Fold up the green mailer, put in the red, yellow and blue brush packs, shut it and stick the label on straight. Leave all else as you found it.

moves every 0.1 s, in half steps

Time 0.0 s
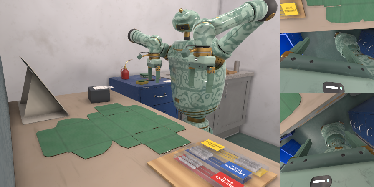C514 R521560542501600501471500596110e491492606 L558549441499600500471500596110e624471464

hold
B501501502
B505505507
R500500500 L500500500 B510510514
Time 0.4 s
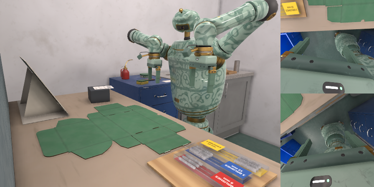C514 R521560540501600500469500595110e490492604 L559548440499600500469500595110e625471463

B515515521
B519519527
B522522532
B524525536
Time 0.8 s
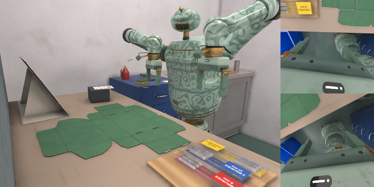C514 R519560523501600501462500592110e484492587 L566549426499600500462500592110e628471456

B525526538
B526527538
B526526537
B524524535
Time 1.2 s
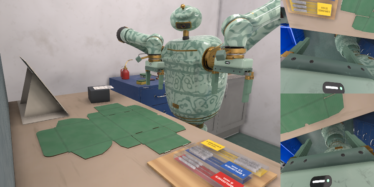C514 R519560500501600501452499588110e477492560 L576549409499600500452500588110e635471446

B521521531
B517518526
B513514520
L502498502 B509509513
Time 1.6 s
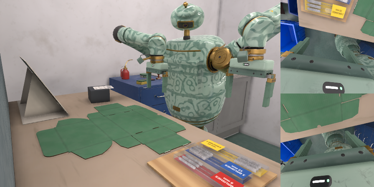C514 R520560486500600501446499584110e474492541 L584549399499600500446500584110e641471439

hold
hold
hold
hold
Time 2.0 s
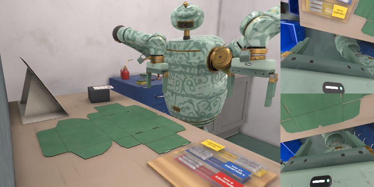C514 R520560485500600501445500584110e474492538 L584548399499600500445500584110e641471438

hold
hold
hold
hold
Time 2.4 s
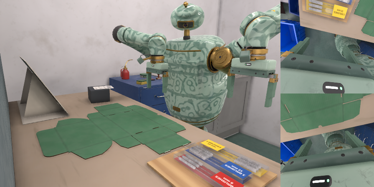C514 R520560485500600501445500584110e474492538 L584549399499600500445500584110e641471438

L502502502502502500500
L503508505504504503500e512516492
L506516511510508504500e525534486
L507526519513514506500e532552477
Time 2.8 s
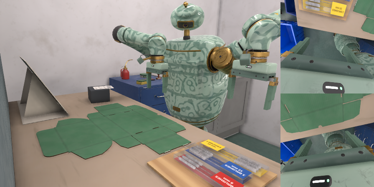C514 R520560485501600501445500584110e474492538 L585551400498600505449495586110e644474437

L504536525517520507500e536568468
L497542530519528509500e534584459
L486548536521538510500e527600452
L472550542521546510500e512608445
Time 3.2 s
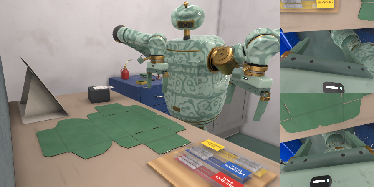C514 R520560485500600501445500584110e474492539 L584559406494598517467482592110e651491429

L458548543518556511500e491616437
L446542543512564510500e469614434
L436534542504570511500e447608434
L426522538498574510500e426590436
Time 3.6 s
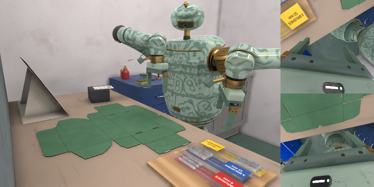C514 R520560485500600501445500584110e474492539 L571569416498596528518473594110e645515416

L421510533490576508500e409572437
L422500529484576507500e397554448
L423490523479572506500e394530457
L428482518477566506500e400510466
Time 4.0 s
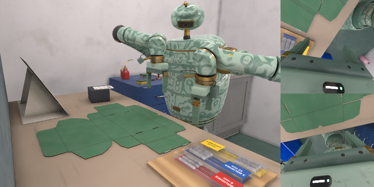C514 R520560485500600501445499584110e474492538 L554568421506599515566485574110e625527404

L434478515475558506500e409500476
L447478511477546504500e425494485
L460480509481534503500e439490491
L473484505486524502500e463492493
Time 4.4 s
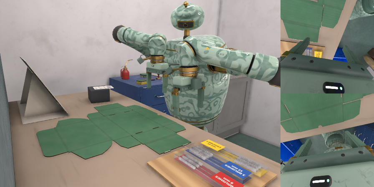C514 R520560485500600501445499584110e474492538 L544564423506600498586496551110e608526401

L486490502
L496496501498504502500
hold
hold
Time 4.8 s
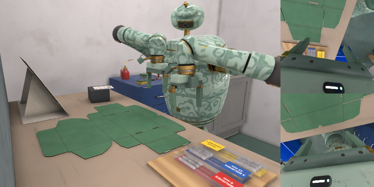C514 R520560485500600501445499584110e474492538 L543563423505600495588498548110e606525400

hold
R481506517500476500488 L502504500500500500488
R462512532502450500476 L502508500500500500476
R452514540502438498500 L500508502
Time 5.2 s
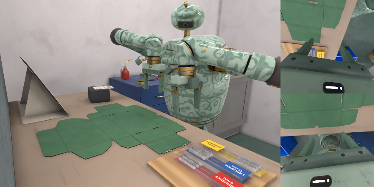C514 R515562489501600502428499569086e470496542 L543565423505600495588498547086e606526400

R452514540502438498488 L500508502500498500488
R454514541504438499500e461548546 L502508500
R454514541504438501488e468546543 L502508500500500500488
R454514541504438501500e472544544 L500508502
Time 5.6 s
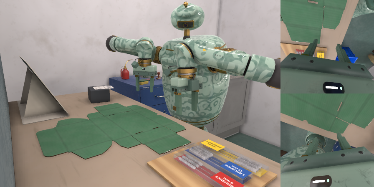C514 R505565498501600503405500531062e462505551 L543567423505600495588498548062e606527400

R452514540502438500488 L500508502500500500488
R452514540502438498500 L502508502
R452514540504438501488 L502508500500500500488
R455514539504438501500 L500508500
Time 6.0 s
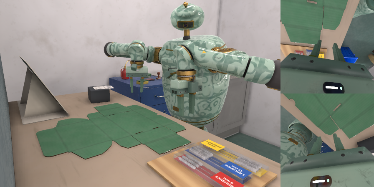C514 R495568506500600505401500486038e457514562 L543568423505600495588498548038e606528400

R455514539504438501488e487542549 L500510500500500500488
R455514539504440499500e489544551 L502510502
R457518539504442501496e494544548 L502512502500500500496
R467540529502454500500e497552538 L500536502
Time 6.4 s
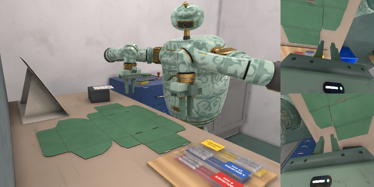C514 R487571513498600506413502450022e455523573 L543571424505600495588498548022e607529401

R477564518502468500500e501564527 L500560502
R489572506 L500570502
R498566500 L500564502
R502552498 L501552504
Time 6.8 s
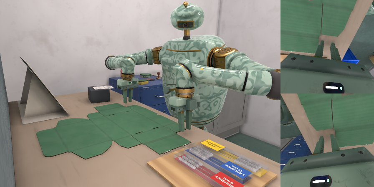C514 R484586515498600507421503438022e455536576 L542585424506600496588497548022e607535401

R502538500 L501538504
R500522500 L500520502
R502510500500498500500
hold
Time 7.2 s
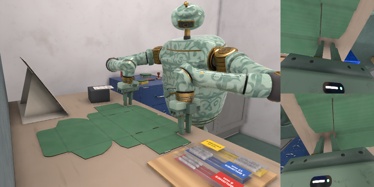C514 R484589515497600506422501438022e456539577 L542588424504600495588499548022e608537402

hold
R512508490 L495508515
R520506481 L491506529
R520506479 L491506531
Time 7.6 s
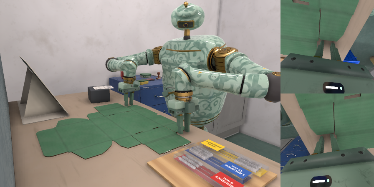C514 R486589513496600507422501438022e456538574 L541588427505600494587499549022e606538402

R515506482498500500500 L492506521502502500500
R510500488490498510500 L494500513496502511500
R510494488480500519500 L494494513490502525500
R512492488473512516500e502516513 L495490515496488532500
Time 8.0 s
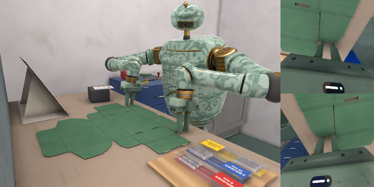C514 R486588513486599500421489440022e456537573 L541587427495599486586511550022e607538402

R513492486466524506500 L493490517509476532500
R513488486463528491500 L493490519525472529500
R513486486461524477500 L490488523536476527500
R515486484463514469500 L490488525543486522500
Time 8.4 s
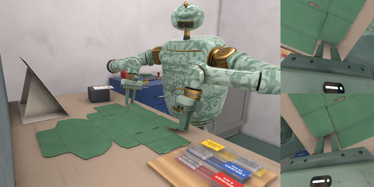C514 R486586512488598483412482456021e457542583 L541585427481598495574518565022e620535404

R515488482465504468500 L487488528546496518500
R516490478467498466500 L485492530546504516500
R516490476471494467500 L482492531544506514500
R517486474483490471500 L480488531535510506500
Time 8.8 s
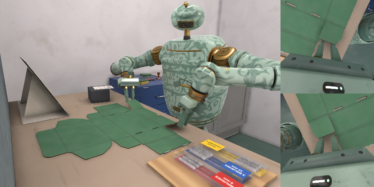C514 R489583510512592463410495458022e460548597 L540582431471592526574504567022e628531406

R512482476493488481500 L480484523520512500500
R515470474498490489500 L480472521509508497500
R522468469 L481468529
R527474464502500500500 L477474537500500498500
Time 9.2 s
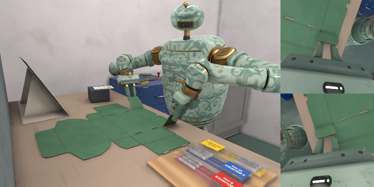C514 R492578504520591463412500452022e459547591 L535577436474591533578499563022e622533404

R528482458504502503500 L472482542496500497500
R528494456506500503500 L470494543494500497500
R528504458507500505500e500500429 L472504542492500497500
R527514462509500506500 L475514540491500494500
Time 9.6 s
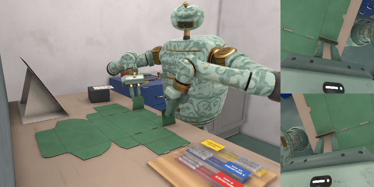C514 R497577495517593468412500453022e457545577 L529576445477593529578500563022e610537402

R526522466511502508500 L478522535489500494500
R519528473513500508500 L483528527487500492500
R514530476512500510500 L486530522485500491500
R514530480512500510500 L488530520485500491500
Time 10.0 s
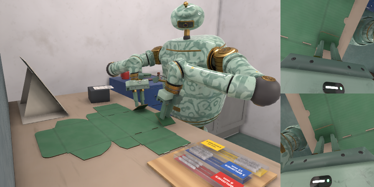C514 R501583489511596476412499453022e459545564 L525582450483597519578501563022e598541402

R513526482513500508500 L488526520487500492500
R508514487 L492514513
R502502498502500502500 L499502504498500498500
R486476520501496504500 L511478482496506499500
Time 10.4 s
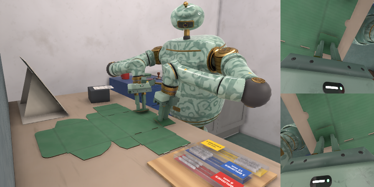C514 R502585487508598481412498452022e460544558 L524585452486598515578501563022e591542403

R467456537505490505500 L520456455492510497500
R437454538511486506500 L509454424489514492500
R410466529517486507500 L490468405488514488500
R389480517519488507500e490474521 L470484393486512485500
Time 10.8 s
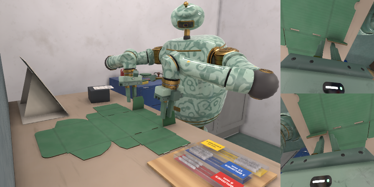C514 R487577494505599490417499444022e457535564 L525577436493599509584501555022e594535401

R385490506517490507500 L460492392486510487500
R383500498515492507500 L450498394486508489500
R382504490515494509500 L443506395488506490500
R383510486515494509500 L439512398488506490500
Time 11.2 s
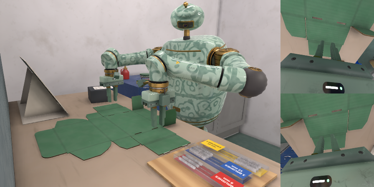C514 R463577493501600502420502439022e456532564 L514577413502600501586498550022e586534402

R384514480513494508500 L434514401487506492500
R390524469 L426522410489504496500
R403530461503500505500 L424530426
R440524471 L449524457
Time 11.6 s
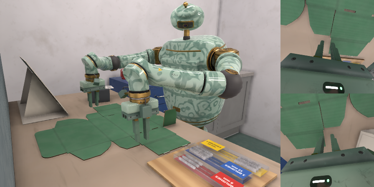C514 R442582486499600507422504438022e459534554 L500582396506600496588496548022e570536407

L480510484
L500500500498500502500
hold
R500502500
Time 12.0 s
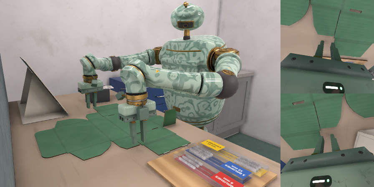C514 R441583486498600507422502438022e460535552 L499582396506600495588497548022e567537408

hold
R500500500 L500500500
R499506496 L498506500
R496516489 L496516499
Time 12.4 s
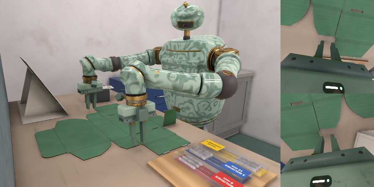C514 R440584485497600507422502438022e461535551 L499584396506600495588497548022e567537408

R493524491 L498524498
R497526493 L500526500
R503520496 L497520504
R505512493 L495512507
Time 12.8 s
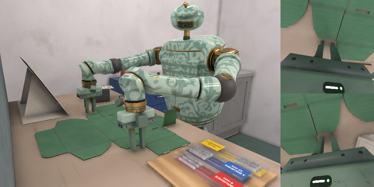C514 R440589483497600507422502438022e462538549 L498588395506600495587497548022e567540409

R508506489 L492506513
R511504486 L489506518
R511504486 L488506520
R508502489498498500500 L489506518502502502500
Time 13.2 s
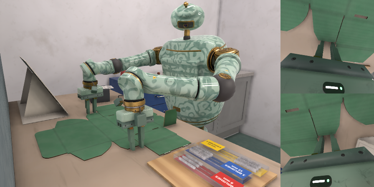C514 R441589482497600507421502438022e463538547 L497588397506600494587498549022e566540409

R506496491492498511500e497514516 L491500515494502513500
R506490491482500521500e489518539 L491494515490502525500
R508488491472512520500 L493492517496490532500
R512488490466524506500 L493490519508476534500
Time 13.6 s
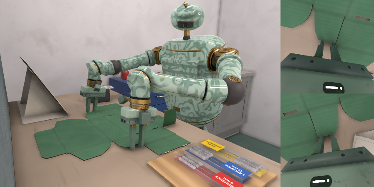C514 R441588481484599496419484444022e461541553 L497587397490599487583515554022e573542407

R512488488463528490500 L491488519523472530500
R513488486463524479500 L489488518534476526500
R515488484464514471500 L486488520541486521500
R518488481467504468500 L486488522544496518500
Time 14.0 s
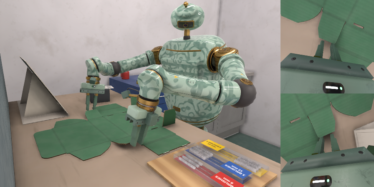C514 R441585481495597475409485460021e459544563 L497584398476597505572514568022e580543405

R518488479469496466500 L484490524544504516500
R518490477471492469500 L483490526540508515500
R519486475477492482500 L481486525526508515500
R512478480484494497500 L485478518508504514500
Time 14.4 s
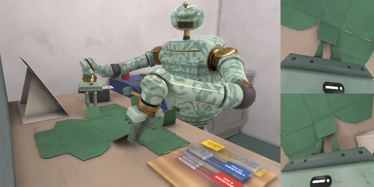C514 R443582477512591460410493457022e459548566 L494582401468591527574506567022e581545405

R514468476 L484468524
R521466471 L480466531
R527474462 L475474538498500500500
R530484458502500502500 L472484542
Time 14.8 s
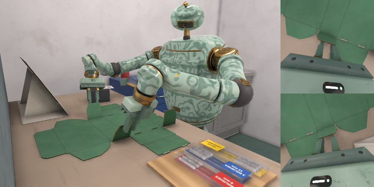C514 R448577471511590458410491457022e459545562 L489576408466590526574509567022e579543405

R530492457505500505500 L472492544494500497500
R530502457507500505500 L472502546493500495500
R527514462509500506500 L475514540491500494500
R524522468511500508500 L478522535489500492500
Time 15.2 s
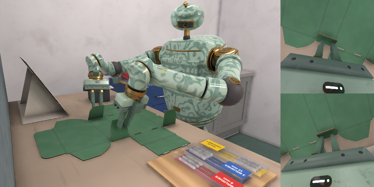C514 R453578462508593463411490456022e462543552 L483577416469593521574510566022e572543407

R519528473513500508500 L483528527487500492500
R516530478514500511500 L486530524485500491500
R513528482514500511500 L488530520485500491500
R513524482513500508500 L488524520487500492500
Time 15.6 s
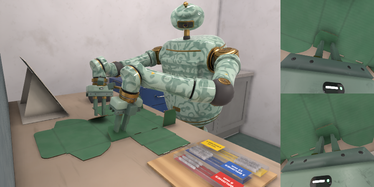C514 R457584457501596473412489455022e465542544 L480584421476596511575511565022e566544410

R511514486507500505500 L491514515
R504500499504500503500 L501500504496502497500
R490474537508492501500 L529472487497506495500
R478452577516484503500 L559446474493510491500
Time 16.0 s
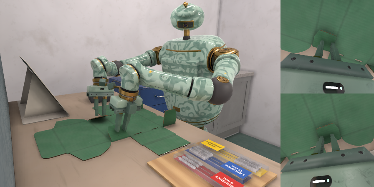C514 R456582461500598479414489451022e466541542 L483581420479598508577511562022e565542410

R479452610524480500500 L585440492498510486500
R489470624531482495500 L591452528503508482526
R492488628527488497500 L564472566505506485500
R494500629520492501500 L528488594504506489536
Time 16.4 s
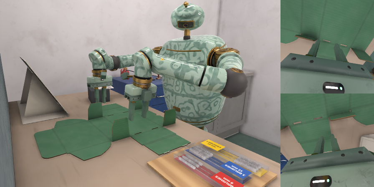C514 R453577486502600496419499441022e459534556 L498573428489599510581503558062e573535405

R493508633515494505500 L502504614503506492500e461500515
R491510630515494507500 L492516614501506494511e449512524
R489524622513496504500 L485538595
R487534607510498502500 L483554572498500498500
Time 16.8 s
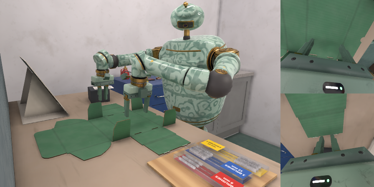C514 R451581511497600505421501438022e455534577 L495578449493599510583500556084e564537410

R492528568 L489554541
R497510528 L495546517
L500540502
L500536502
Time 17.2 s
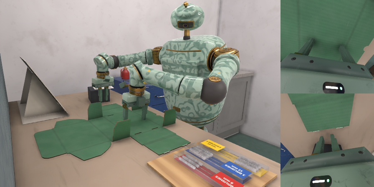C514 R450583517498600506422502438022e455536585 L494587453493599510583500556084e561543413

L500524502
hold
hold
hold
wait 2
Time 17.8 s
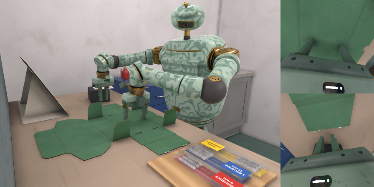C514 R450583517498600507422502438022e456536585 L494587453493599509583500556084e561543413

hold
R496500497
hold
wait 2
R494510497500498500500
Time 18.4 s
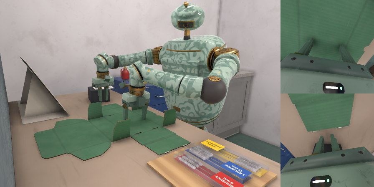C514 R450583517498600507422502438022e455536585 L494587453493599509583500556084e560543413

R493518495
R493526495
R494528497
R501522496
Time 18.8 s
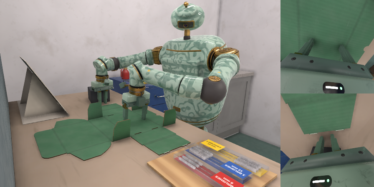C514 R449588516498600507422502437022e456539584 L494587453493599509583500556084e560543413

R503512492
R507506485
R509504481
R509504481
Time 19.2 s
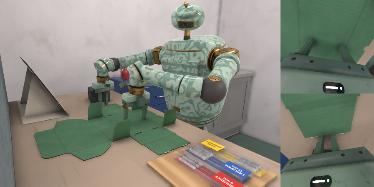C514 R451589514497600507422502438022e456539582 L494587453494599509583500556084e560543413

R508504487500498502500
R506498487492498511500
R506492487480498519500
R508490487473512518500e508522538
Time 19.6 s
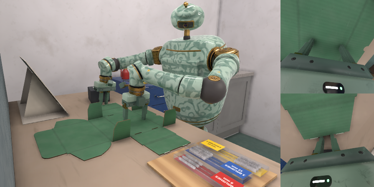C514 R451588514486599500422489439022e456540584 L494587453494599509583500556084e560543413

R510490488466526506500
R511490486463528490500
R511488484463522477500 L499522504504502501500
R511488484465514469500
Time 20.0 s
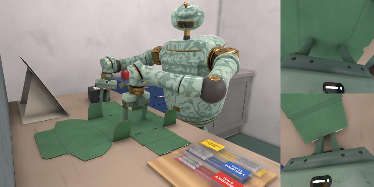C514 R451586513489598482412482456022e458544594 L494587453494599509583500556083e561543413

R509490481469504468500
R509492481471496467500
R512486478474494465500
R515460474490508464500
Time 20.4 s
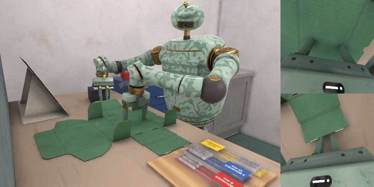C514 R453582511513592463409497458022e461546600 L494587452494599509583500556083e561543413

R516434468509524463503
R517426462520550467500
R519434461527574474505
R524442457530590477500
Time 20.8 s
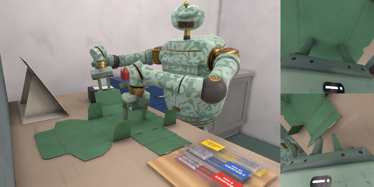C514 R457568504520593470402520499030e456536591 L494587452493599509583500556084e561543413

R527450452528594479510
R529460448524592478500
R534470447518588477504
R541478442512576478500
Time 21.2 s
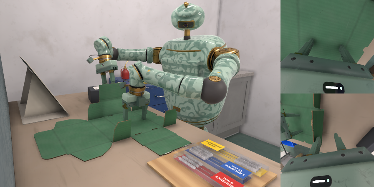C514 R464560494517595475426529561044e454522579 L494587452493599509583500556084e561543413

R543486439509560483500
R546496437510540492500
R544502447509522497500
R532500504510510502500
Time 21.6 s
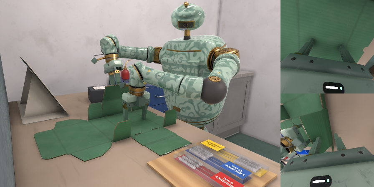C514 R473559483515596477446527579044e456516567 L494587452493599509583500556084e561543413

R523494567511502506500
R533496591513500508500
R553506578516500511500
R575518550520500512500e506472489
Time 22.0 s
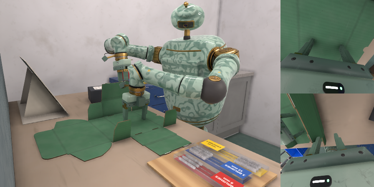C514 R482559499507599487445515582044e456510575 L494587452493599509583500556084e561543413

R587526527522498512500
R591538502518498511500
R582542486515500509500
R551530487510500504500
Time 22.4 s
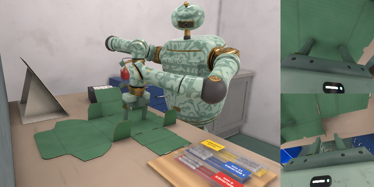C514 R500566499500600499444500583044e459505561 L494587452493599509583500556084e561543413

hold
hold
hold
R498500498
hold
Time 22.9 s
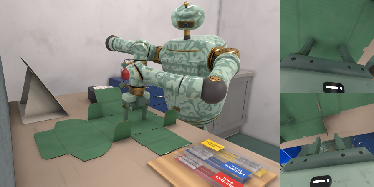C514 R501567499500600500444500583044e460505558 L494587452493599509583500556084e561543413

R498504498500500500494
R498522498
R496540497500500500494
R496550497500498500500
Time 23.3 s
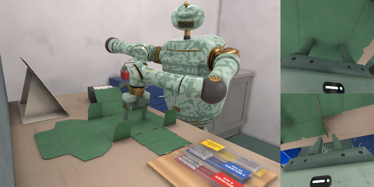C514 R501572499500600500444500583032e459508557 L494587452493599509583500556084e561543413

R496548497
R498530500e496528497
R498512500
hold
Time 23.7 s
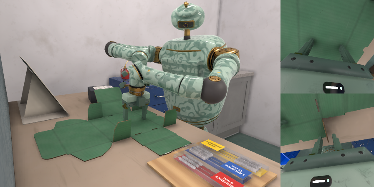C514 R501577498500600500444500583032e459513556 L494587452493599509583500556084e561543413

R498500500500500500493
R498500500
R498500500500500500493
R498500500500500500493
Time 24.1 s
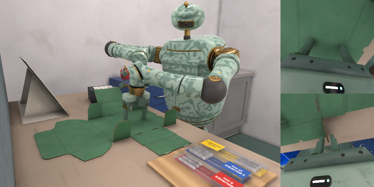C514 R501577498499600500444500583018e459513556 L494587452493599509583500556084e561543413

R498500500500500500493
R498500500500500500493
R498500500500500500495
R498502500500500498496
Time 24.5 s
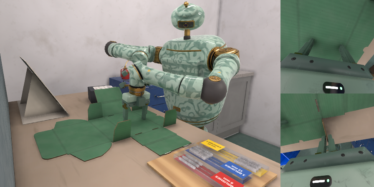C514 R501577498499600500444500583008e459513556 L494587452493599509583500556084e561543413

R498502498500500498497
hold
R496502501500500500497
hold
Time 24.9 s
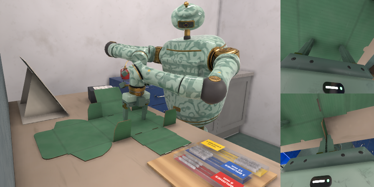C514 R501577498501600499444501583003e458514557 L494587453493599510583500556084e561543413

hold
R494498499504500501500
R491492492
R484484487504500499504
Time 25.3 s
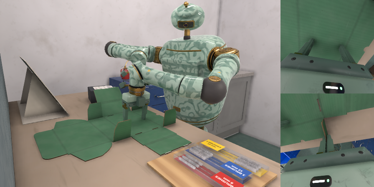C514 R500577497502600501444500583002e459513556 L494587453493599510583500556084e561543413

R476478484502500498500
R467476480502500498500
R463476477503502496500
R458478472503502496500
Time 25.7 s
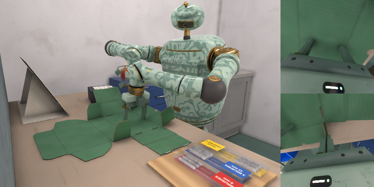C514 R495573494506600504443500582003e459512556 L494587453493599510582500557084e561543413

R455482468503502496500
R451492467505502495500
R451500467503502494500
R453508467503504496500
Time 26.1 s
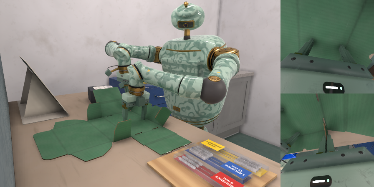C514 R486572488512599508443501582003e460513553 L493587453493599510582500557084e560543413

R455514470503502496500
R460520473505502497500
R464526475502502498500
R469526480502500498500
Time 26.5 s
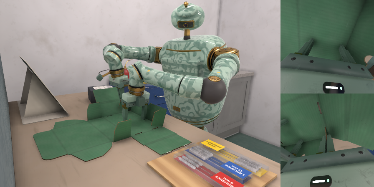C514 R479575483516598511444500583003e461516549 L493587453493599510582500557084e561543413

R476526484502500498523
R484518489
hold
hold
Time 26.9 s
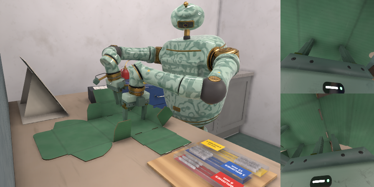C514 R477578481517598512443500582026e462519546 L493587453493599510582500557084e561543413

R498494500498502502514e497504506
R494462497492500511500
R485434491487500518500
R458440472486500522500
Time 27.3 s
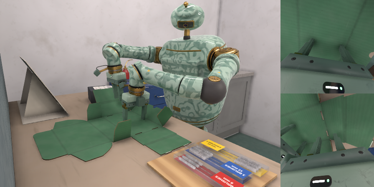C514 R475569480508600505444501583040e461515548 L493587453493599510582500557084e561543413

R427470453488500520503
R409492439489500518500
R403498436487500518500
R400502436486500520500
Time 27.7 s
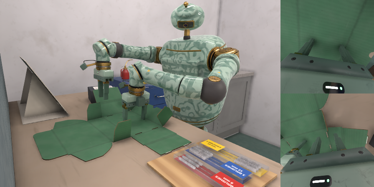C514 R456567468496600497444500583043e464514543 L493587453493599510582500557084e561543413

R407502439489500518500
R440502461492500513500
hold
R494502497
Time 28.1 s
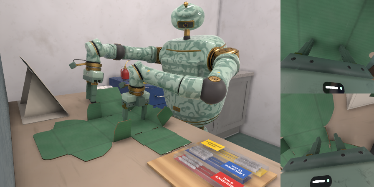C514 R446567461488599492444500583043e468517536 L493587453493599510582500557084e561543413

hold
hold
hold
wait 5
R497522495500500500495
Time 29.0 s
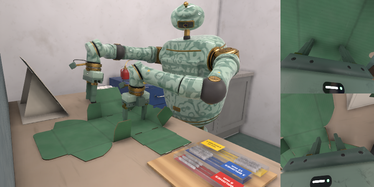C514 R446567461488599492444500583043e468517536 L493587453493599510582500557084e561543413

R493542493500498500500
R492552490500496500494
R492546490
R495530493
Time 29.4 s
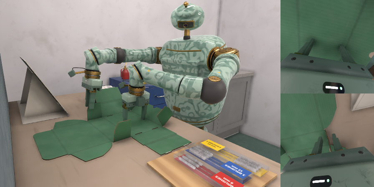C514 R445576460488599492442500582032e469522534 L493587453493599510582500557084e561543413

hold
hold
R498500500500500500493
hold
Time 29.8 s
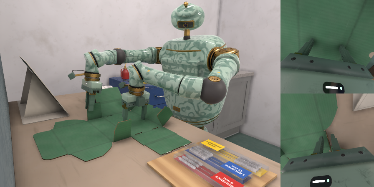C514 R444577459488599491442500582025e469523534 L493587453493599510582500557084e561543413

R498502500500500500493
hold
R500500500500500500493
hold
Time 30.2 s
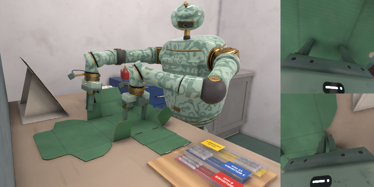C514 R444577460488599491442500582011e469523534 L493587453493599510582500557084e561543413

R500500500502500500496
hold
R498502500500500498497
hold
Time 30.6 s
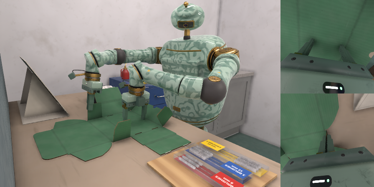C514 R445577459489599491442501581003e469523534 L493587453493599510582500557084e561543413

R495500503
R500498502502500502500
R506492503
R515484509502500502504
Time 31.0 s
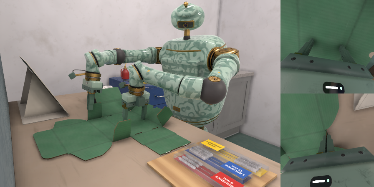C514 R445577459488599491442501582002e468523535 L493587453493599510583500557084e561543413

R520478514502500502500
R527476519500500500500
R533476522500498500500
R538478525500498502500
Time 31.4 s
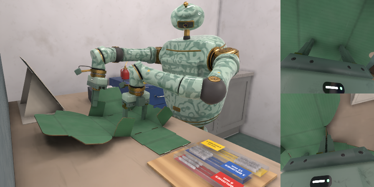C514 R450573463485598490443500582003e465520540 L494587453493599510583500556084e561543413

R544484528500498502500
R547494531500496500500
R547502531500496500500
R546512528500498500500
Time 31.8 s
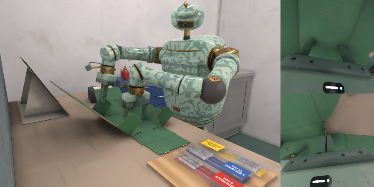C514 R457571468482598487443500582003e461517548 L494587453493599510583500555084e561543413

R544520526
R540526525502498498500
R535530520502498500500 L501516496
R527532517 L501480492498498498500
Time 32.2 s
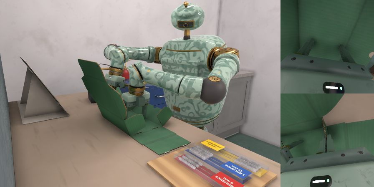C514 R466574474479597485443500582003e460517552 L494587453493599510583500555084e561543413

R522532512502498498500 L502438486498496498500
R513524508 L505404483498494500500
L516398480496496497500
R502512500 L537410474495498495500
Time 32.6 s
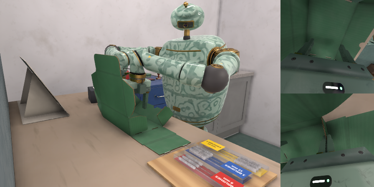C514 R469577476479597485442500582002e459518553 L495571450494600508581500558084e561530410

L558428470493498493504
L579454467493500493500
L593476468493500495504e570478472
L603492469493500495500
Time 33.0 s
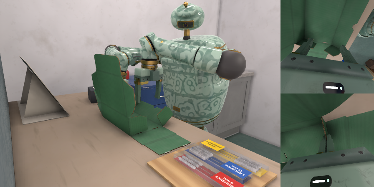C514 R469577476479597485442500582002e459518553 L510560444498600503581500558091e572521405

L598500472495500495500
L564504483497500495500
L525504494
hold
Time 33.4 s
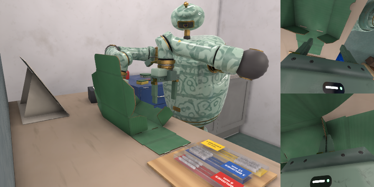C514 R469577476479597486443500582002e459518553 L524560440499600500581501559091e584520401

L500500500
hold
hold
R500516500 L500520500500502500500
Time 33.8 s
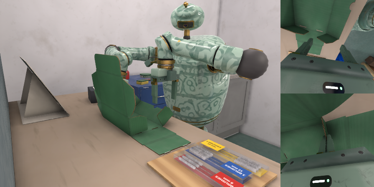C514 R469577476479597486442500582002e459518553 L524560440500600500581500558091e584520402

R500522500 L500540498
R498526498 L500552498500502500500
R496528497 L497548495500504500500
L488530490
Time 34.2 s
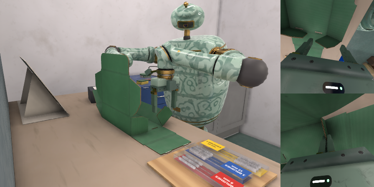C514 R469579476479597485442500582003e459520552 L524570439500600500583500557091e585526401

L478510484500500500493
L474496483
L476490484
R498514500 L473492481500500500494
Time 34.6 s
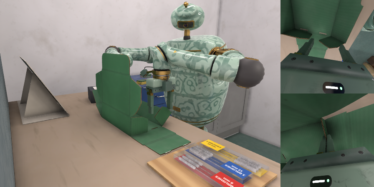C514 R469579476479597485442500582002e459520552 L519569436501600500582499557079e582526402

L468494476
L464500475
L464504473
L466510474
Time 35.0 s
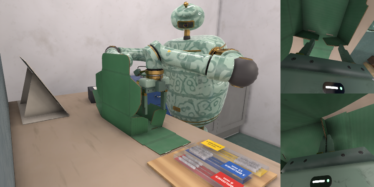C514 R469579476479597485442500582002e459520552 L512568431501600501582499557079e578526403

L468514474
L475514481
L484514487498500502493
L491514492
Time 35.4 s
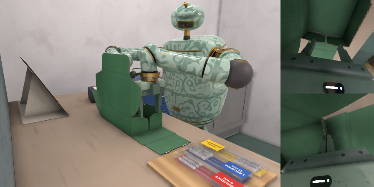C514 R469579476479597485442500582002e459520552 L508570428501600501582499557071e575528404

L495518495498500502493
L495522495e500522502
L495526495498500502492
L495528495
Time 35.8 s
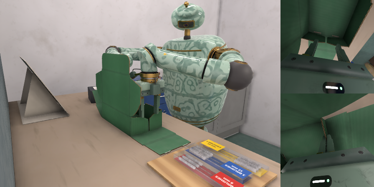C514 R469579476479597485442500582002e459520552 L508570428500600501582499557059e575529404

hold
hold
R498508500502498498519
R498494500503498496522
R496462499505500493500
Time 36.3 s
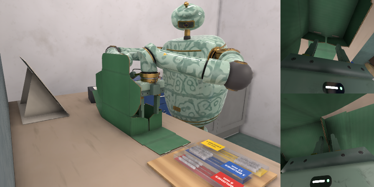C514 R469578476480597486442500581024e459520552 L508570428500600500582499557059e575529404

R494426499506500491500
R496406510506500487500
R494400523507500483500
R485410540505500481500
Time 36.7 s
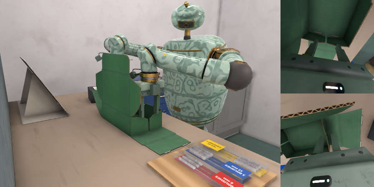C514 R468558480490599490442502581024e460508555 L508570428500600500583499557059e575529404

R476430555503498480500
R461456574500498480500
R446482586498498479497
R440506589495500481500
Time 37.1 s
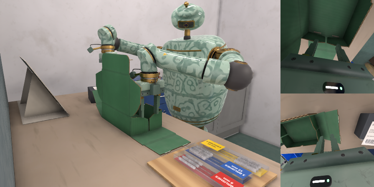C514 R460550496504599488442512580021e457505571 L508570428500600500583499556059e575529404

R441524583493500483493
R450546566490500486500
R459564548492500490500
R475578524495500495500e498558536
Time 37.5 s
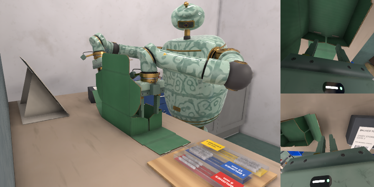C514 R452560509512598482443522579014e455515588 L508570428501600500583499556059e575529404

R494576501500500498506e498552512
R513542474506500503500e496520475
R529498452507500505525
R540462436496500497500 L495528495
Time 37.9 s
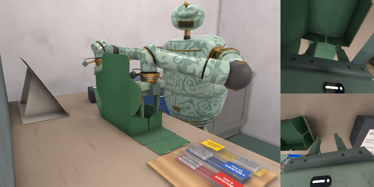C514 R456565503511598484443519580045e455519585 L508570428500600500583499556059e575529404

R547454429482500487515
R551466420477500482500
R556488414478500484513
R553514416484500487500
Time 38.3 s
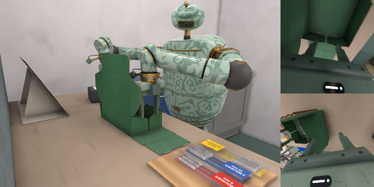C514 R467559487521593470446537576073e455519576 L508570428501600500583499556059e575529404

R548534425487500492507
R537550441494500497500
R526556458504500503484
R518554469511498506500
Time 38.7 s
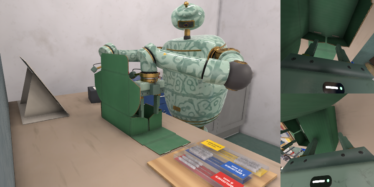C514 R475568477522592468447539575064e456525566 L508570428500600500583500556059e575529404

R510552475515500509487
R502552486520500514500
R497550495525500519492
R493548503527500519500
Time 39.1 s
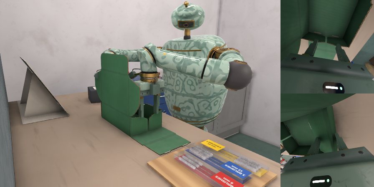C514 R476577475512598482443522580049e458524557 L508570428500600500583500556060e575529404

R491546503527500519495 L497526495
R489536506529500519500 L499514496500498500500
R488528508529500519500 L502500498500498500504
R488516512523500518500 L504498499
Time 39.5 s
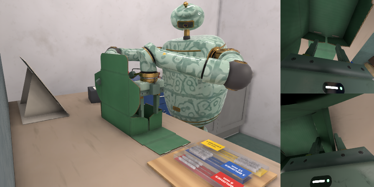C514 R474584476499600502442498581044e461521547 L508570428501600501582499557058e575529404

R487508514518500515500
R492504513511500508500
R497502506506500503497
hold
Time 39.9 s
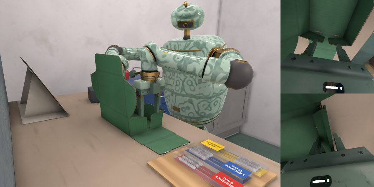C514 R473584478494599508442490581042e463519544 L508569428500600500582500557064e575528404

R500502500500500500460
hold
R502502500
hold
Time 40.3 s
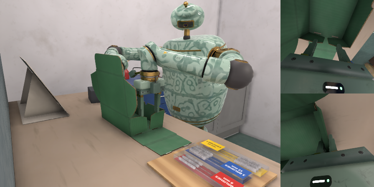C514 R473584478495600506442492581012e463519545 L508569428500600500582500557064e575528404

R500506502504500503500
R499504504496500497500
R497504506491500492500
R495504507495500495500
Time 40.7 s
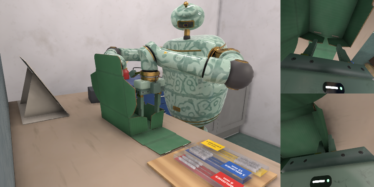C514 R473584478499600500442500581009e461521549 L508569428500600500582500557064e576528404

R497500504
hold
hold
R500502500492500511507
R498504500484500522500
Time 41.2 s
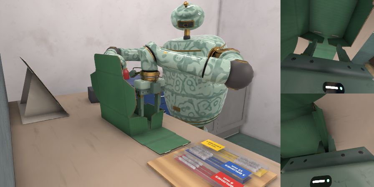C514 R473584478497600499442500582009e460521550 L508569428500600500582500557064e576528404

R496504499479500529500 L500510500
R496504499481500527507 L500512500500500498497
R498502500481498527500 L502516500
R498502500481500527500 L502518500500500498497
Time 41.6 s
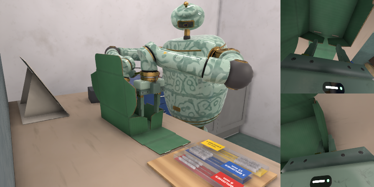C514 R472584478477596484442500581009e459520553 L508569428500600500582500557061e575528404

R498500500481500527500
R498498500481500525500 L502516500500500500497
R498498500487500516500
hold
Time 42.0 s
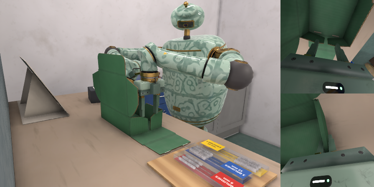C514 R472584478462589473442500581009e458521555 L508570428500600500582500557053e575528404

hold
R496504499
R494512499
R494518499
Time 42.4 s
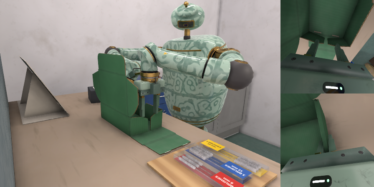C514 R472585478461588473442500581009e458521555 L508570428500600500582500557054e575529404

R496522499
R496526499
R496528499
R496526499
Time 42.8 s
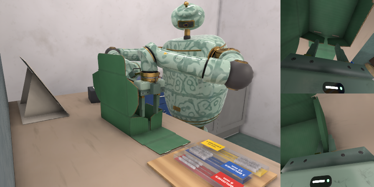C514 R472586478463589473442500581010e458522555 L508570428500600500582500557054e575529404

hold
R494522499
hold
R494520499500498502490
R494514499
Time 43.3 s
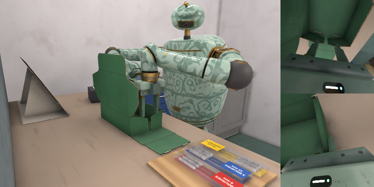C514 R472586478463589473442500581009e458522555 L508570428500600500582500557053e575529404

R494508499 L500510500
R496506499 L496488499500498498500
R494506499 L497468493500496500488
R491502507 L515476472498500500500
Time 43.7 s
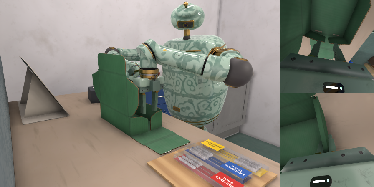C514 R471586478463589473441500581009e458522555 L508566427500600500581500558041e575526404

R487500516 L540498448495504495489
R481498527 L552514434495508493500
R475500536 L552518432495508495492
R476504534 L552526434497508495500
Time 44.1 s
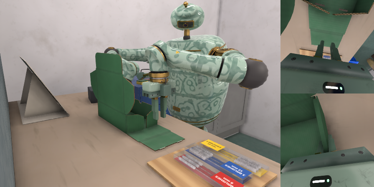C514 R467586484462588472441500581009e456522562 L518569413504600497584499554022e585527401

R484506524 L549538438497506495500
L545560443
R497506504 L537572450498502498500e542546501
L524552470
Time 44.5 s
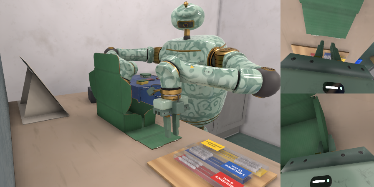C514 R466586486463589473441500581009e456522565 L527581402506600496586497552022e595534401

L508520489
hold
hold
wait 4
L500498502
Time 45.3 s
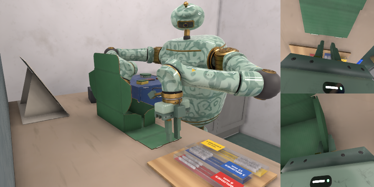C514 R466586486463589473441500581009e456522565 L527582401506600495586497552022e596535401

hold
L500500502
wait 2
R500506498 L500508502
R503506494 L500516502
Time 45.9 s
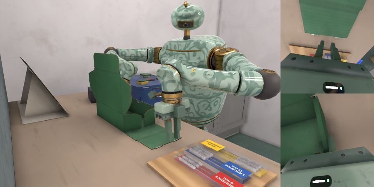C514 R466586486463589473441500581009e456522565 L527583401506600496586497552022e596535401

R503506492 L500524502500498500500
R503506492 L500526500
R503506494 L499522504
L497514508
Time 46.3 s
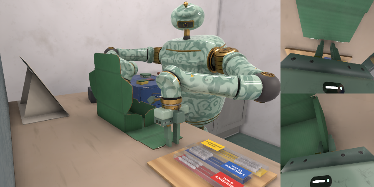C514 R466586486463589473441500581009e456522564 L527588402506600496585497552022e596538401

L492506513
L487506518
L486506520
L486506522502502502500
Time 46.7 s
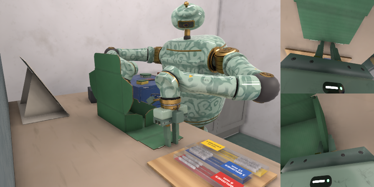C514 R466586485463589473441499581009e456522564 L527588403506600494584498554022e595538401

L486500520496504513500
L488494520490504525500
L490490521494490532500
L490490521508476534500
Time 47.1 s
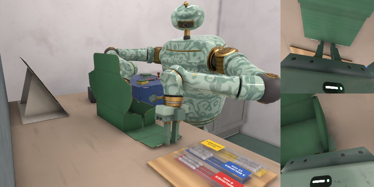C514 R466586486463589473441499581009e456522565 L526587403494599485582513556023e601539401

L488490522523474532500
L486490522536478529500
R505506495 L486488524542488526500
R502506498 L483488526543496522500
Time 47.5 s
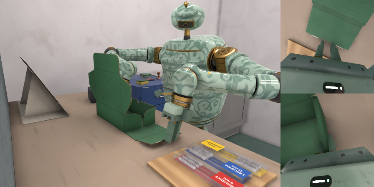C514 R465586487463589474441499581009e456522565 L525584404477597501569516571021e610538402

L483490526544504518500
L481486525542504513500
R505506493 L479462527539492497500
L476436530534476480503
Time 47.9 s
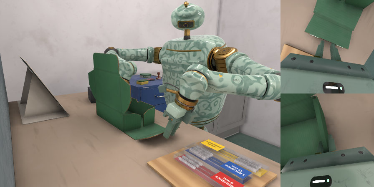C514 R465586487463589474441499581009e456522566 L523580407471592527568500573022e611537402

L470428531524450470500
L472436532514426466506
L469442537510410463500
L464448542510406465510
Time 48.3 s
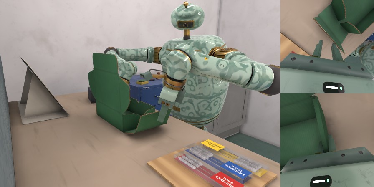C514 R465586487463589474442499582009e456522565 L518566414480594528525478594030e599531400

L461460548511408470500
R503506496497498504500 L462470552514414476512
L467480549517432485500
L472488544519452493512
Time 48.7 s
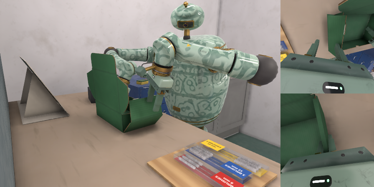C514 R465586487463589474442499582009e456522565 L510559424481595525464469588052e591524400

L474494544519464497500
L472500544517470497511
L467516549514480500500
L465532551510492504505
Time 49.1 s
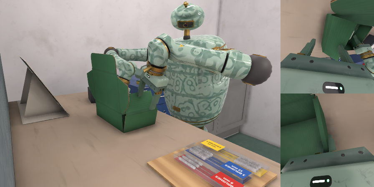C514 R465586487463589474442499581009e456522565 L504560433477592532446460574075e586524401

L470544542502498502500
L479548529494500497485
L484548522489502492500
L487546518486502489484
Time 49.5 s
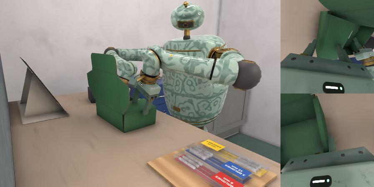C514 R465586487463589474442500581009e456522565 L499568440477592531445461574065e580528403

L494546509480500486500
L500546502474500483491
L505540495473500481500
L505536493473500479496
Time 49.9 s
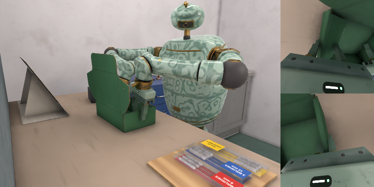C514 R465586487463589474441500581009e456522565 L498578441489598515442482579048e571528405

L508530489473500479500
L508522489475500481500
L510514488476500484500
L511510486480500486460
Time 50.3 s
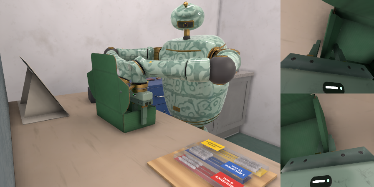C514 R465586487463589474441500581009e456522565 L499583439502600497441504580045e563524409

L508506489488500490460
L504504490495500495490
L503506494495500495490
L503506496495500495490
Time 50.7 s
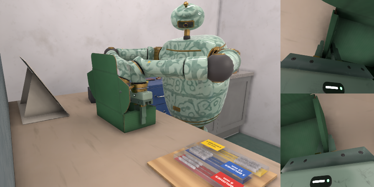C514 R466586486463589474441500581009e456522565 L500583438505600493441508580023e562523409

L503506496497500495490
L500506498496500497490
L502506498504500503491
L502504500511498508493
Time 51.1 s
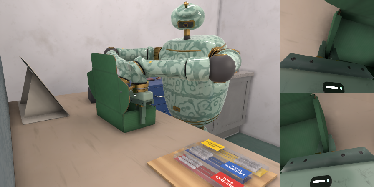C514 R465586487463589474442499581009e456522565 L501583437503600495441505581012e564524408

L502504500509498506494
L502504498502500500495
L500504498500500498495
hold
hold
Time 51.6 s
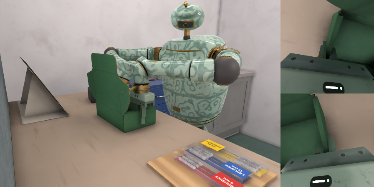C514 R465586486463589474441500581009e456522565 L501583438500600500441500581009e567526407

L500504498492500509507
L501506496484500520500
L501508496479500529500
L501508496479500529500
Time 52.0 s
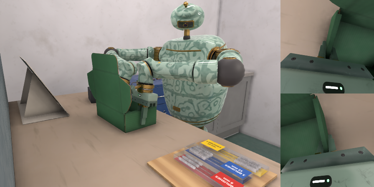C514 R466586486464589473440500580009e456522565 L500583437486598489440500580010e570526406

L500508498479500529507
L502508500479502529500
L502508500479502529500
L502506502481502525500
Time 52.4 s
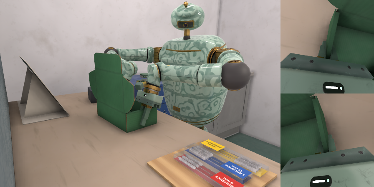C514 R466586486464589472440500580009e456522565 L500584436468591475440501580010e574529404

L501512504489502518500
L503520505
L503524505
L504526503
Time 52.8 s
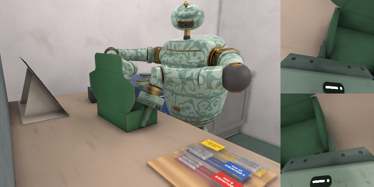C514 R466586486464589473440500580009e456522565 L500585436463589472440500580010e575531404

L502524502
hold
hold
L502522502
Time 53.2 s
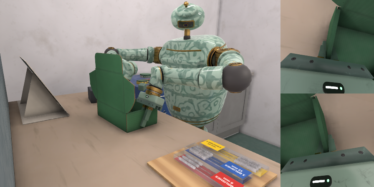C514 R466586486464589473440500580009e456522565 L500585437464589472440500580010e575531404

R494506499497504504525 L502522502497502504512
R494500499 L502516502
R494490499 L502508502497502504524
R496464499510502490500 L502488502502502498500
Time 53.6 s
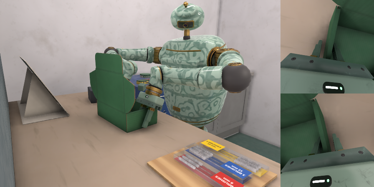C514 R465585487464589473441500581034e456522565 L500585437465590473440500580034e575531404

R500430500526500470500 L504466503508502491500
R506404501534496455500 L504432501516500478500
R510398504535496451500e515440470 L510410504527498462500
R503412507525482462500 L513404498532500457500
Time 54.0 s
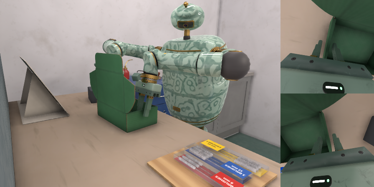C514 R466566487492600495439499579034e458510562 L502571437484598487439501580034e572521405

R496438511508464477497 L519412483530508458506
R491462519496450489500 L532438455521526471500
R488480524489444494500 L543470426510548488505
R487488526486442498500 L554496402503560496500
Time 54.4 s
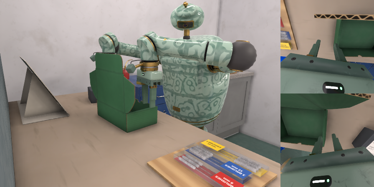C514 R464559491503599490415508552031e457510566 L509561426500600501460499592045e576514404

R487490526484440499500 L555504394500562498505
R485488528484440499500 L555506392498562500500
R485488528484440497497 L555506392498562500504
R487490526484440497500 L555506392498562500500
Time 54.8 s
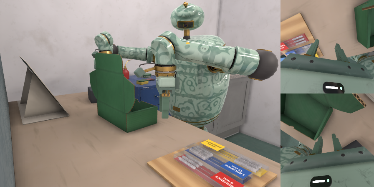C514 R461556496511598481401513510031e455517576 L521562403500600500505500600054e591520400

R489490527484442499500 L556506390500564500505e547530496
R490492521490460500500 L555506392500562500500e541530499
R496496510496480499500 L555506392498562500505
L555504392498562500500
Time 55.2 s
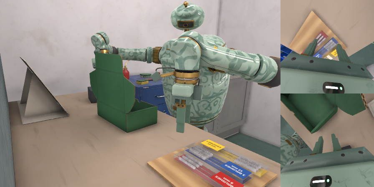C514 R459555500517596478402514484028e455521581 L532563381500600501548499588064e599526400

R502500500500500500500 L556506390498564500504
L556504390498564502500
L553504394498562502500
R500500500 L538504421498544500500
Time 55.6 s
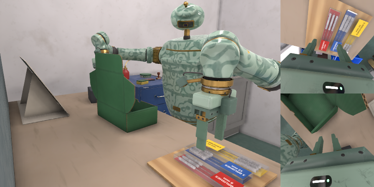C514 R459555500517596478402513485028e455521581 L544564358500600501581499559068e600528400

L518502465
L501498494498504500500
hold
hold
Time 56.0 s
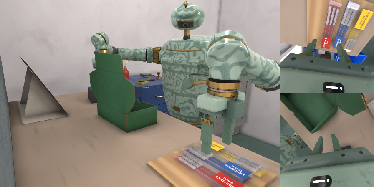C514 R459555500517596478402514485028e455521581 L545565356500600501583499555068e599529400

L500500500
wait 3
R504498503
hold
R502498502
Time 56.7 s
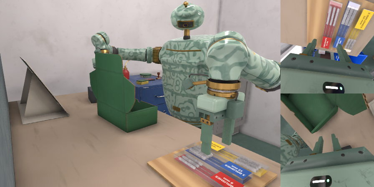C514 R459555500517596478402514485028e455521581 L545565356500600500583500555068e599529400

hold
hold
L491532517500500500493
L482564531500500500488
L482576533
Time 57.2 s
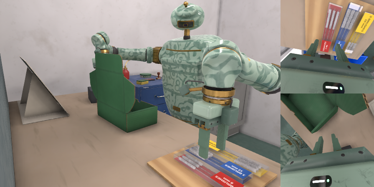C514 R459555500517596478402514485028e455521581 L543571359500600500583499555056e600532400

L487566526
L495556515
L499546506
L500526502
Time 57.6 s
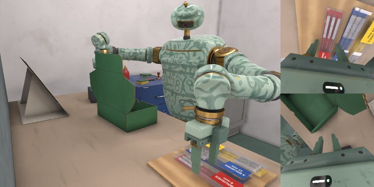C514 R459555500517596478402514485028e455521581 L541584363501600500583499555056e602537401

hold
hold
L502498500498500500487
hold
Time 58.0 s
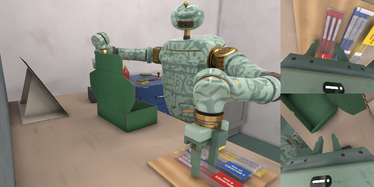C514 R459555500517596478402514485028e455521581 L541585363500600500583500555045e602537401

hold
hold
L502494500
L499466504
L496436513
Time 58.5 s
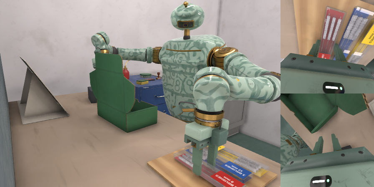C514 R459555500517596478402514485028e455521581 L541582363501600500583500555046e602537401

L485434542500498500500
L475450571500496500500
L468462592502496500500
L464468601502496500500
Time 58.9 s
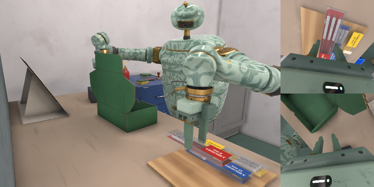C514 R459555500517596478402514485028e455521581 L536571375500600499582500557046e603532401

L463472605502496500500
L461472607502496500500
L461470607502496500500
L461472605502496500500
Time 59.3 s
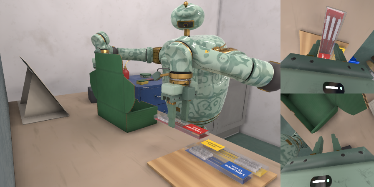C514 R459555500517596478402514485028e455521581 L528565397500600499580500560046e599528400

L459474605502496500500
L455478604
L446486600502498498500
L439494595
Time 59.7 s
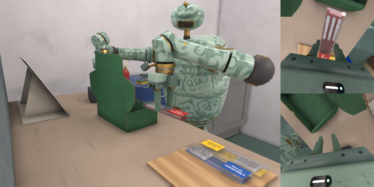C514 R459555500517596478402514485028e455521581 L520561415500600499579500561046e587524401

L433500592
L431504592
L431506592500500502500e409502533
L430504589e408504541
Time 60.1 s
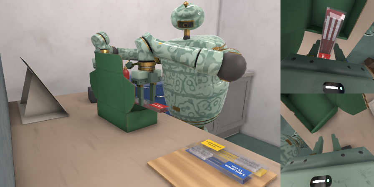C514 R459555500517596478402514485028e454521581 L504561437501600500579500562046e568522406

L430504587
L430504589
L429504591
L435504584
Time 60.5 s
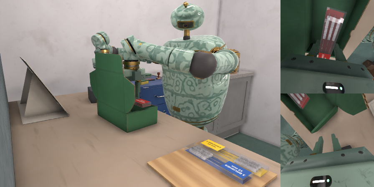C514 R459555500517596478402513485028e454521581 L489563455501600500579500562046e549521418

L460504552
L484500520
hold
hold
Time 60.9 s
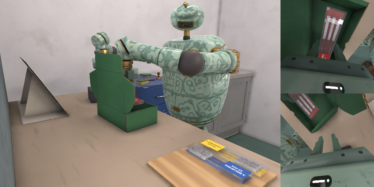C514 R459555500517596478402514485028e454521581 L484563462500600500579500562046e544521423

hold
hold
L502500500
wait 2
L502498498
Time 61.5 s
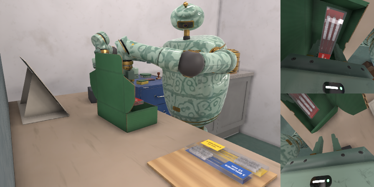C514 R459555500517596478402514485028e454521581 L484563462500600500579500562046e544521423

hold
hold
hold
L502540500e502538498
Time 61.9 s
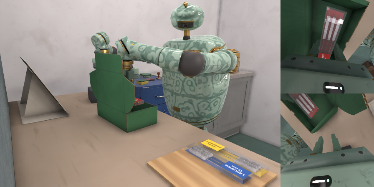C514 R459555500517596478402514485028e454521581 L484563462500600500579500562046e544521423

L504580501
L504596499
L504584501
L504564501
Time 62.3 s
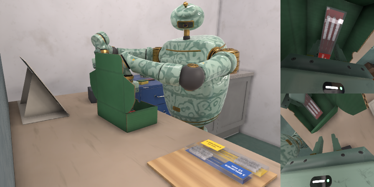C514 R459555500517596478402514485028e454521581 L485581461500600500579500562046e545535422

L502544500500500500517
L500522500
hold
hold
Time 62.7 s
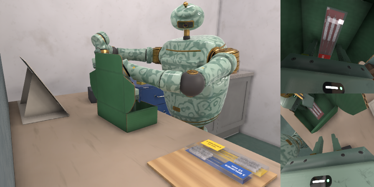C514 R459555500517596478402514485028e454521581 L485587462501600500579500562063e546539423

L502490500
L502450500
L504406501
L511390494e502426488
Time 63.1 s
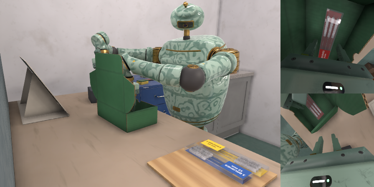C514 R459555500517596478402514485028e454521581 L485577461500600500579500562063e545532422

L522404479
L541438452
L559468427500500500503
L572486413
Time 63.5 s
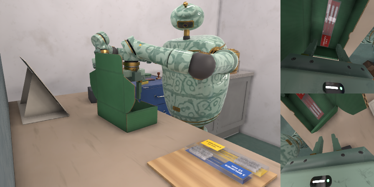C514 R459555500517596478402514485028e454521581 L493563453500600500579500562064e553522415

L575490408500500498504e591504445
L577494406500500498500e596508452
L579496408e599508458
L585498411e604508465
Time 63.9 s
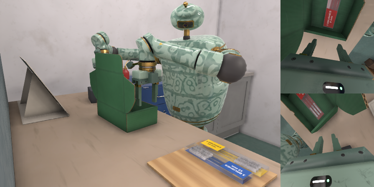C514 R459555500517596478402514485028e454521581 L508561433500600500579500562068e573523404

L588502414
L588504416500502498500
L592506417
L591506419498502500500
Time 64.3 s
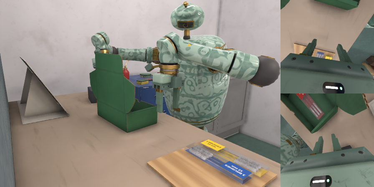C514 R459555500517596478402514485028e454521581 L527562416500600501579500561068e596525400

L591506419498502500500
L591506419
L591506419500502498500
L589506420500504498500
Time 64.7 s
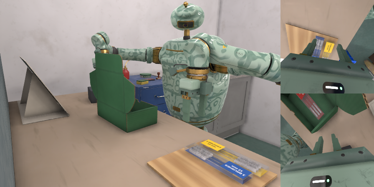C514 R459555500517596478402514485028e454521581 L546563399500600500580500560068e616525402

L589506420
L589506420498502500500
L584504425
L553502452
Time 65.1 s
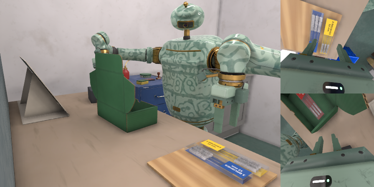C514 R459555500517596478402514485028e454521581 L564565382500600500581500558068e631524407

L519500483
hold
L500498502
hold
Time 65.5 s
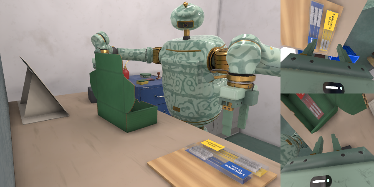C514 R459555500517596478402514485028e454521581 L566565380500600500581500558068e632523407

hold
hold
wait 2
L498498502
hold
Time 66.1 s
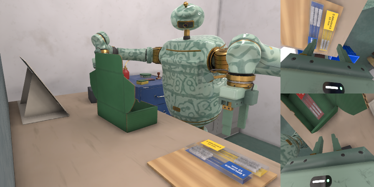C514 R459555500517596478402514485028e454521581 L566565380500600500581500558068e632523407

hold
hold
L502534502500500500492
L501568504500500500488
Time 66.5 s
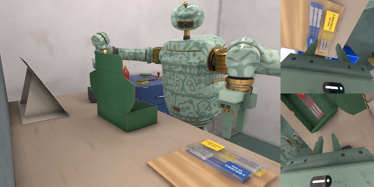C514 R459555500517596478402514485028e454521581 L566569380500600500581500558056e632524407

L501578504
L501568504
L502554502
L502542502
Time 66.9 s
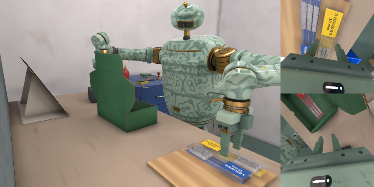C514 R459555500517596478402514485028e454521581 L566583380501600500581500558056e633525408

L500524500
hold
hold
L502498502500500500487
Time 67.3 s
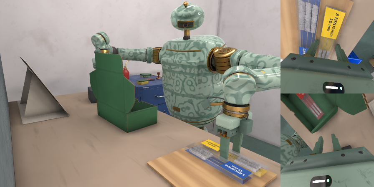C514 R459555500517596478402514485028e454521581 L566585380500600500581500558056e633525408

hold
hold
hold
L500494500
L497464504
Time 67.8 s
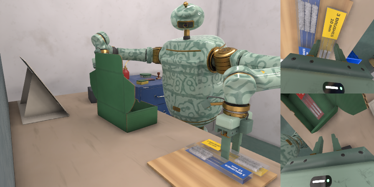C514 R459555500517596478402514485028e454521581 L566585381500600500581500558046e633525408

L488436508
L467434527
L441450547500498500500
L425462560
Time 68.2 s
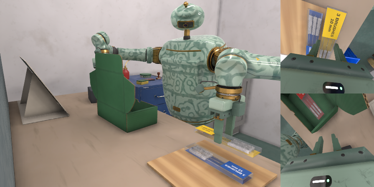C514 R459555500517596478402513485028e454521581 L559573386500600500581500559046e629526406

L418468565500498500500
L415470568500498500500
L413470568
L413470568502498500500e411490485
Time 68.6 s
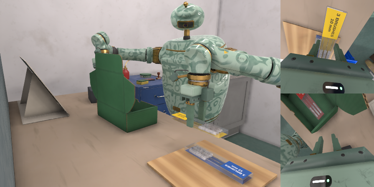C514 R459555500517596478402514485028e454521581 L542566399500600499580500560046e612528401

L415472568502496500500
L417474569
L418478573500498500500
L423486578
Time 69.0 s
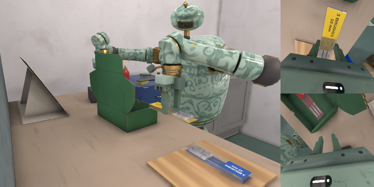C514 R459555500517596478402514485028e454521581 L524561414501600500579499561046e593524400

L425494582
L428500585
L430504589500500502500
L432504590e411502533
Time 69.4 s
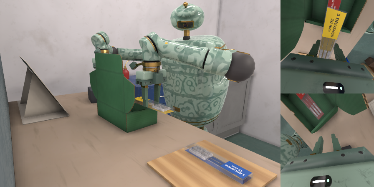C514 R459555500517596478402514485028e454521581 L508561432501600500579499562046e573522404

L432504590
L432504588
L430506589
L430506587
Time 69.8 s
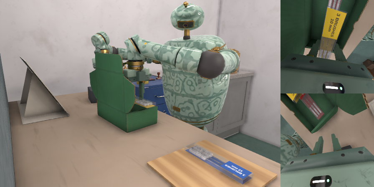C514 R459555500517596478402514485028e454521581 L494562450501600500579500562046e554521414

L435504582
L458502554e454508541
hold
L500500500
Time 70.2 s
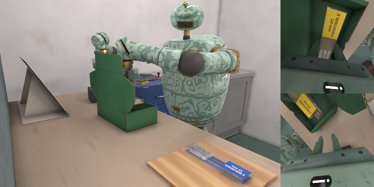C514 R459555500517596478402514485028e454521581 L484563462501600499579500562046e544521423

hold
hold
hold
hold
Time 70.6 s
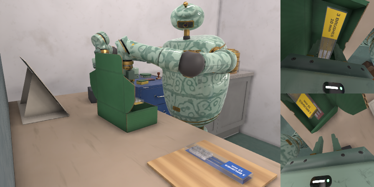C514 R459555500517596478402514485028e454521581 L484563462500600500579500562046e544522423

hold
L502498500
L502498498
hold
hold
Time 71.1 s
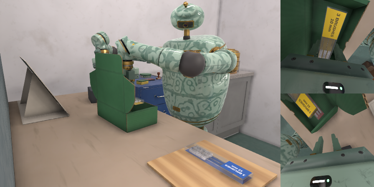C514 R459555500517596478402514485028e454521581 L485563461500600500579500562046e544522422

hold
L502534502
L502568502
L502580500
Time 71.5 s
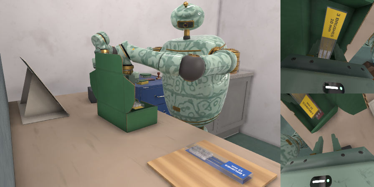C514 R459555500517596478402514485028e454521581 L485570462501600500579500562046e544526422

L500568500
L502552500
L502536502500500500517
L500518500
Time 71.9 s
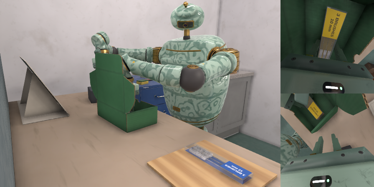C514 R459555500517596478402514485028e454521581 L485581461501600500579500562048e545535422

hold
hold
L502490502
L504452503
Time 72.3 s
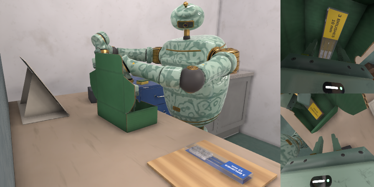C514 R459555500517596478402514485028e454521581 L485582461501600500579500562063e545535423

L506410499
L517402485e511436484
L530424467500500500503
L549454442
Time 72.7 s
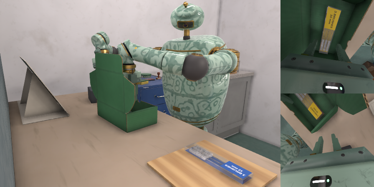C514 R459555500517596478402514485028e454521581 L488565458500600500579500562065e548523419

L564478422
L575490410
L577494408
L577496408e595510456
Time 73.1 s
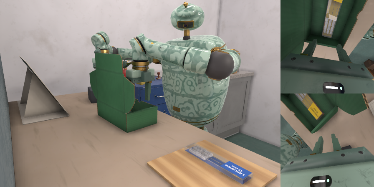C514 R459555500517596478402514485028e454521581 L502562441500600500579500562066e565521408

L575498408500500498503e594514464
L573500405500502498500
L573502405
L571504405498504500500
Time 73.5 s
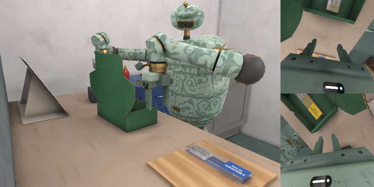C514 R459555500517596478402514485028e454521581 L515561424500600501579500561069e585524401

L569506405498504500500
L569506405
L569506406500502498500
L569506405500504500500
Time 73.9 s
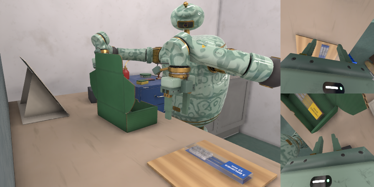C514 R459555500517596478402514485028e454521581 L532563401500600500581500559069e602526400

L569506405498504500500
L569504405498504500500
L569504405
L569506406500504500500
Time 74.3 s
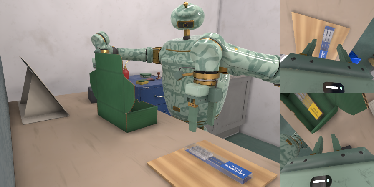C514 R459555500517596478402514485028e454521581 L546564381500600500582500557069e614527401

L564504412
L540502444498502500500
L516500478
hold
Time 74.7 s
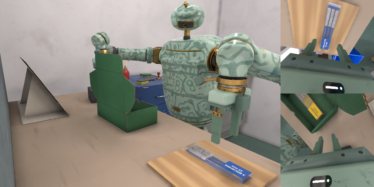C514 R459555500517596478402514485028e454521581 L555565369500600501583500555069e618527402

hold
L500500502
hold
L497504504500500500497
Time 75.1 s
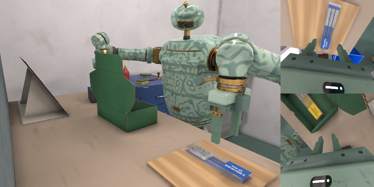C514 R459555500517596478402514485028e454521581 L555565369500600500583500555069e618527402

L491532515
L483562526
L483576527
L488568522
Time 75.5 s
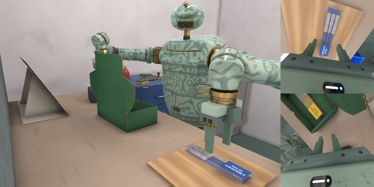C514 R459555500517596478402514485028e454521581 L552576373500600500583500555066e618530403

L494556513
L499544506
L500526502
L502510500
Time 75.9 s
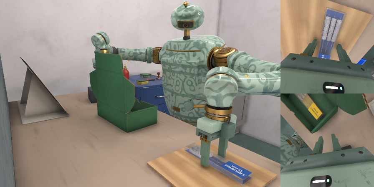C514 R459555500517596478402514485028e454521581 L551585374500600500583500555066e618532403

hold
L502498500500498500478
hold
L500498500500500500500
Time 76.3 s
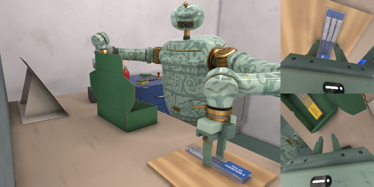C514 R459555500517596478402514485028e454521581 L552586374500600500583500556046e619532403

hold
L500494502
L499466504
L494436509
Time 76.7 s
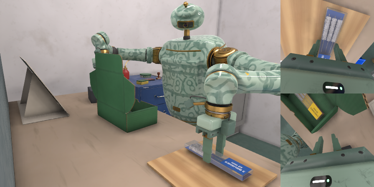C514 R459555500517596478402514485028e454521581 L551581375500600500583500556046e618532403

L478432531500498500500
L460446556
L446462574500496500500
L441468581500496500500
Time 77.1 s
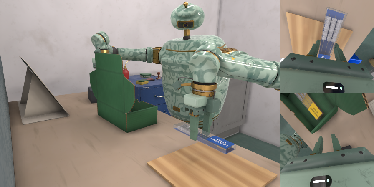C514 R459555500517596478402514485028e454521581 L542571387500600500582500558046e614529402

L439468585500496500500
L439466585500496500500
L439468585
L440470585502496500500
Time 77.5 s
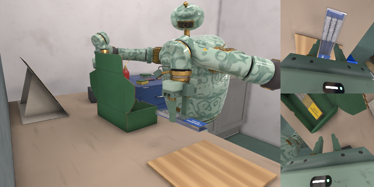C514 R459555500517596478402514485028e454521581 L529564404500600499580500559046e602527400

L439474585502496500500
L437480584
L437490584500498500500
L436496586
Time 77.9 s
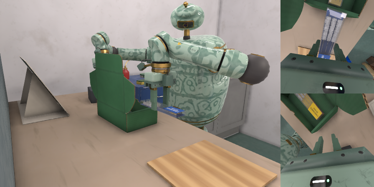C514 R459555500517596478402514485028e454521581 L516561422501600499579500561046e585523401

L434502586
L435504584e414502528
L435504584
L434504586
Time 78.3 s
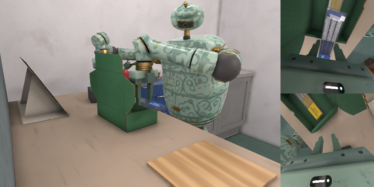C514 R459555500517596478402514485028e454521581 L502562440501600499579500561046e567523407

L432504588
L432504586
L432504586
L440504579e429506559
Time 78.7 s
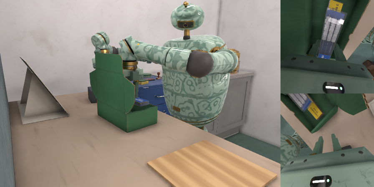C514 R459555500517596478402514485028e454521581 L488563458501600499579500561046e549521418

L460502552
hold
hold
hold
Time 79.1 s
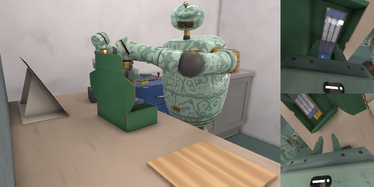C514 R459555500517596478402514485028e454521581 L484563462500600500579500561046e544522423

hold
hold
L502530498
L502558498
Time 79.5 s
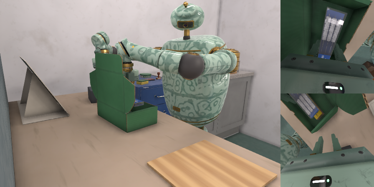C514 R459555500517596478402514485028e454521581 L484567462500600500579500561046e544523423

L504564499
L502552500
L502540500
L502528502500500500516
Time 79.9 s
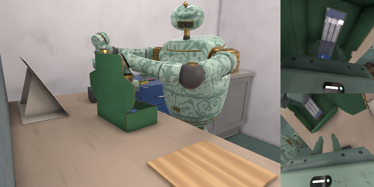C514 R459555500517596478402514485028e454521581 L485578462500600500579500561046e545532422

L502514500
hold
hold
R500504502500498500500 L502492500
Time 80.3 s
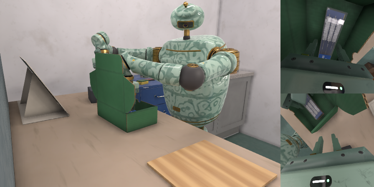C514 R459555500517596478402514485028e454521581 L485579462501600500579500561062e545533422

R496534511498490500500 L502456500
R490566523494482501500 L508420499502498502492
R485582528492478501500 L524416490505492505500
R485582528492476501500 L545436475511482506488e553472454
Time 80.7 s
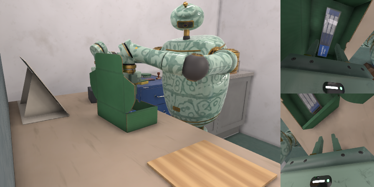C514 R457566504519595477404513474028e455530586 L487567461498600501578500563054e547524420

R487584526492476501500 L566460457519474509500
R488578524492478501500 L582478447522468512487
R493548515496486499500 L589486444524466512500
R497518508 L584486448524468512500
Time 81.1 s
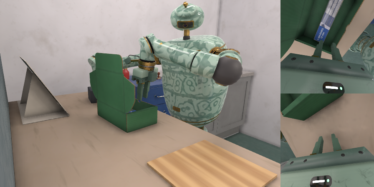C514 R455582508524594475410512459028e457540592 L504560450486598516560495580028e568525406

L555492467515478507500
hold
L502500500
hold
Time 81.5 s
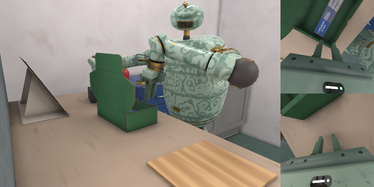C514 R454582509524594475409512459028e457540592 L508559447483597519555493583028e579527403

hold
hold
R502498500
R502492500e502496500 L500492502e502494502
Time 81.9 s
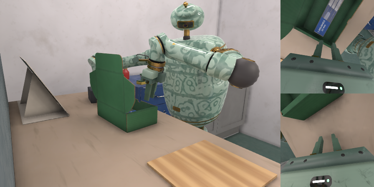C514 R455582508523594475409512459028e457540591 L509559447484597519555493583028e579527403

R502480500498500502500e506484501 L502482500e506478503
R502468502e508468501 L504468501500500502500e509460506
R502458502e510456500 L504458503e511448508
R502448500e511448498 L502450502e510442510
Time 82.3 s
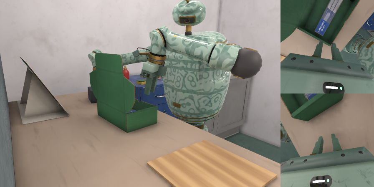C514 R455574508523594474409511459028e459534592 L509552447483597519555493583028e581519404

R502440500e509442497 L500442500e508436512
R502446500e509446497 L502446500e507442509
R500452500e509450497 L502452500e507448509
R500460500e511456498 L500460500e507454509
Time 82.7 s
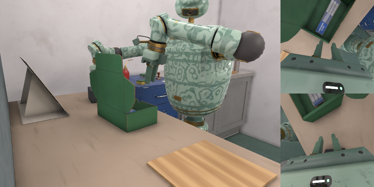C514 R455563508523594474409511459028e461523591 L509541447483597519555493583028e582507406

R500456500e511454498 L500454500e507450509
R502456502e511454498 L502456500e507452509
R502452502e509450497 L502452500e507450509
R500456500e509454497 L500456502e505452509
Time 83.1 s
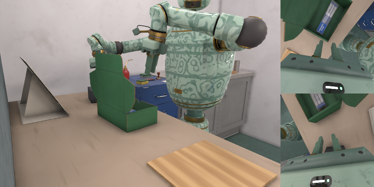C514 R455554508523594474409511459028e463513591 L509532447483597519555493583028e583497408

R500460500e509458495 L500460502e505456509
R500458500e509456497 L500460500e505454509
R502456500e509454497 L500456500e505452507
R502456500e509454497 L502454500e505452507
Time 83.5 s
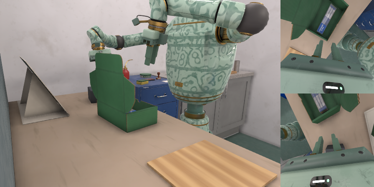C514 R455545508523594474409511459028e464504590 L509523447483597519555493583028e584487409

R502456500e509454495 L500456500e505452507
R500454500e509452495 L500454500e503450507
R500454502e507452495 L500454500e503450507
R500458502e507456497 L500458500e503454507
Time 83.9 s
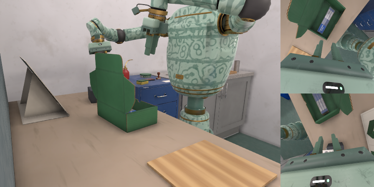C514 R455536508523594475409511459028e466494590 L509514447483597519555493583028e585476411

R500468500e507462495 L500468500e503460507
R500480500e507474495 L500480500e503472505
R500490500500500500500
L502498500502500498500
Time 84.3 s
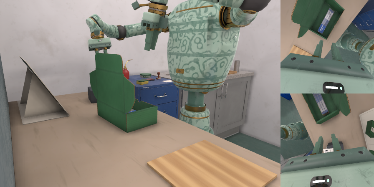C514 R455533508523594475409511459028e468488589 L509510447483597519555493583028e585470412

hold
L500496500500500500500
hold
hold
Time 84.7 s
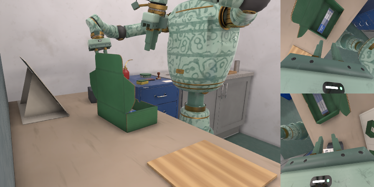C514 R455532508523594475409511459028e468488589 L509510447484597520555492583028e585470412

R502498500 B502508495
B507522486
B511537477
B514545472
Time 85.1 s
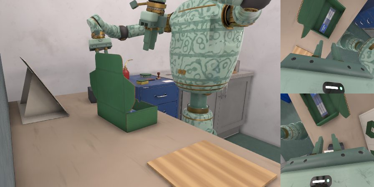C514 R456532506522594473408511462028e472488585 L507510442484597520558493581028e583470404

B514544473
B511535478
B505519488
hold
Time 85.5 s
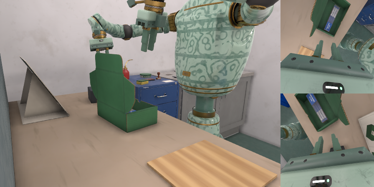C514 R458533498520594473406511468028e479488578 L506511431486597522563492577028e579470390

R501498508500500500500
hold
hold
L501500496
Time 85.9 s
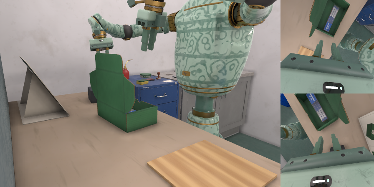C514 R458532499520594473406511468028e479488578 L506510432486597521563492577028e579470390

hold
hold
hold
hold
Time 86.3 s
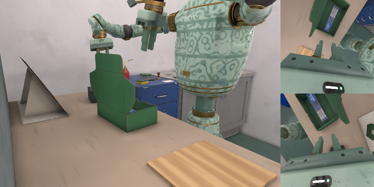C514 R458532499520594473406511468028e479488578 L506510432486597521563492577028e579470390

R486498485496492501500 L512538490504494503500
R470498472491482503500 L523576484508488503500
R464498463491478503500 L526592476511486504500
R464496463491478503500 L515582472511490506500
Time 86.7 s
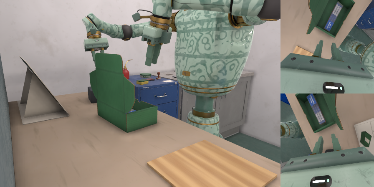C514 R452532493523593471410509456028e478489571 L509525428481595526557489581028e585478387

R461496465491478503500 L484560465508508512500
R461498465489478502500 L450532459503526517500
R461498465489476504500 L423512452500540520500
R465498468491478505500 L415500451500542520500
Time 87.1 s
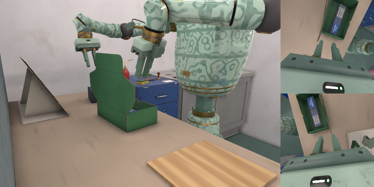C514 R444532486527591468419504442028e479488557 L498532419477592533573494568028e585486389

R479498480495488503500 L443496468500528514500
R493498491498496502500 L480496488499512506500
R502496500
hold
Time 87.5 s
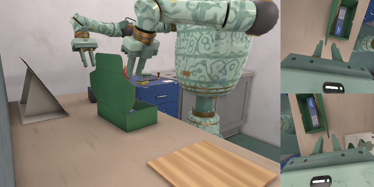C514 R442532484528591468421502439028e480486551 L494531416476591535579497561028e579488391

hold
hold
hold
hold
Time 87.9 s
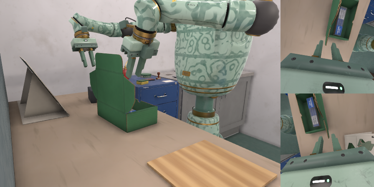C514 R442532484527591468421502439028e480486551 L493531416476591535579498561028e579488391

L500498502
hold
L500498502
hold
hold
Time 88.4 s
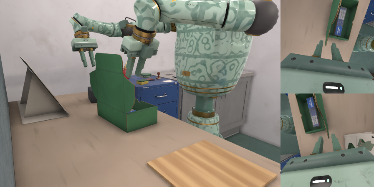C514 R442532484527591468421502439028e480486551 L493531416476591535579498561028e579487391

R505520493500500500497 L496520510500500502497
R511542484 L491542517
R516552478 L488552520500500500500
R516548478500500500495 L489546518500498500495
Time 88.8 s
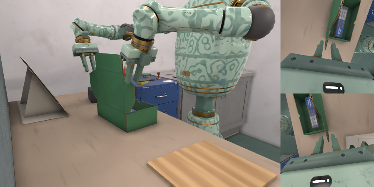C514 R444539481528591468421502439025e481490549 L492538419476591535579498561025e578491393

R510530488500504502500 L496530513500496500500
R506510499500508502495 L503510507500492500495
R506498503500518500500 L506498503500482500500
R505498505500526500495 L505498505500474500495
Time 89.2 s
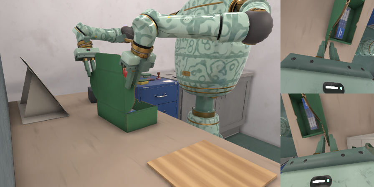C514 R446543480525591466417502444015e481493551 L491542421473591533575498567015e578493393

R507498505500536500500 L507500507500464500500
R509498506500544500497 L508498510498456500497
R513498506500548500500 L510498512498452500500
R513498504500548500497 L510498514500452500497
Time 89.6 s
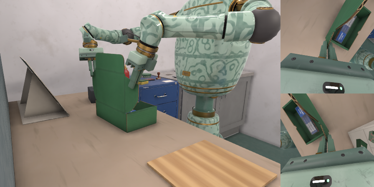C514 R448543481514591461404502471006e480495562 L493542422465591523552499585006e582492391

R514498502500548500500 L508498514500452500500
R513498504500550500500 L508498512500450498500
R515498505500550500500e498492534 L506498513500450498500
R513498504500548500500 L506500513498450498500
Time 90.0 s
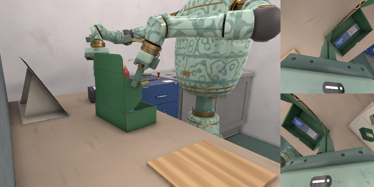C514 R451543481499591459400502505002e480496570 L494542425459591510520498598002e583491391

R514498502500550500505 L506500513498450498505
R512498500502550500500 L504500513500450498500
R513498498502550500500 L502500514500450498500
R513498498502550502500 L502500514498450498500
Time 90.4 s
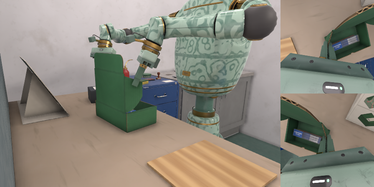C514 R454543480485591462408501539003e480494571 L494542428459591495485499599003e578490392

R513498498502550502500 L500498514498450498500
R511498496500550500500 L500500514500450500500
R513500496497550504500 L501502516497450504500
R514502498495550507500 L503502519495452507500
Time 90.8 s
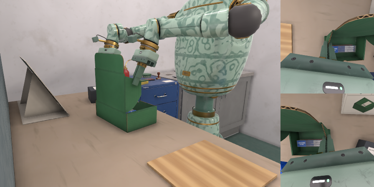C514 R458543479472591469427501568003e479493568 L494542432463591480452500588003e570489396

R520504503490546510500 L508506522492454513500
R525510508485540516500 L514512525489458518500
R532520516478530523500 L523522528485470526500
R534530524475518528500 L533532530480484531500e486528520
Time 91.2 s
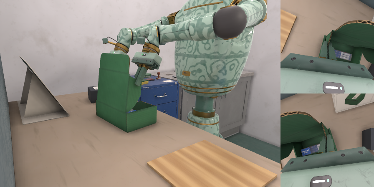C514 R463545480453583469448503585003e481497569 L496544437458583462430498571003e564490401

R536542529474504532500 L537542531476496534500
R532548528473496536500 L538550527476502534500e508572522
R528554525473496538500 L534556524476504534500e525602529
R525554521474498534500 L529556521476502534500e537610533
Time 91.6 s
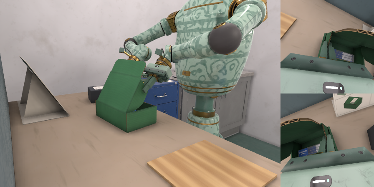C514 R470553486435560453447508584003e487510580 L503552443439560448431493572003e565504406

R516534513484500522500 L520538512486500522500e528572525
R505514505 L509518506497500508500
hold
R498502500 L502504500
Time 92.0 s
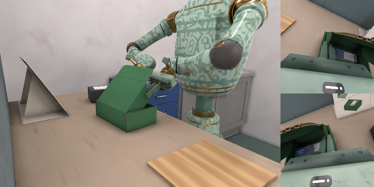C514 R473558487430550449445509583002e490514583 L505556445434549444432492573003e568513410

hold
hold
L502504500502500498522
hold
L502502500
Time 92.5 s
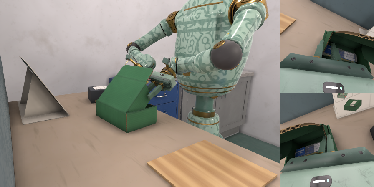C514 R473558487430550449445509583002e490514583 L505557445434550444432491573025e568514410

hold
L513506508e514518502
L535516522e536550512
L549520521498508498500e550552507
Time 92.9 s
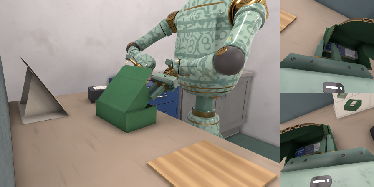C514 R473558487430550449445509583002e490514583 L508558447434551444432491573025e571518411

L552514507495518493500e548520482
L544504483490532486497e543474449
L535492461485546479500e542424420
L525484450484554475496e536386411
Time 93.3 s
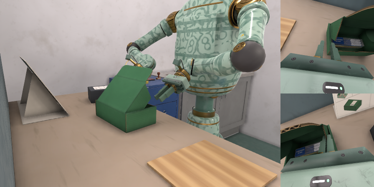C514 R473558487430550449445509583002e490515583 L518560444428554456449502586022e581514402

L511480447484556473500e531366418
L488480451485556471493e525366437
L463478455483558471500
L448478460482558473496e523402474
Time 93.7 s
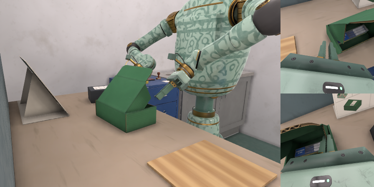C514 R473558487430550449446509583002e490515583 L514555433427566482495522597002e587488388

L444476462484558473500e519420485
L438482469485558471495e496436497
L428496483484558473500e457442513
L409510498484558473500e417456532
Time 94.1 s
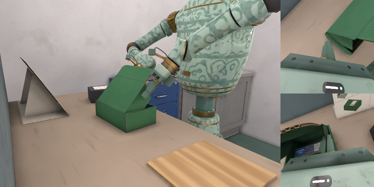C514 R473558487430550449446509583002e490515583 L500553427438578501539529587000e585473387

L396524512482558473500e389464554
L390530527484554475500e378490570
L392532540485546481500e394528573
L405538558490532486500e410558574
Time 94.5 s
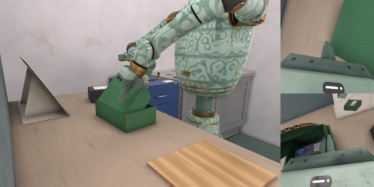C514 R473558487430550449445509583002e490515583 L477559433454588511571529564000e562472400

L418540577e419558579
L435544580e434548578
L454542563
L475534538
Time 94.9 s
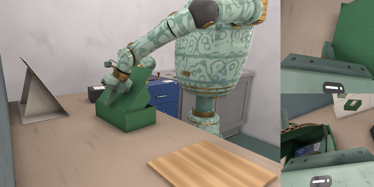C514 R473558488430550449446509583002e490515583 L464567447456589512574528561000e548482415

L493520517
hold
L503512505
hold
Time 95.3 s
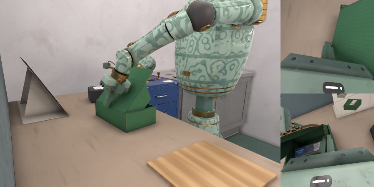C514 R473558488430550449446509584002e490515583 L464567448457589513574527561000e547484418

hold
hold
R500496498500500500522
hold
R500498500
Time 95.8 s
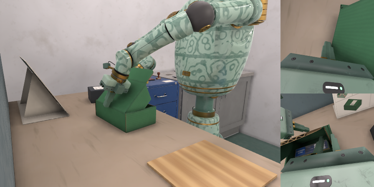C514 R473558487430550449446509584024e490515583 L464568448457589513574527561000e547484418

hold
R510506512
R525518529
R535524545505500493505e509500532
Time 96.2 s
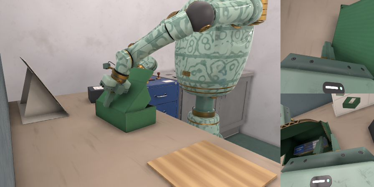C514 R476560491430551449446509584025e491516585 L463568448457589513574527562000e547484418

R533516553516498480500e498480534
R527504553526496468507e486460532
R525496553534496457500e477448524
R526490547539494452508e474442512 L502510500
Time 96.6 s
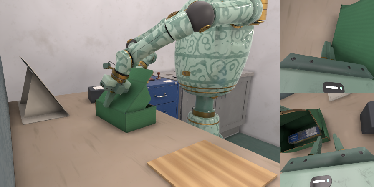C514 R482561502447575460446506584045e489509591 L463568448456589513574527562000e547484418

R534486536539494450500e471444493 L498520500500502500500
R543482522539494450509 L496526499
R552480507539494450500 L498528498
R557476498539494450509 L499524496
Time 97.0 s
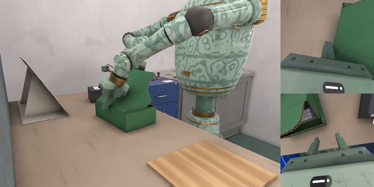C514 R491558507478596482443502582063e483499587 L462571448457589514575527561000e546487420

R562474493540494448500 L501526496
R563472489540494448508 L500526498
R560470484539494450500 L500524498
R554470471539494450506 L502520498
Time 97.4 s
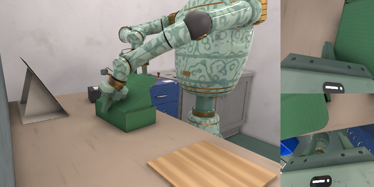C514 R503552504514599510440500580077e479491571 L461574447457589514575526561000e546491421

R549468454539494450500
R542472436537494452504
R534480423534496457500
R524488435524498470500
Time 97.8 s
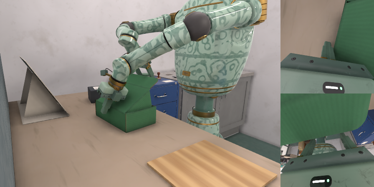C514 R511547490543583535437499578080e481486545 L461575447457589513574527561000e546491422

R512492466
R503498492501500496500
hold
R500500502
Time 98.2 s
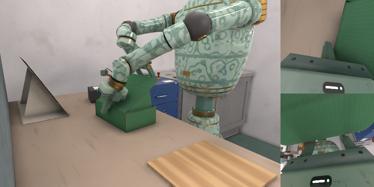C514 R511547488546581537437500578080e484486538 L461575447457589513575527561000e546491422

L506508501
hold
hold
R492522497
R487546492
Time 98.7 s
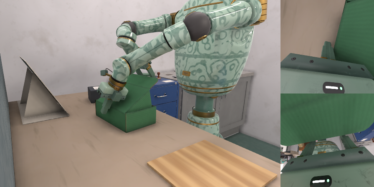C514 R511548488546581537437500578080e484487538 L461575447457589513574527561000e546491422

R488560490500500502500
R488558490497500506500 L508506503
R482552489489500516500e507536509
R474542485481500525500 L511504516
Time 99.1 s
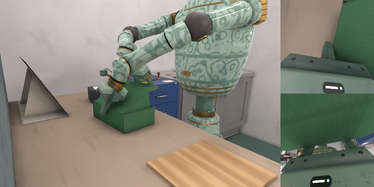C514 R510560487542584534436500577080e486495538 L460575445456589512574528561000e546491422

R471532483479502529500
R473526481479502529500 L512508514
R475522479477502528500 L510508510
R475516479474502530500 L510508510
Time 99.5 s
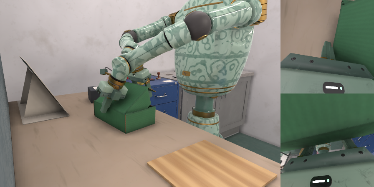C514 R506567484524595520436500577080e485498543 L461573447457589514575526560000e546491421

R473508479474502530500 L509506508
R474502477474502530500 L509506508
R470496474479502525500
R466494472484502520500
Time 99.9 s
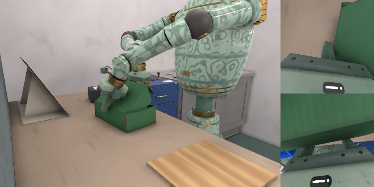C514 R501568480504600504436500577080e484500547 L461572447458589514575526560000e546490420

R464492471487502514500
R466492472488502512500
R477494482490504510500 L505526505
R488496490493504507500 L506534503
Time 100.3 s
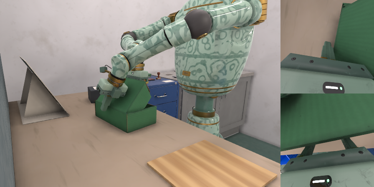C514 R495568475495600496436500577080e485500547 L461572447459590515576525560000e546490421

R492498497495502505500 L504542501
R494496497497502504500 L498546498
R494496497498502502500 L497546495
R498496498496502501500 L495538495
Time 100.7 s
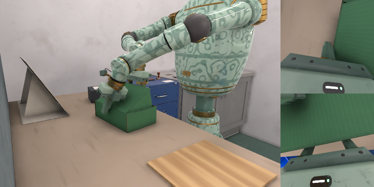C514 R495568475491599494436499577080e484500548 L461576447460590515576524561000e546493423

R502496502 L495530495
R505496505 L500522500
L502520500
hold
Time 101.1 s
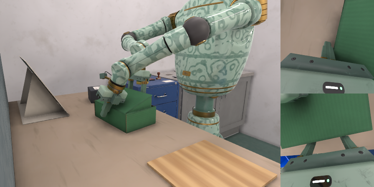C514 R496567476491599492436500577080e484500549 L460578446458589514575526561000e546495424

hold
hold
R518486515502502500500 L502518500
R534476528502502498500 L502522498
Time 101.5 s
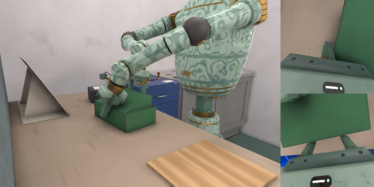C514 R497567477491599493437500577080e484500550 L460579446458590514575526561000e546495424

R528480523 L500524498
R512492510 L500524498
L500526498
L502524498
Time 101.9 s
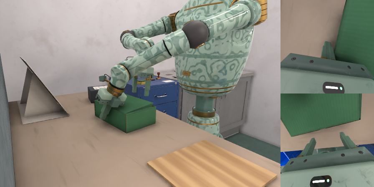C514 R501564480492599493437500578080e483498551 L460581446457589514574526561000e546498426

L502520498
hold
hold
hold
hold
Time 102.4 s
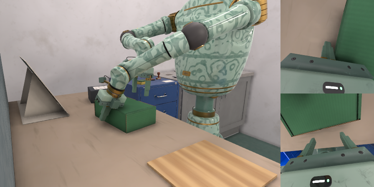C514 R501564480492599493437500578080e483498551 L459582446457589513574526561000e546499427

hold
R498500498
hold
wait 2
R481498539509484516492 L509464495e504460468
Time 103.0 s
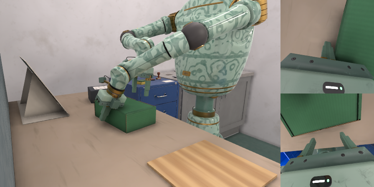C514 R501564480492599493437500578080e483498551 L459582446457589513574526561000e546499427

R462498579518470534485 L514420490e508422444
R453496597523464543500 L523402484500492500500
R455494598525464543493 L538418482502480498510
R455492596525464543500e492486547 L551440476507462495509
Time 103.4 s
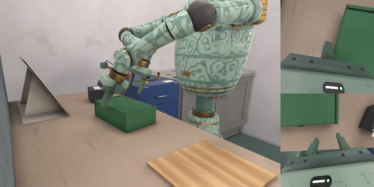C514 R492564498466594502424472559058e480493559 L463565443456589511570527566002e548482416

R453492595525464543493 L562460470510448492510
R455494596525464543500 L567470467512442492500e536456456
R455492594525464543493 L566472469512442492505e540468456
R456492592525464543500 L564474471512442492500
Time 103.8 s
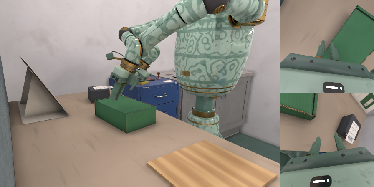C514 R482562517439579504426441531044e479492571 L475557437457590501540518590017e555471407

R456490592525464543493 L559480478510442492503
R456490592523464543500e518510593 L551488487510440492500
R456490590523464543493e529516611 L546490492510440492503e509484493
R458490592525464543500e539510614 L546492494510440492500e507488495
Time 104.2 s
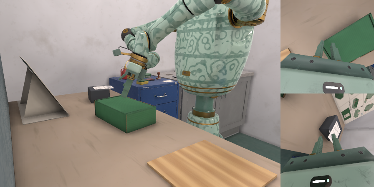C514 R473560536418557496443418502030e482493590 L485553433463593491500509600023e558465404

R463488583523466541500e539496602 L543492495510442492504
R479490551514478527500e527492564 L541492495512442492500
R493496519 L539492497512442492503
L539494495509440493500e507500493
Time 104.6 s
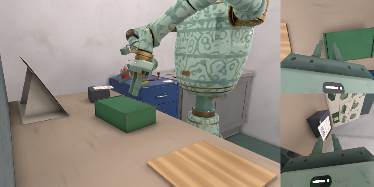C514 R468559547410542487460409485030e488492604 L493551432473595486459502591030e559461404

R500498498500500500500 L537494496509446493500
R500498498 L525496498507466495500
hold
hold
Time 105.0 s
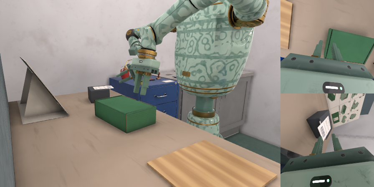C514 R468559547410542487460409485030e488493604 L498551432480597484437500577030e560461403

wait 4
R502498500
hold
R502500500
hold
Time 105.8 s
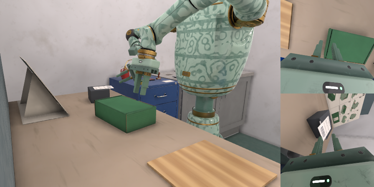C514 R468559547410542487460410485030e488493604 L498551432480597484437500578030e560461403

hold
R489516502493500519500e511534496
R481534505486500536500e523570494
R481546507485500542500e530586489
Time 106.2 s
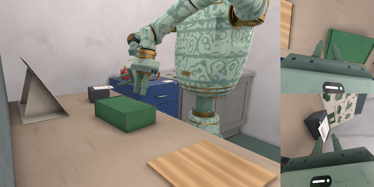C514 R465563547405526485475404490030e490499603 L498551432480597484437500578030e560461403

R481544505485500542500
R479534502486500534500
R476522500490498525500
R470512499493500515500
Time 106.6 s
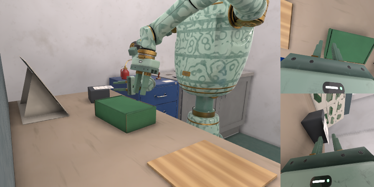C514 R460570548401502484498400499030e495512599 L498551432480597484437500578030e560461403

R468504496497500508500
R480500497
R494500499500500500470
hold
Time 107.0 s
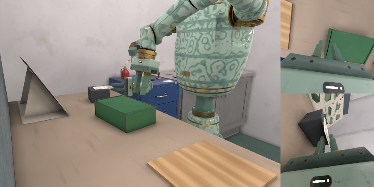C514 R457570547401500484500400500002e494513598 L498551432480597484437500578030e560461403

hold
hold
R502498500
R508488501
R515476505
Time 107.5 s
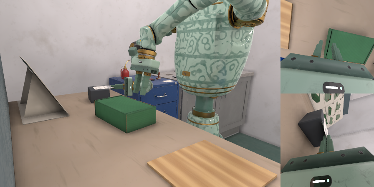C514 R457569547401500484500400500000e494513598 L498551432480597484437500578030e560461403

R527460509
R533450508e502478525
R534454482500496502500
R533466449500492502500
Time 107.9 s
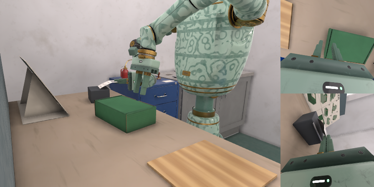C514 R463561547401501483499400500000e495509602 L498550432480597484437500578030e560461403

R533482416500490502500
R534492396500488500500e489532435
R534496388500486500500e489534423
R534496386500486500500e492530419
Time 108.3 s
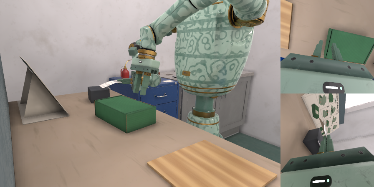C514 R470558527403500475500400500000e493515591 L498551432480597484437500578030e560461403

R534496386500486500500e496528416
R534496386500486500500e497522412
R536496387500486500500e501518413
R536496387500486500500e505514412
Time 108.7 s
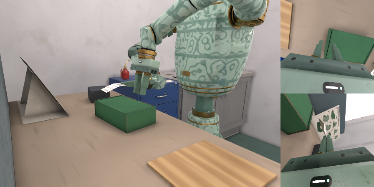C514 R477558504406500466500400500000e493520573 L498551432480597484437500578030e560461403

R536496387500486500500e508508410
R534496388500486500500e510502410
R534496386500484500500e514498409
R532496396500486500500e517494416
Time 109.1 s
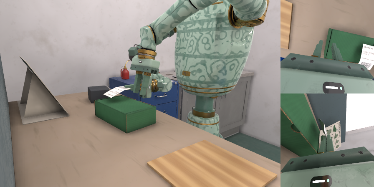C514 R484557480410499457501400500000e495522553 L498551432480597484437500578030e560461403

R522496435
R508498477500496498500
R502500500
hold
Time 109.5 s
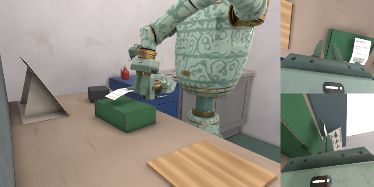C514 R487557471412500453500400500000e497521547 L498551432480597484437500578030e560461403

hold
hold
R504522501503500496500 L466510533500498500500
R508542503505500495500 L429522567
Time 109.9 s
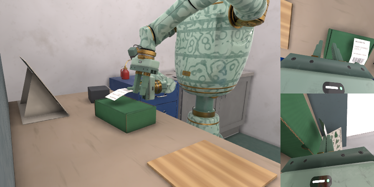C514 R487558471412501453499400499000e497522547 L496551434480597484437500577030e558462405

R505544505505500495500 L410530586
R500530502505500497500 L410528584
L413528582498498502500
R502504498500500498500 L417530579
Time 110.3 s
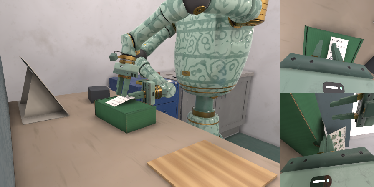C514 R488565471412505453497400497000e500524546 L480557449481597484436500577030e542471424

L446546552
L476558520
L496552501
L500534498
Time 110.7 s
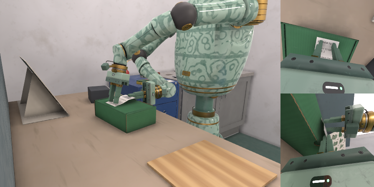C514 R488565472412505453496400497000e500524546 L470567457481597483435501576030e538482435

L500518500
R502498502
hold
hold
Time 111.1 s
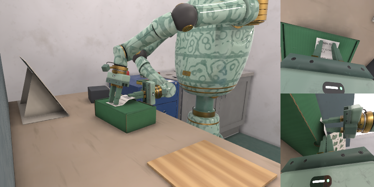C514 R488565471412506453495400497000e499523546 L470568457480596483435500576030e538483435

R504494503500500502512
R504492503
R504492503
R502498502
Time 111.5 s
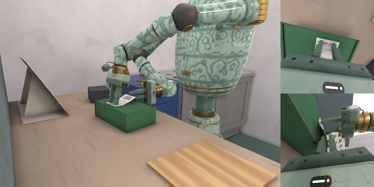C514 R489564472412505453496400497012e499524546 L470568457480596483435500576030e538483435

R510500510
R523500522e504510513
R528500527
R523500532
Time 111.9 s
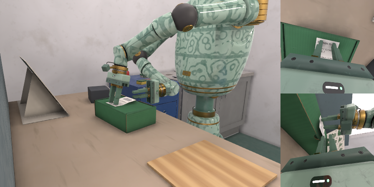C514 R494564476412505453496400497012e500525549 L470568457480596483435500576030e538483435

R491488553
R456476578500500500508e455468571
R432464590503500496500e439442583
R424460588505500495517e439424585 L502514500
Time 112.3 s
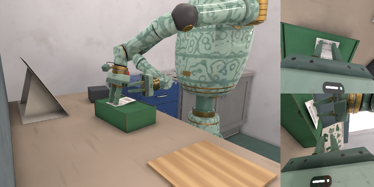C514 R485558492412507453494400495034e493520562 L470568457480596483435500576030e538483435

R420456584505500493500e445414582 L502496500
R421456578505500493536 L506480503
R432462565505502493500e473426574 L526474523
R442468553505502495540e491444574 L550484539e500464488
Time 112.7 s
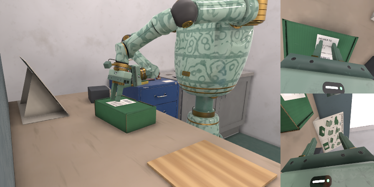C514 R469550507412514454489401491088e483503579 L474565461480596483436500577030e538479433

R447472548505500497536e501456577 L545504534e500480498
R452474544505500497500e508462572 L522520516e499502504
R469484529e506476548 L505528505
R488494510 L502526500
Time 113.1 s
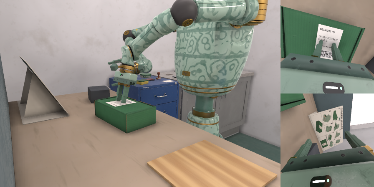C514 R461546515413517454487402489110e484495593 L478568464480596483436500577030e538478434

L502516500
L504510499
L504494499
L508478503
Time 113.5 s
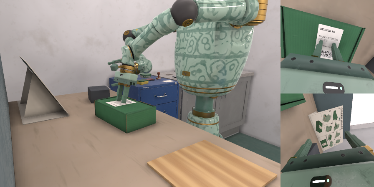C514 R461547514413517454487402489110e484495593 L478567464480596483436500577030e538478433

L529472521
L552484540
L543506534
L519518518
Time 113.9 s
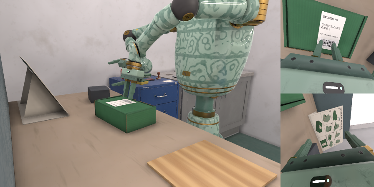C514 R461546514413517454487401489110e484495593 L485566470480596483436500577030e538474433

L505526505
R500500500 L500524500
L500516500
L502506500
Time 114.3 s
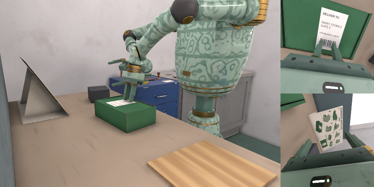C514 R462546514413517454487401489110e484495593 L486568470479596483436500576030e538477434

L502484500
L507460495502500498520
L532446467502500498500e520446455
L562450436503500496529
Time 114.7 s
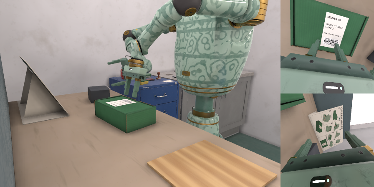C514 R461546515413517454487401489110e484495593 L490561466480597484436500577064e540471430

L577456418503500494500
L580458414505500493520
L580458416
L579458418503500494520
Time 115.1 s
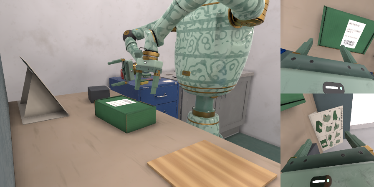C514 R461546514413517454487401489110e484495592 L504553451483598487436499577090e553460411

L579458418503500492500
L575460422503500492500
L549476450
L520490481
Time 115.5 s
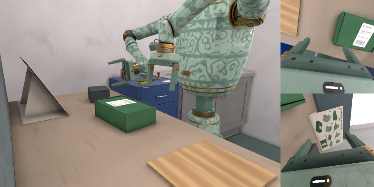C514 R461546514413517454487401489110e484495592 L518546436486598489436500577110e569455398

hold
hold
hold
hold
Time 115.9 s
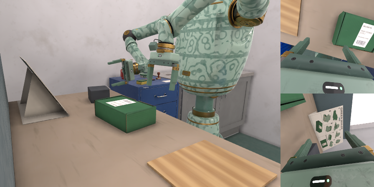C514 R461546514413517454487401489110e484495592 L518546436487598488436500577110e569454398

hold
hold
L500500500
R500500500
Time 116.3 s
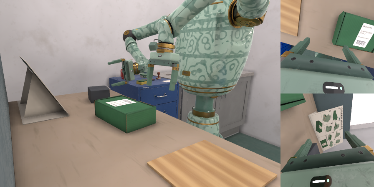C514 R461546514413517454487401489110e484495592 L518546436487598488436500577110e569454398

hold
R500498500
hold
hold
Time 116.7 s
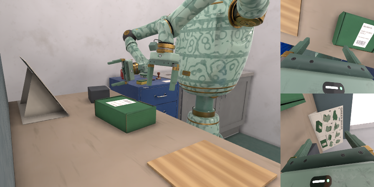C514 R461546514413517454487401489110e484495592 L518546436487598488436500577110e569454398

hold
hold
hold
hold
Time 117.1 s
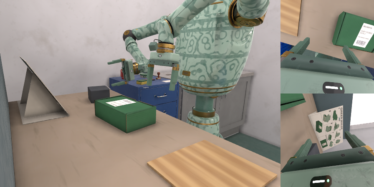C514 R461546514413517454487401489110e484495592 L518546436487598488436500577110e569454398

done
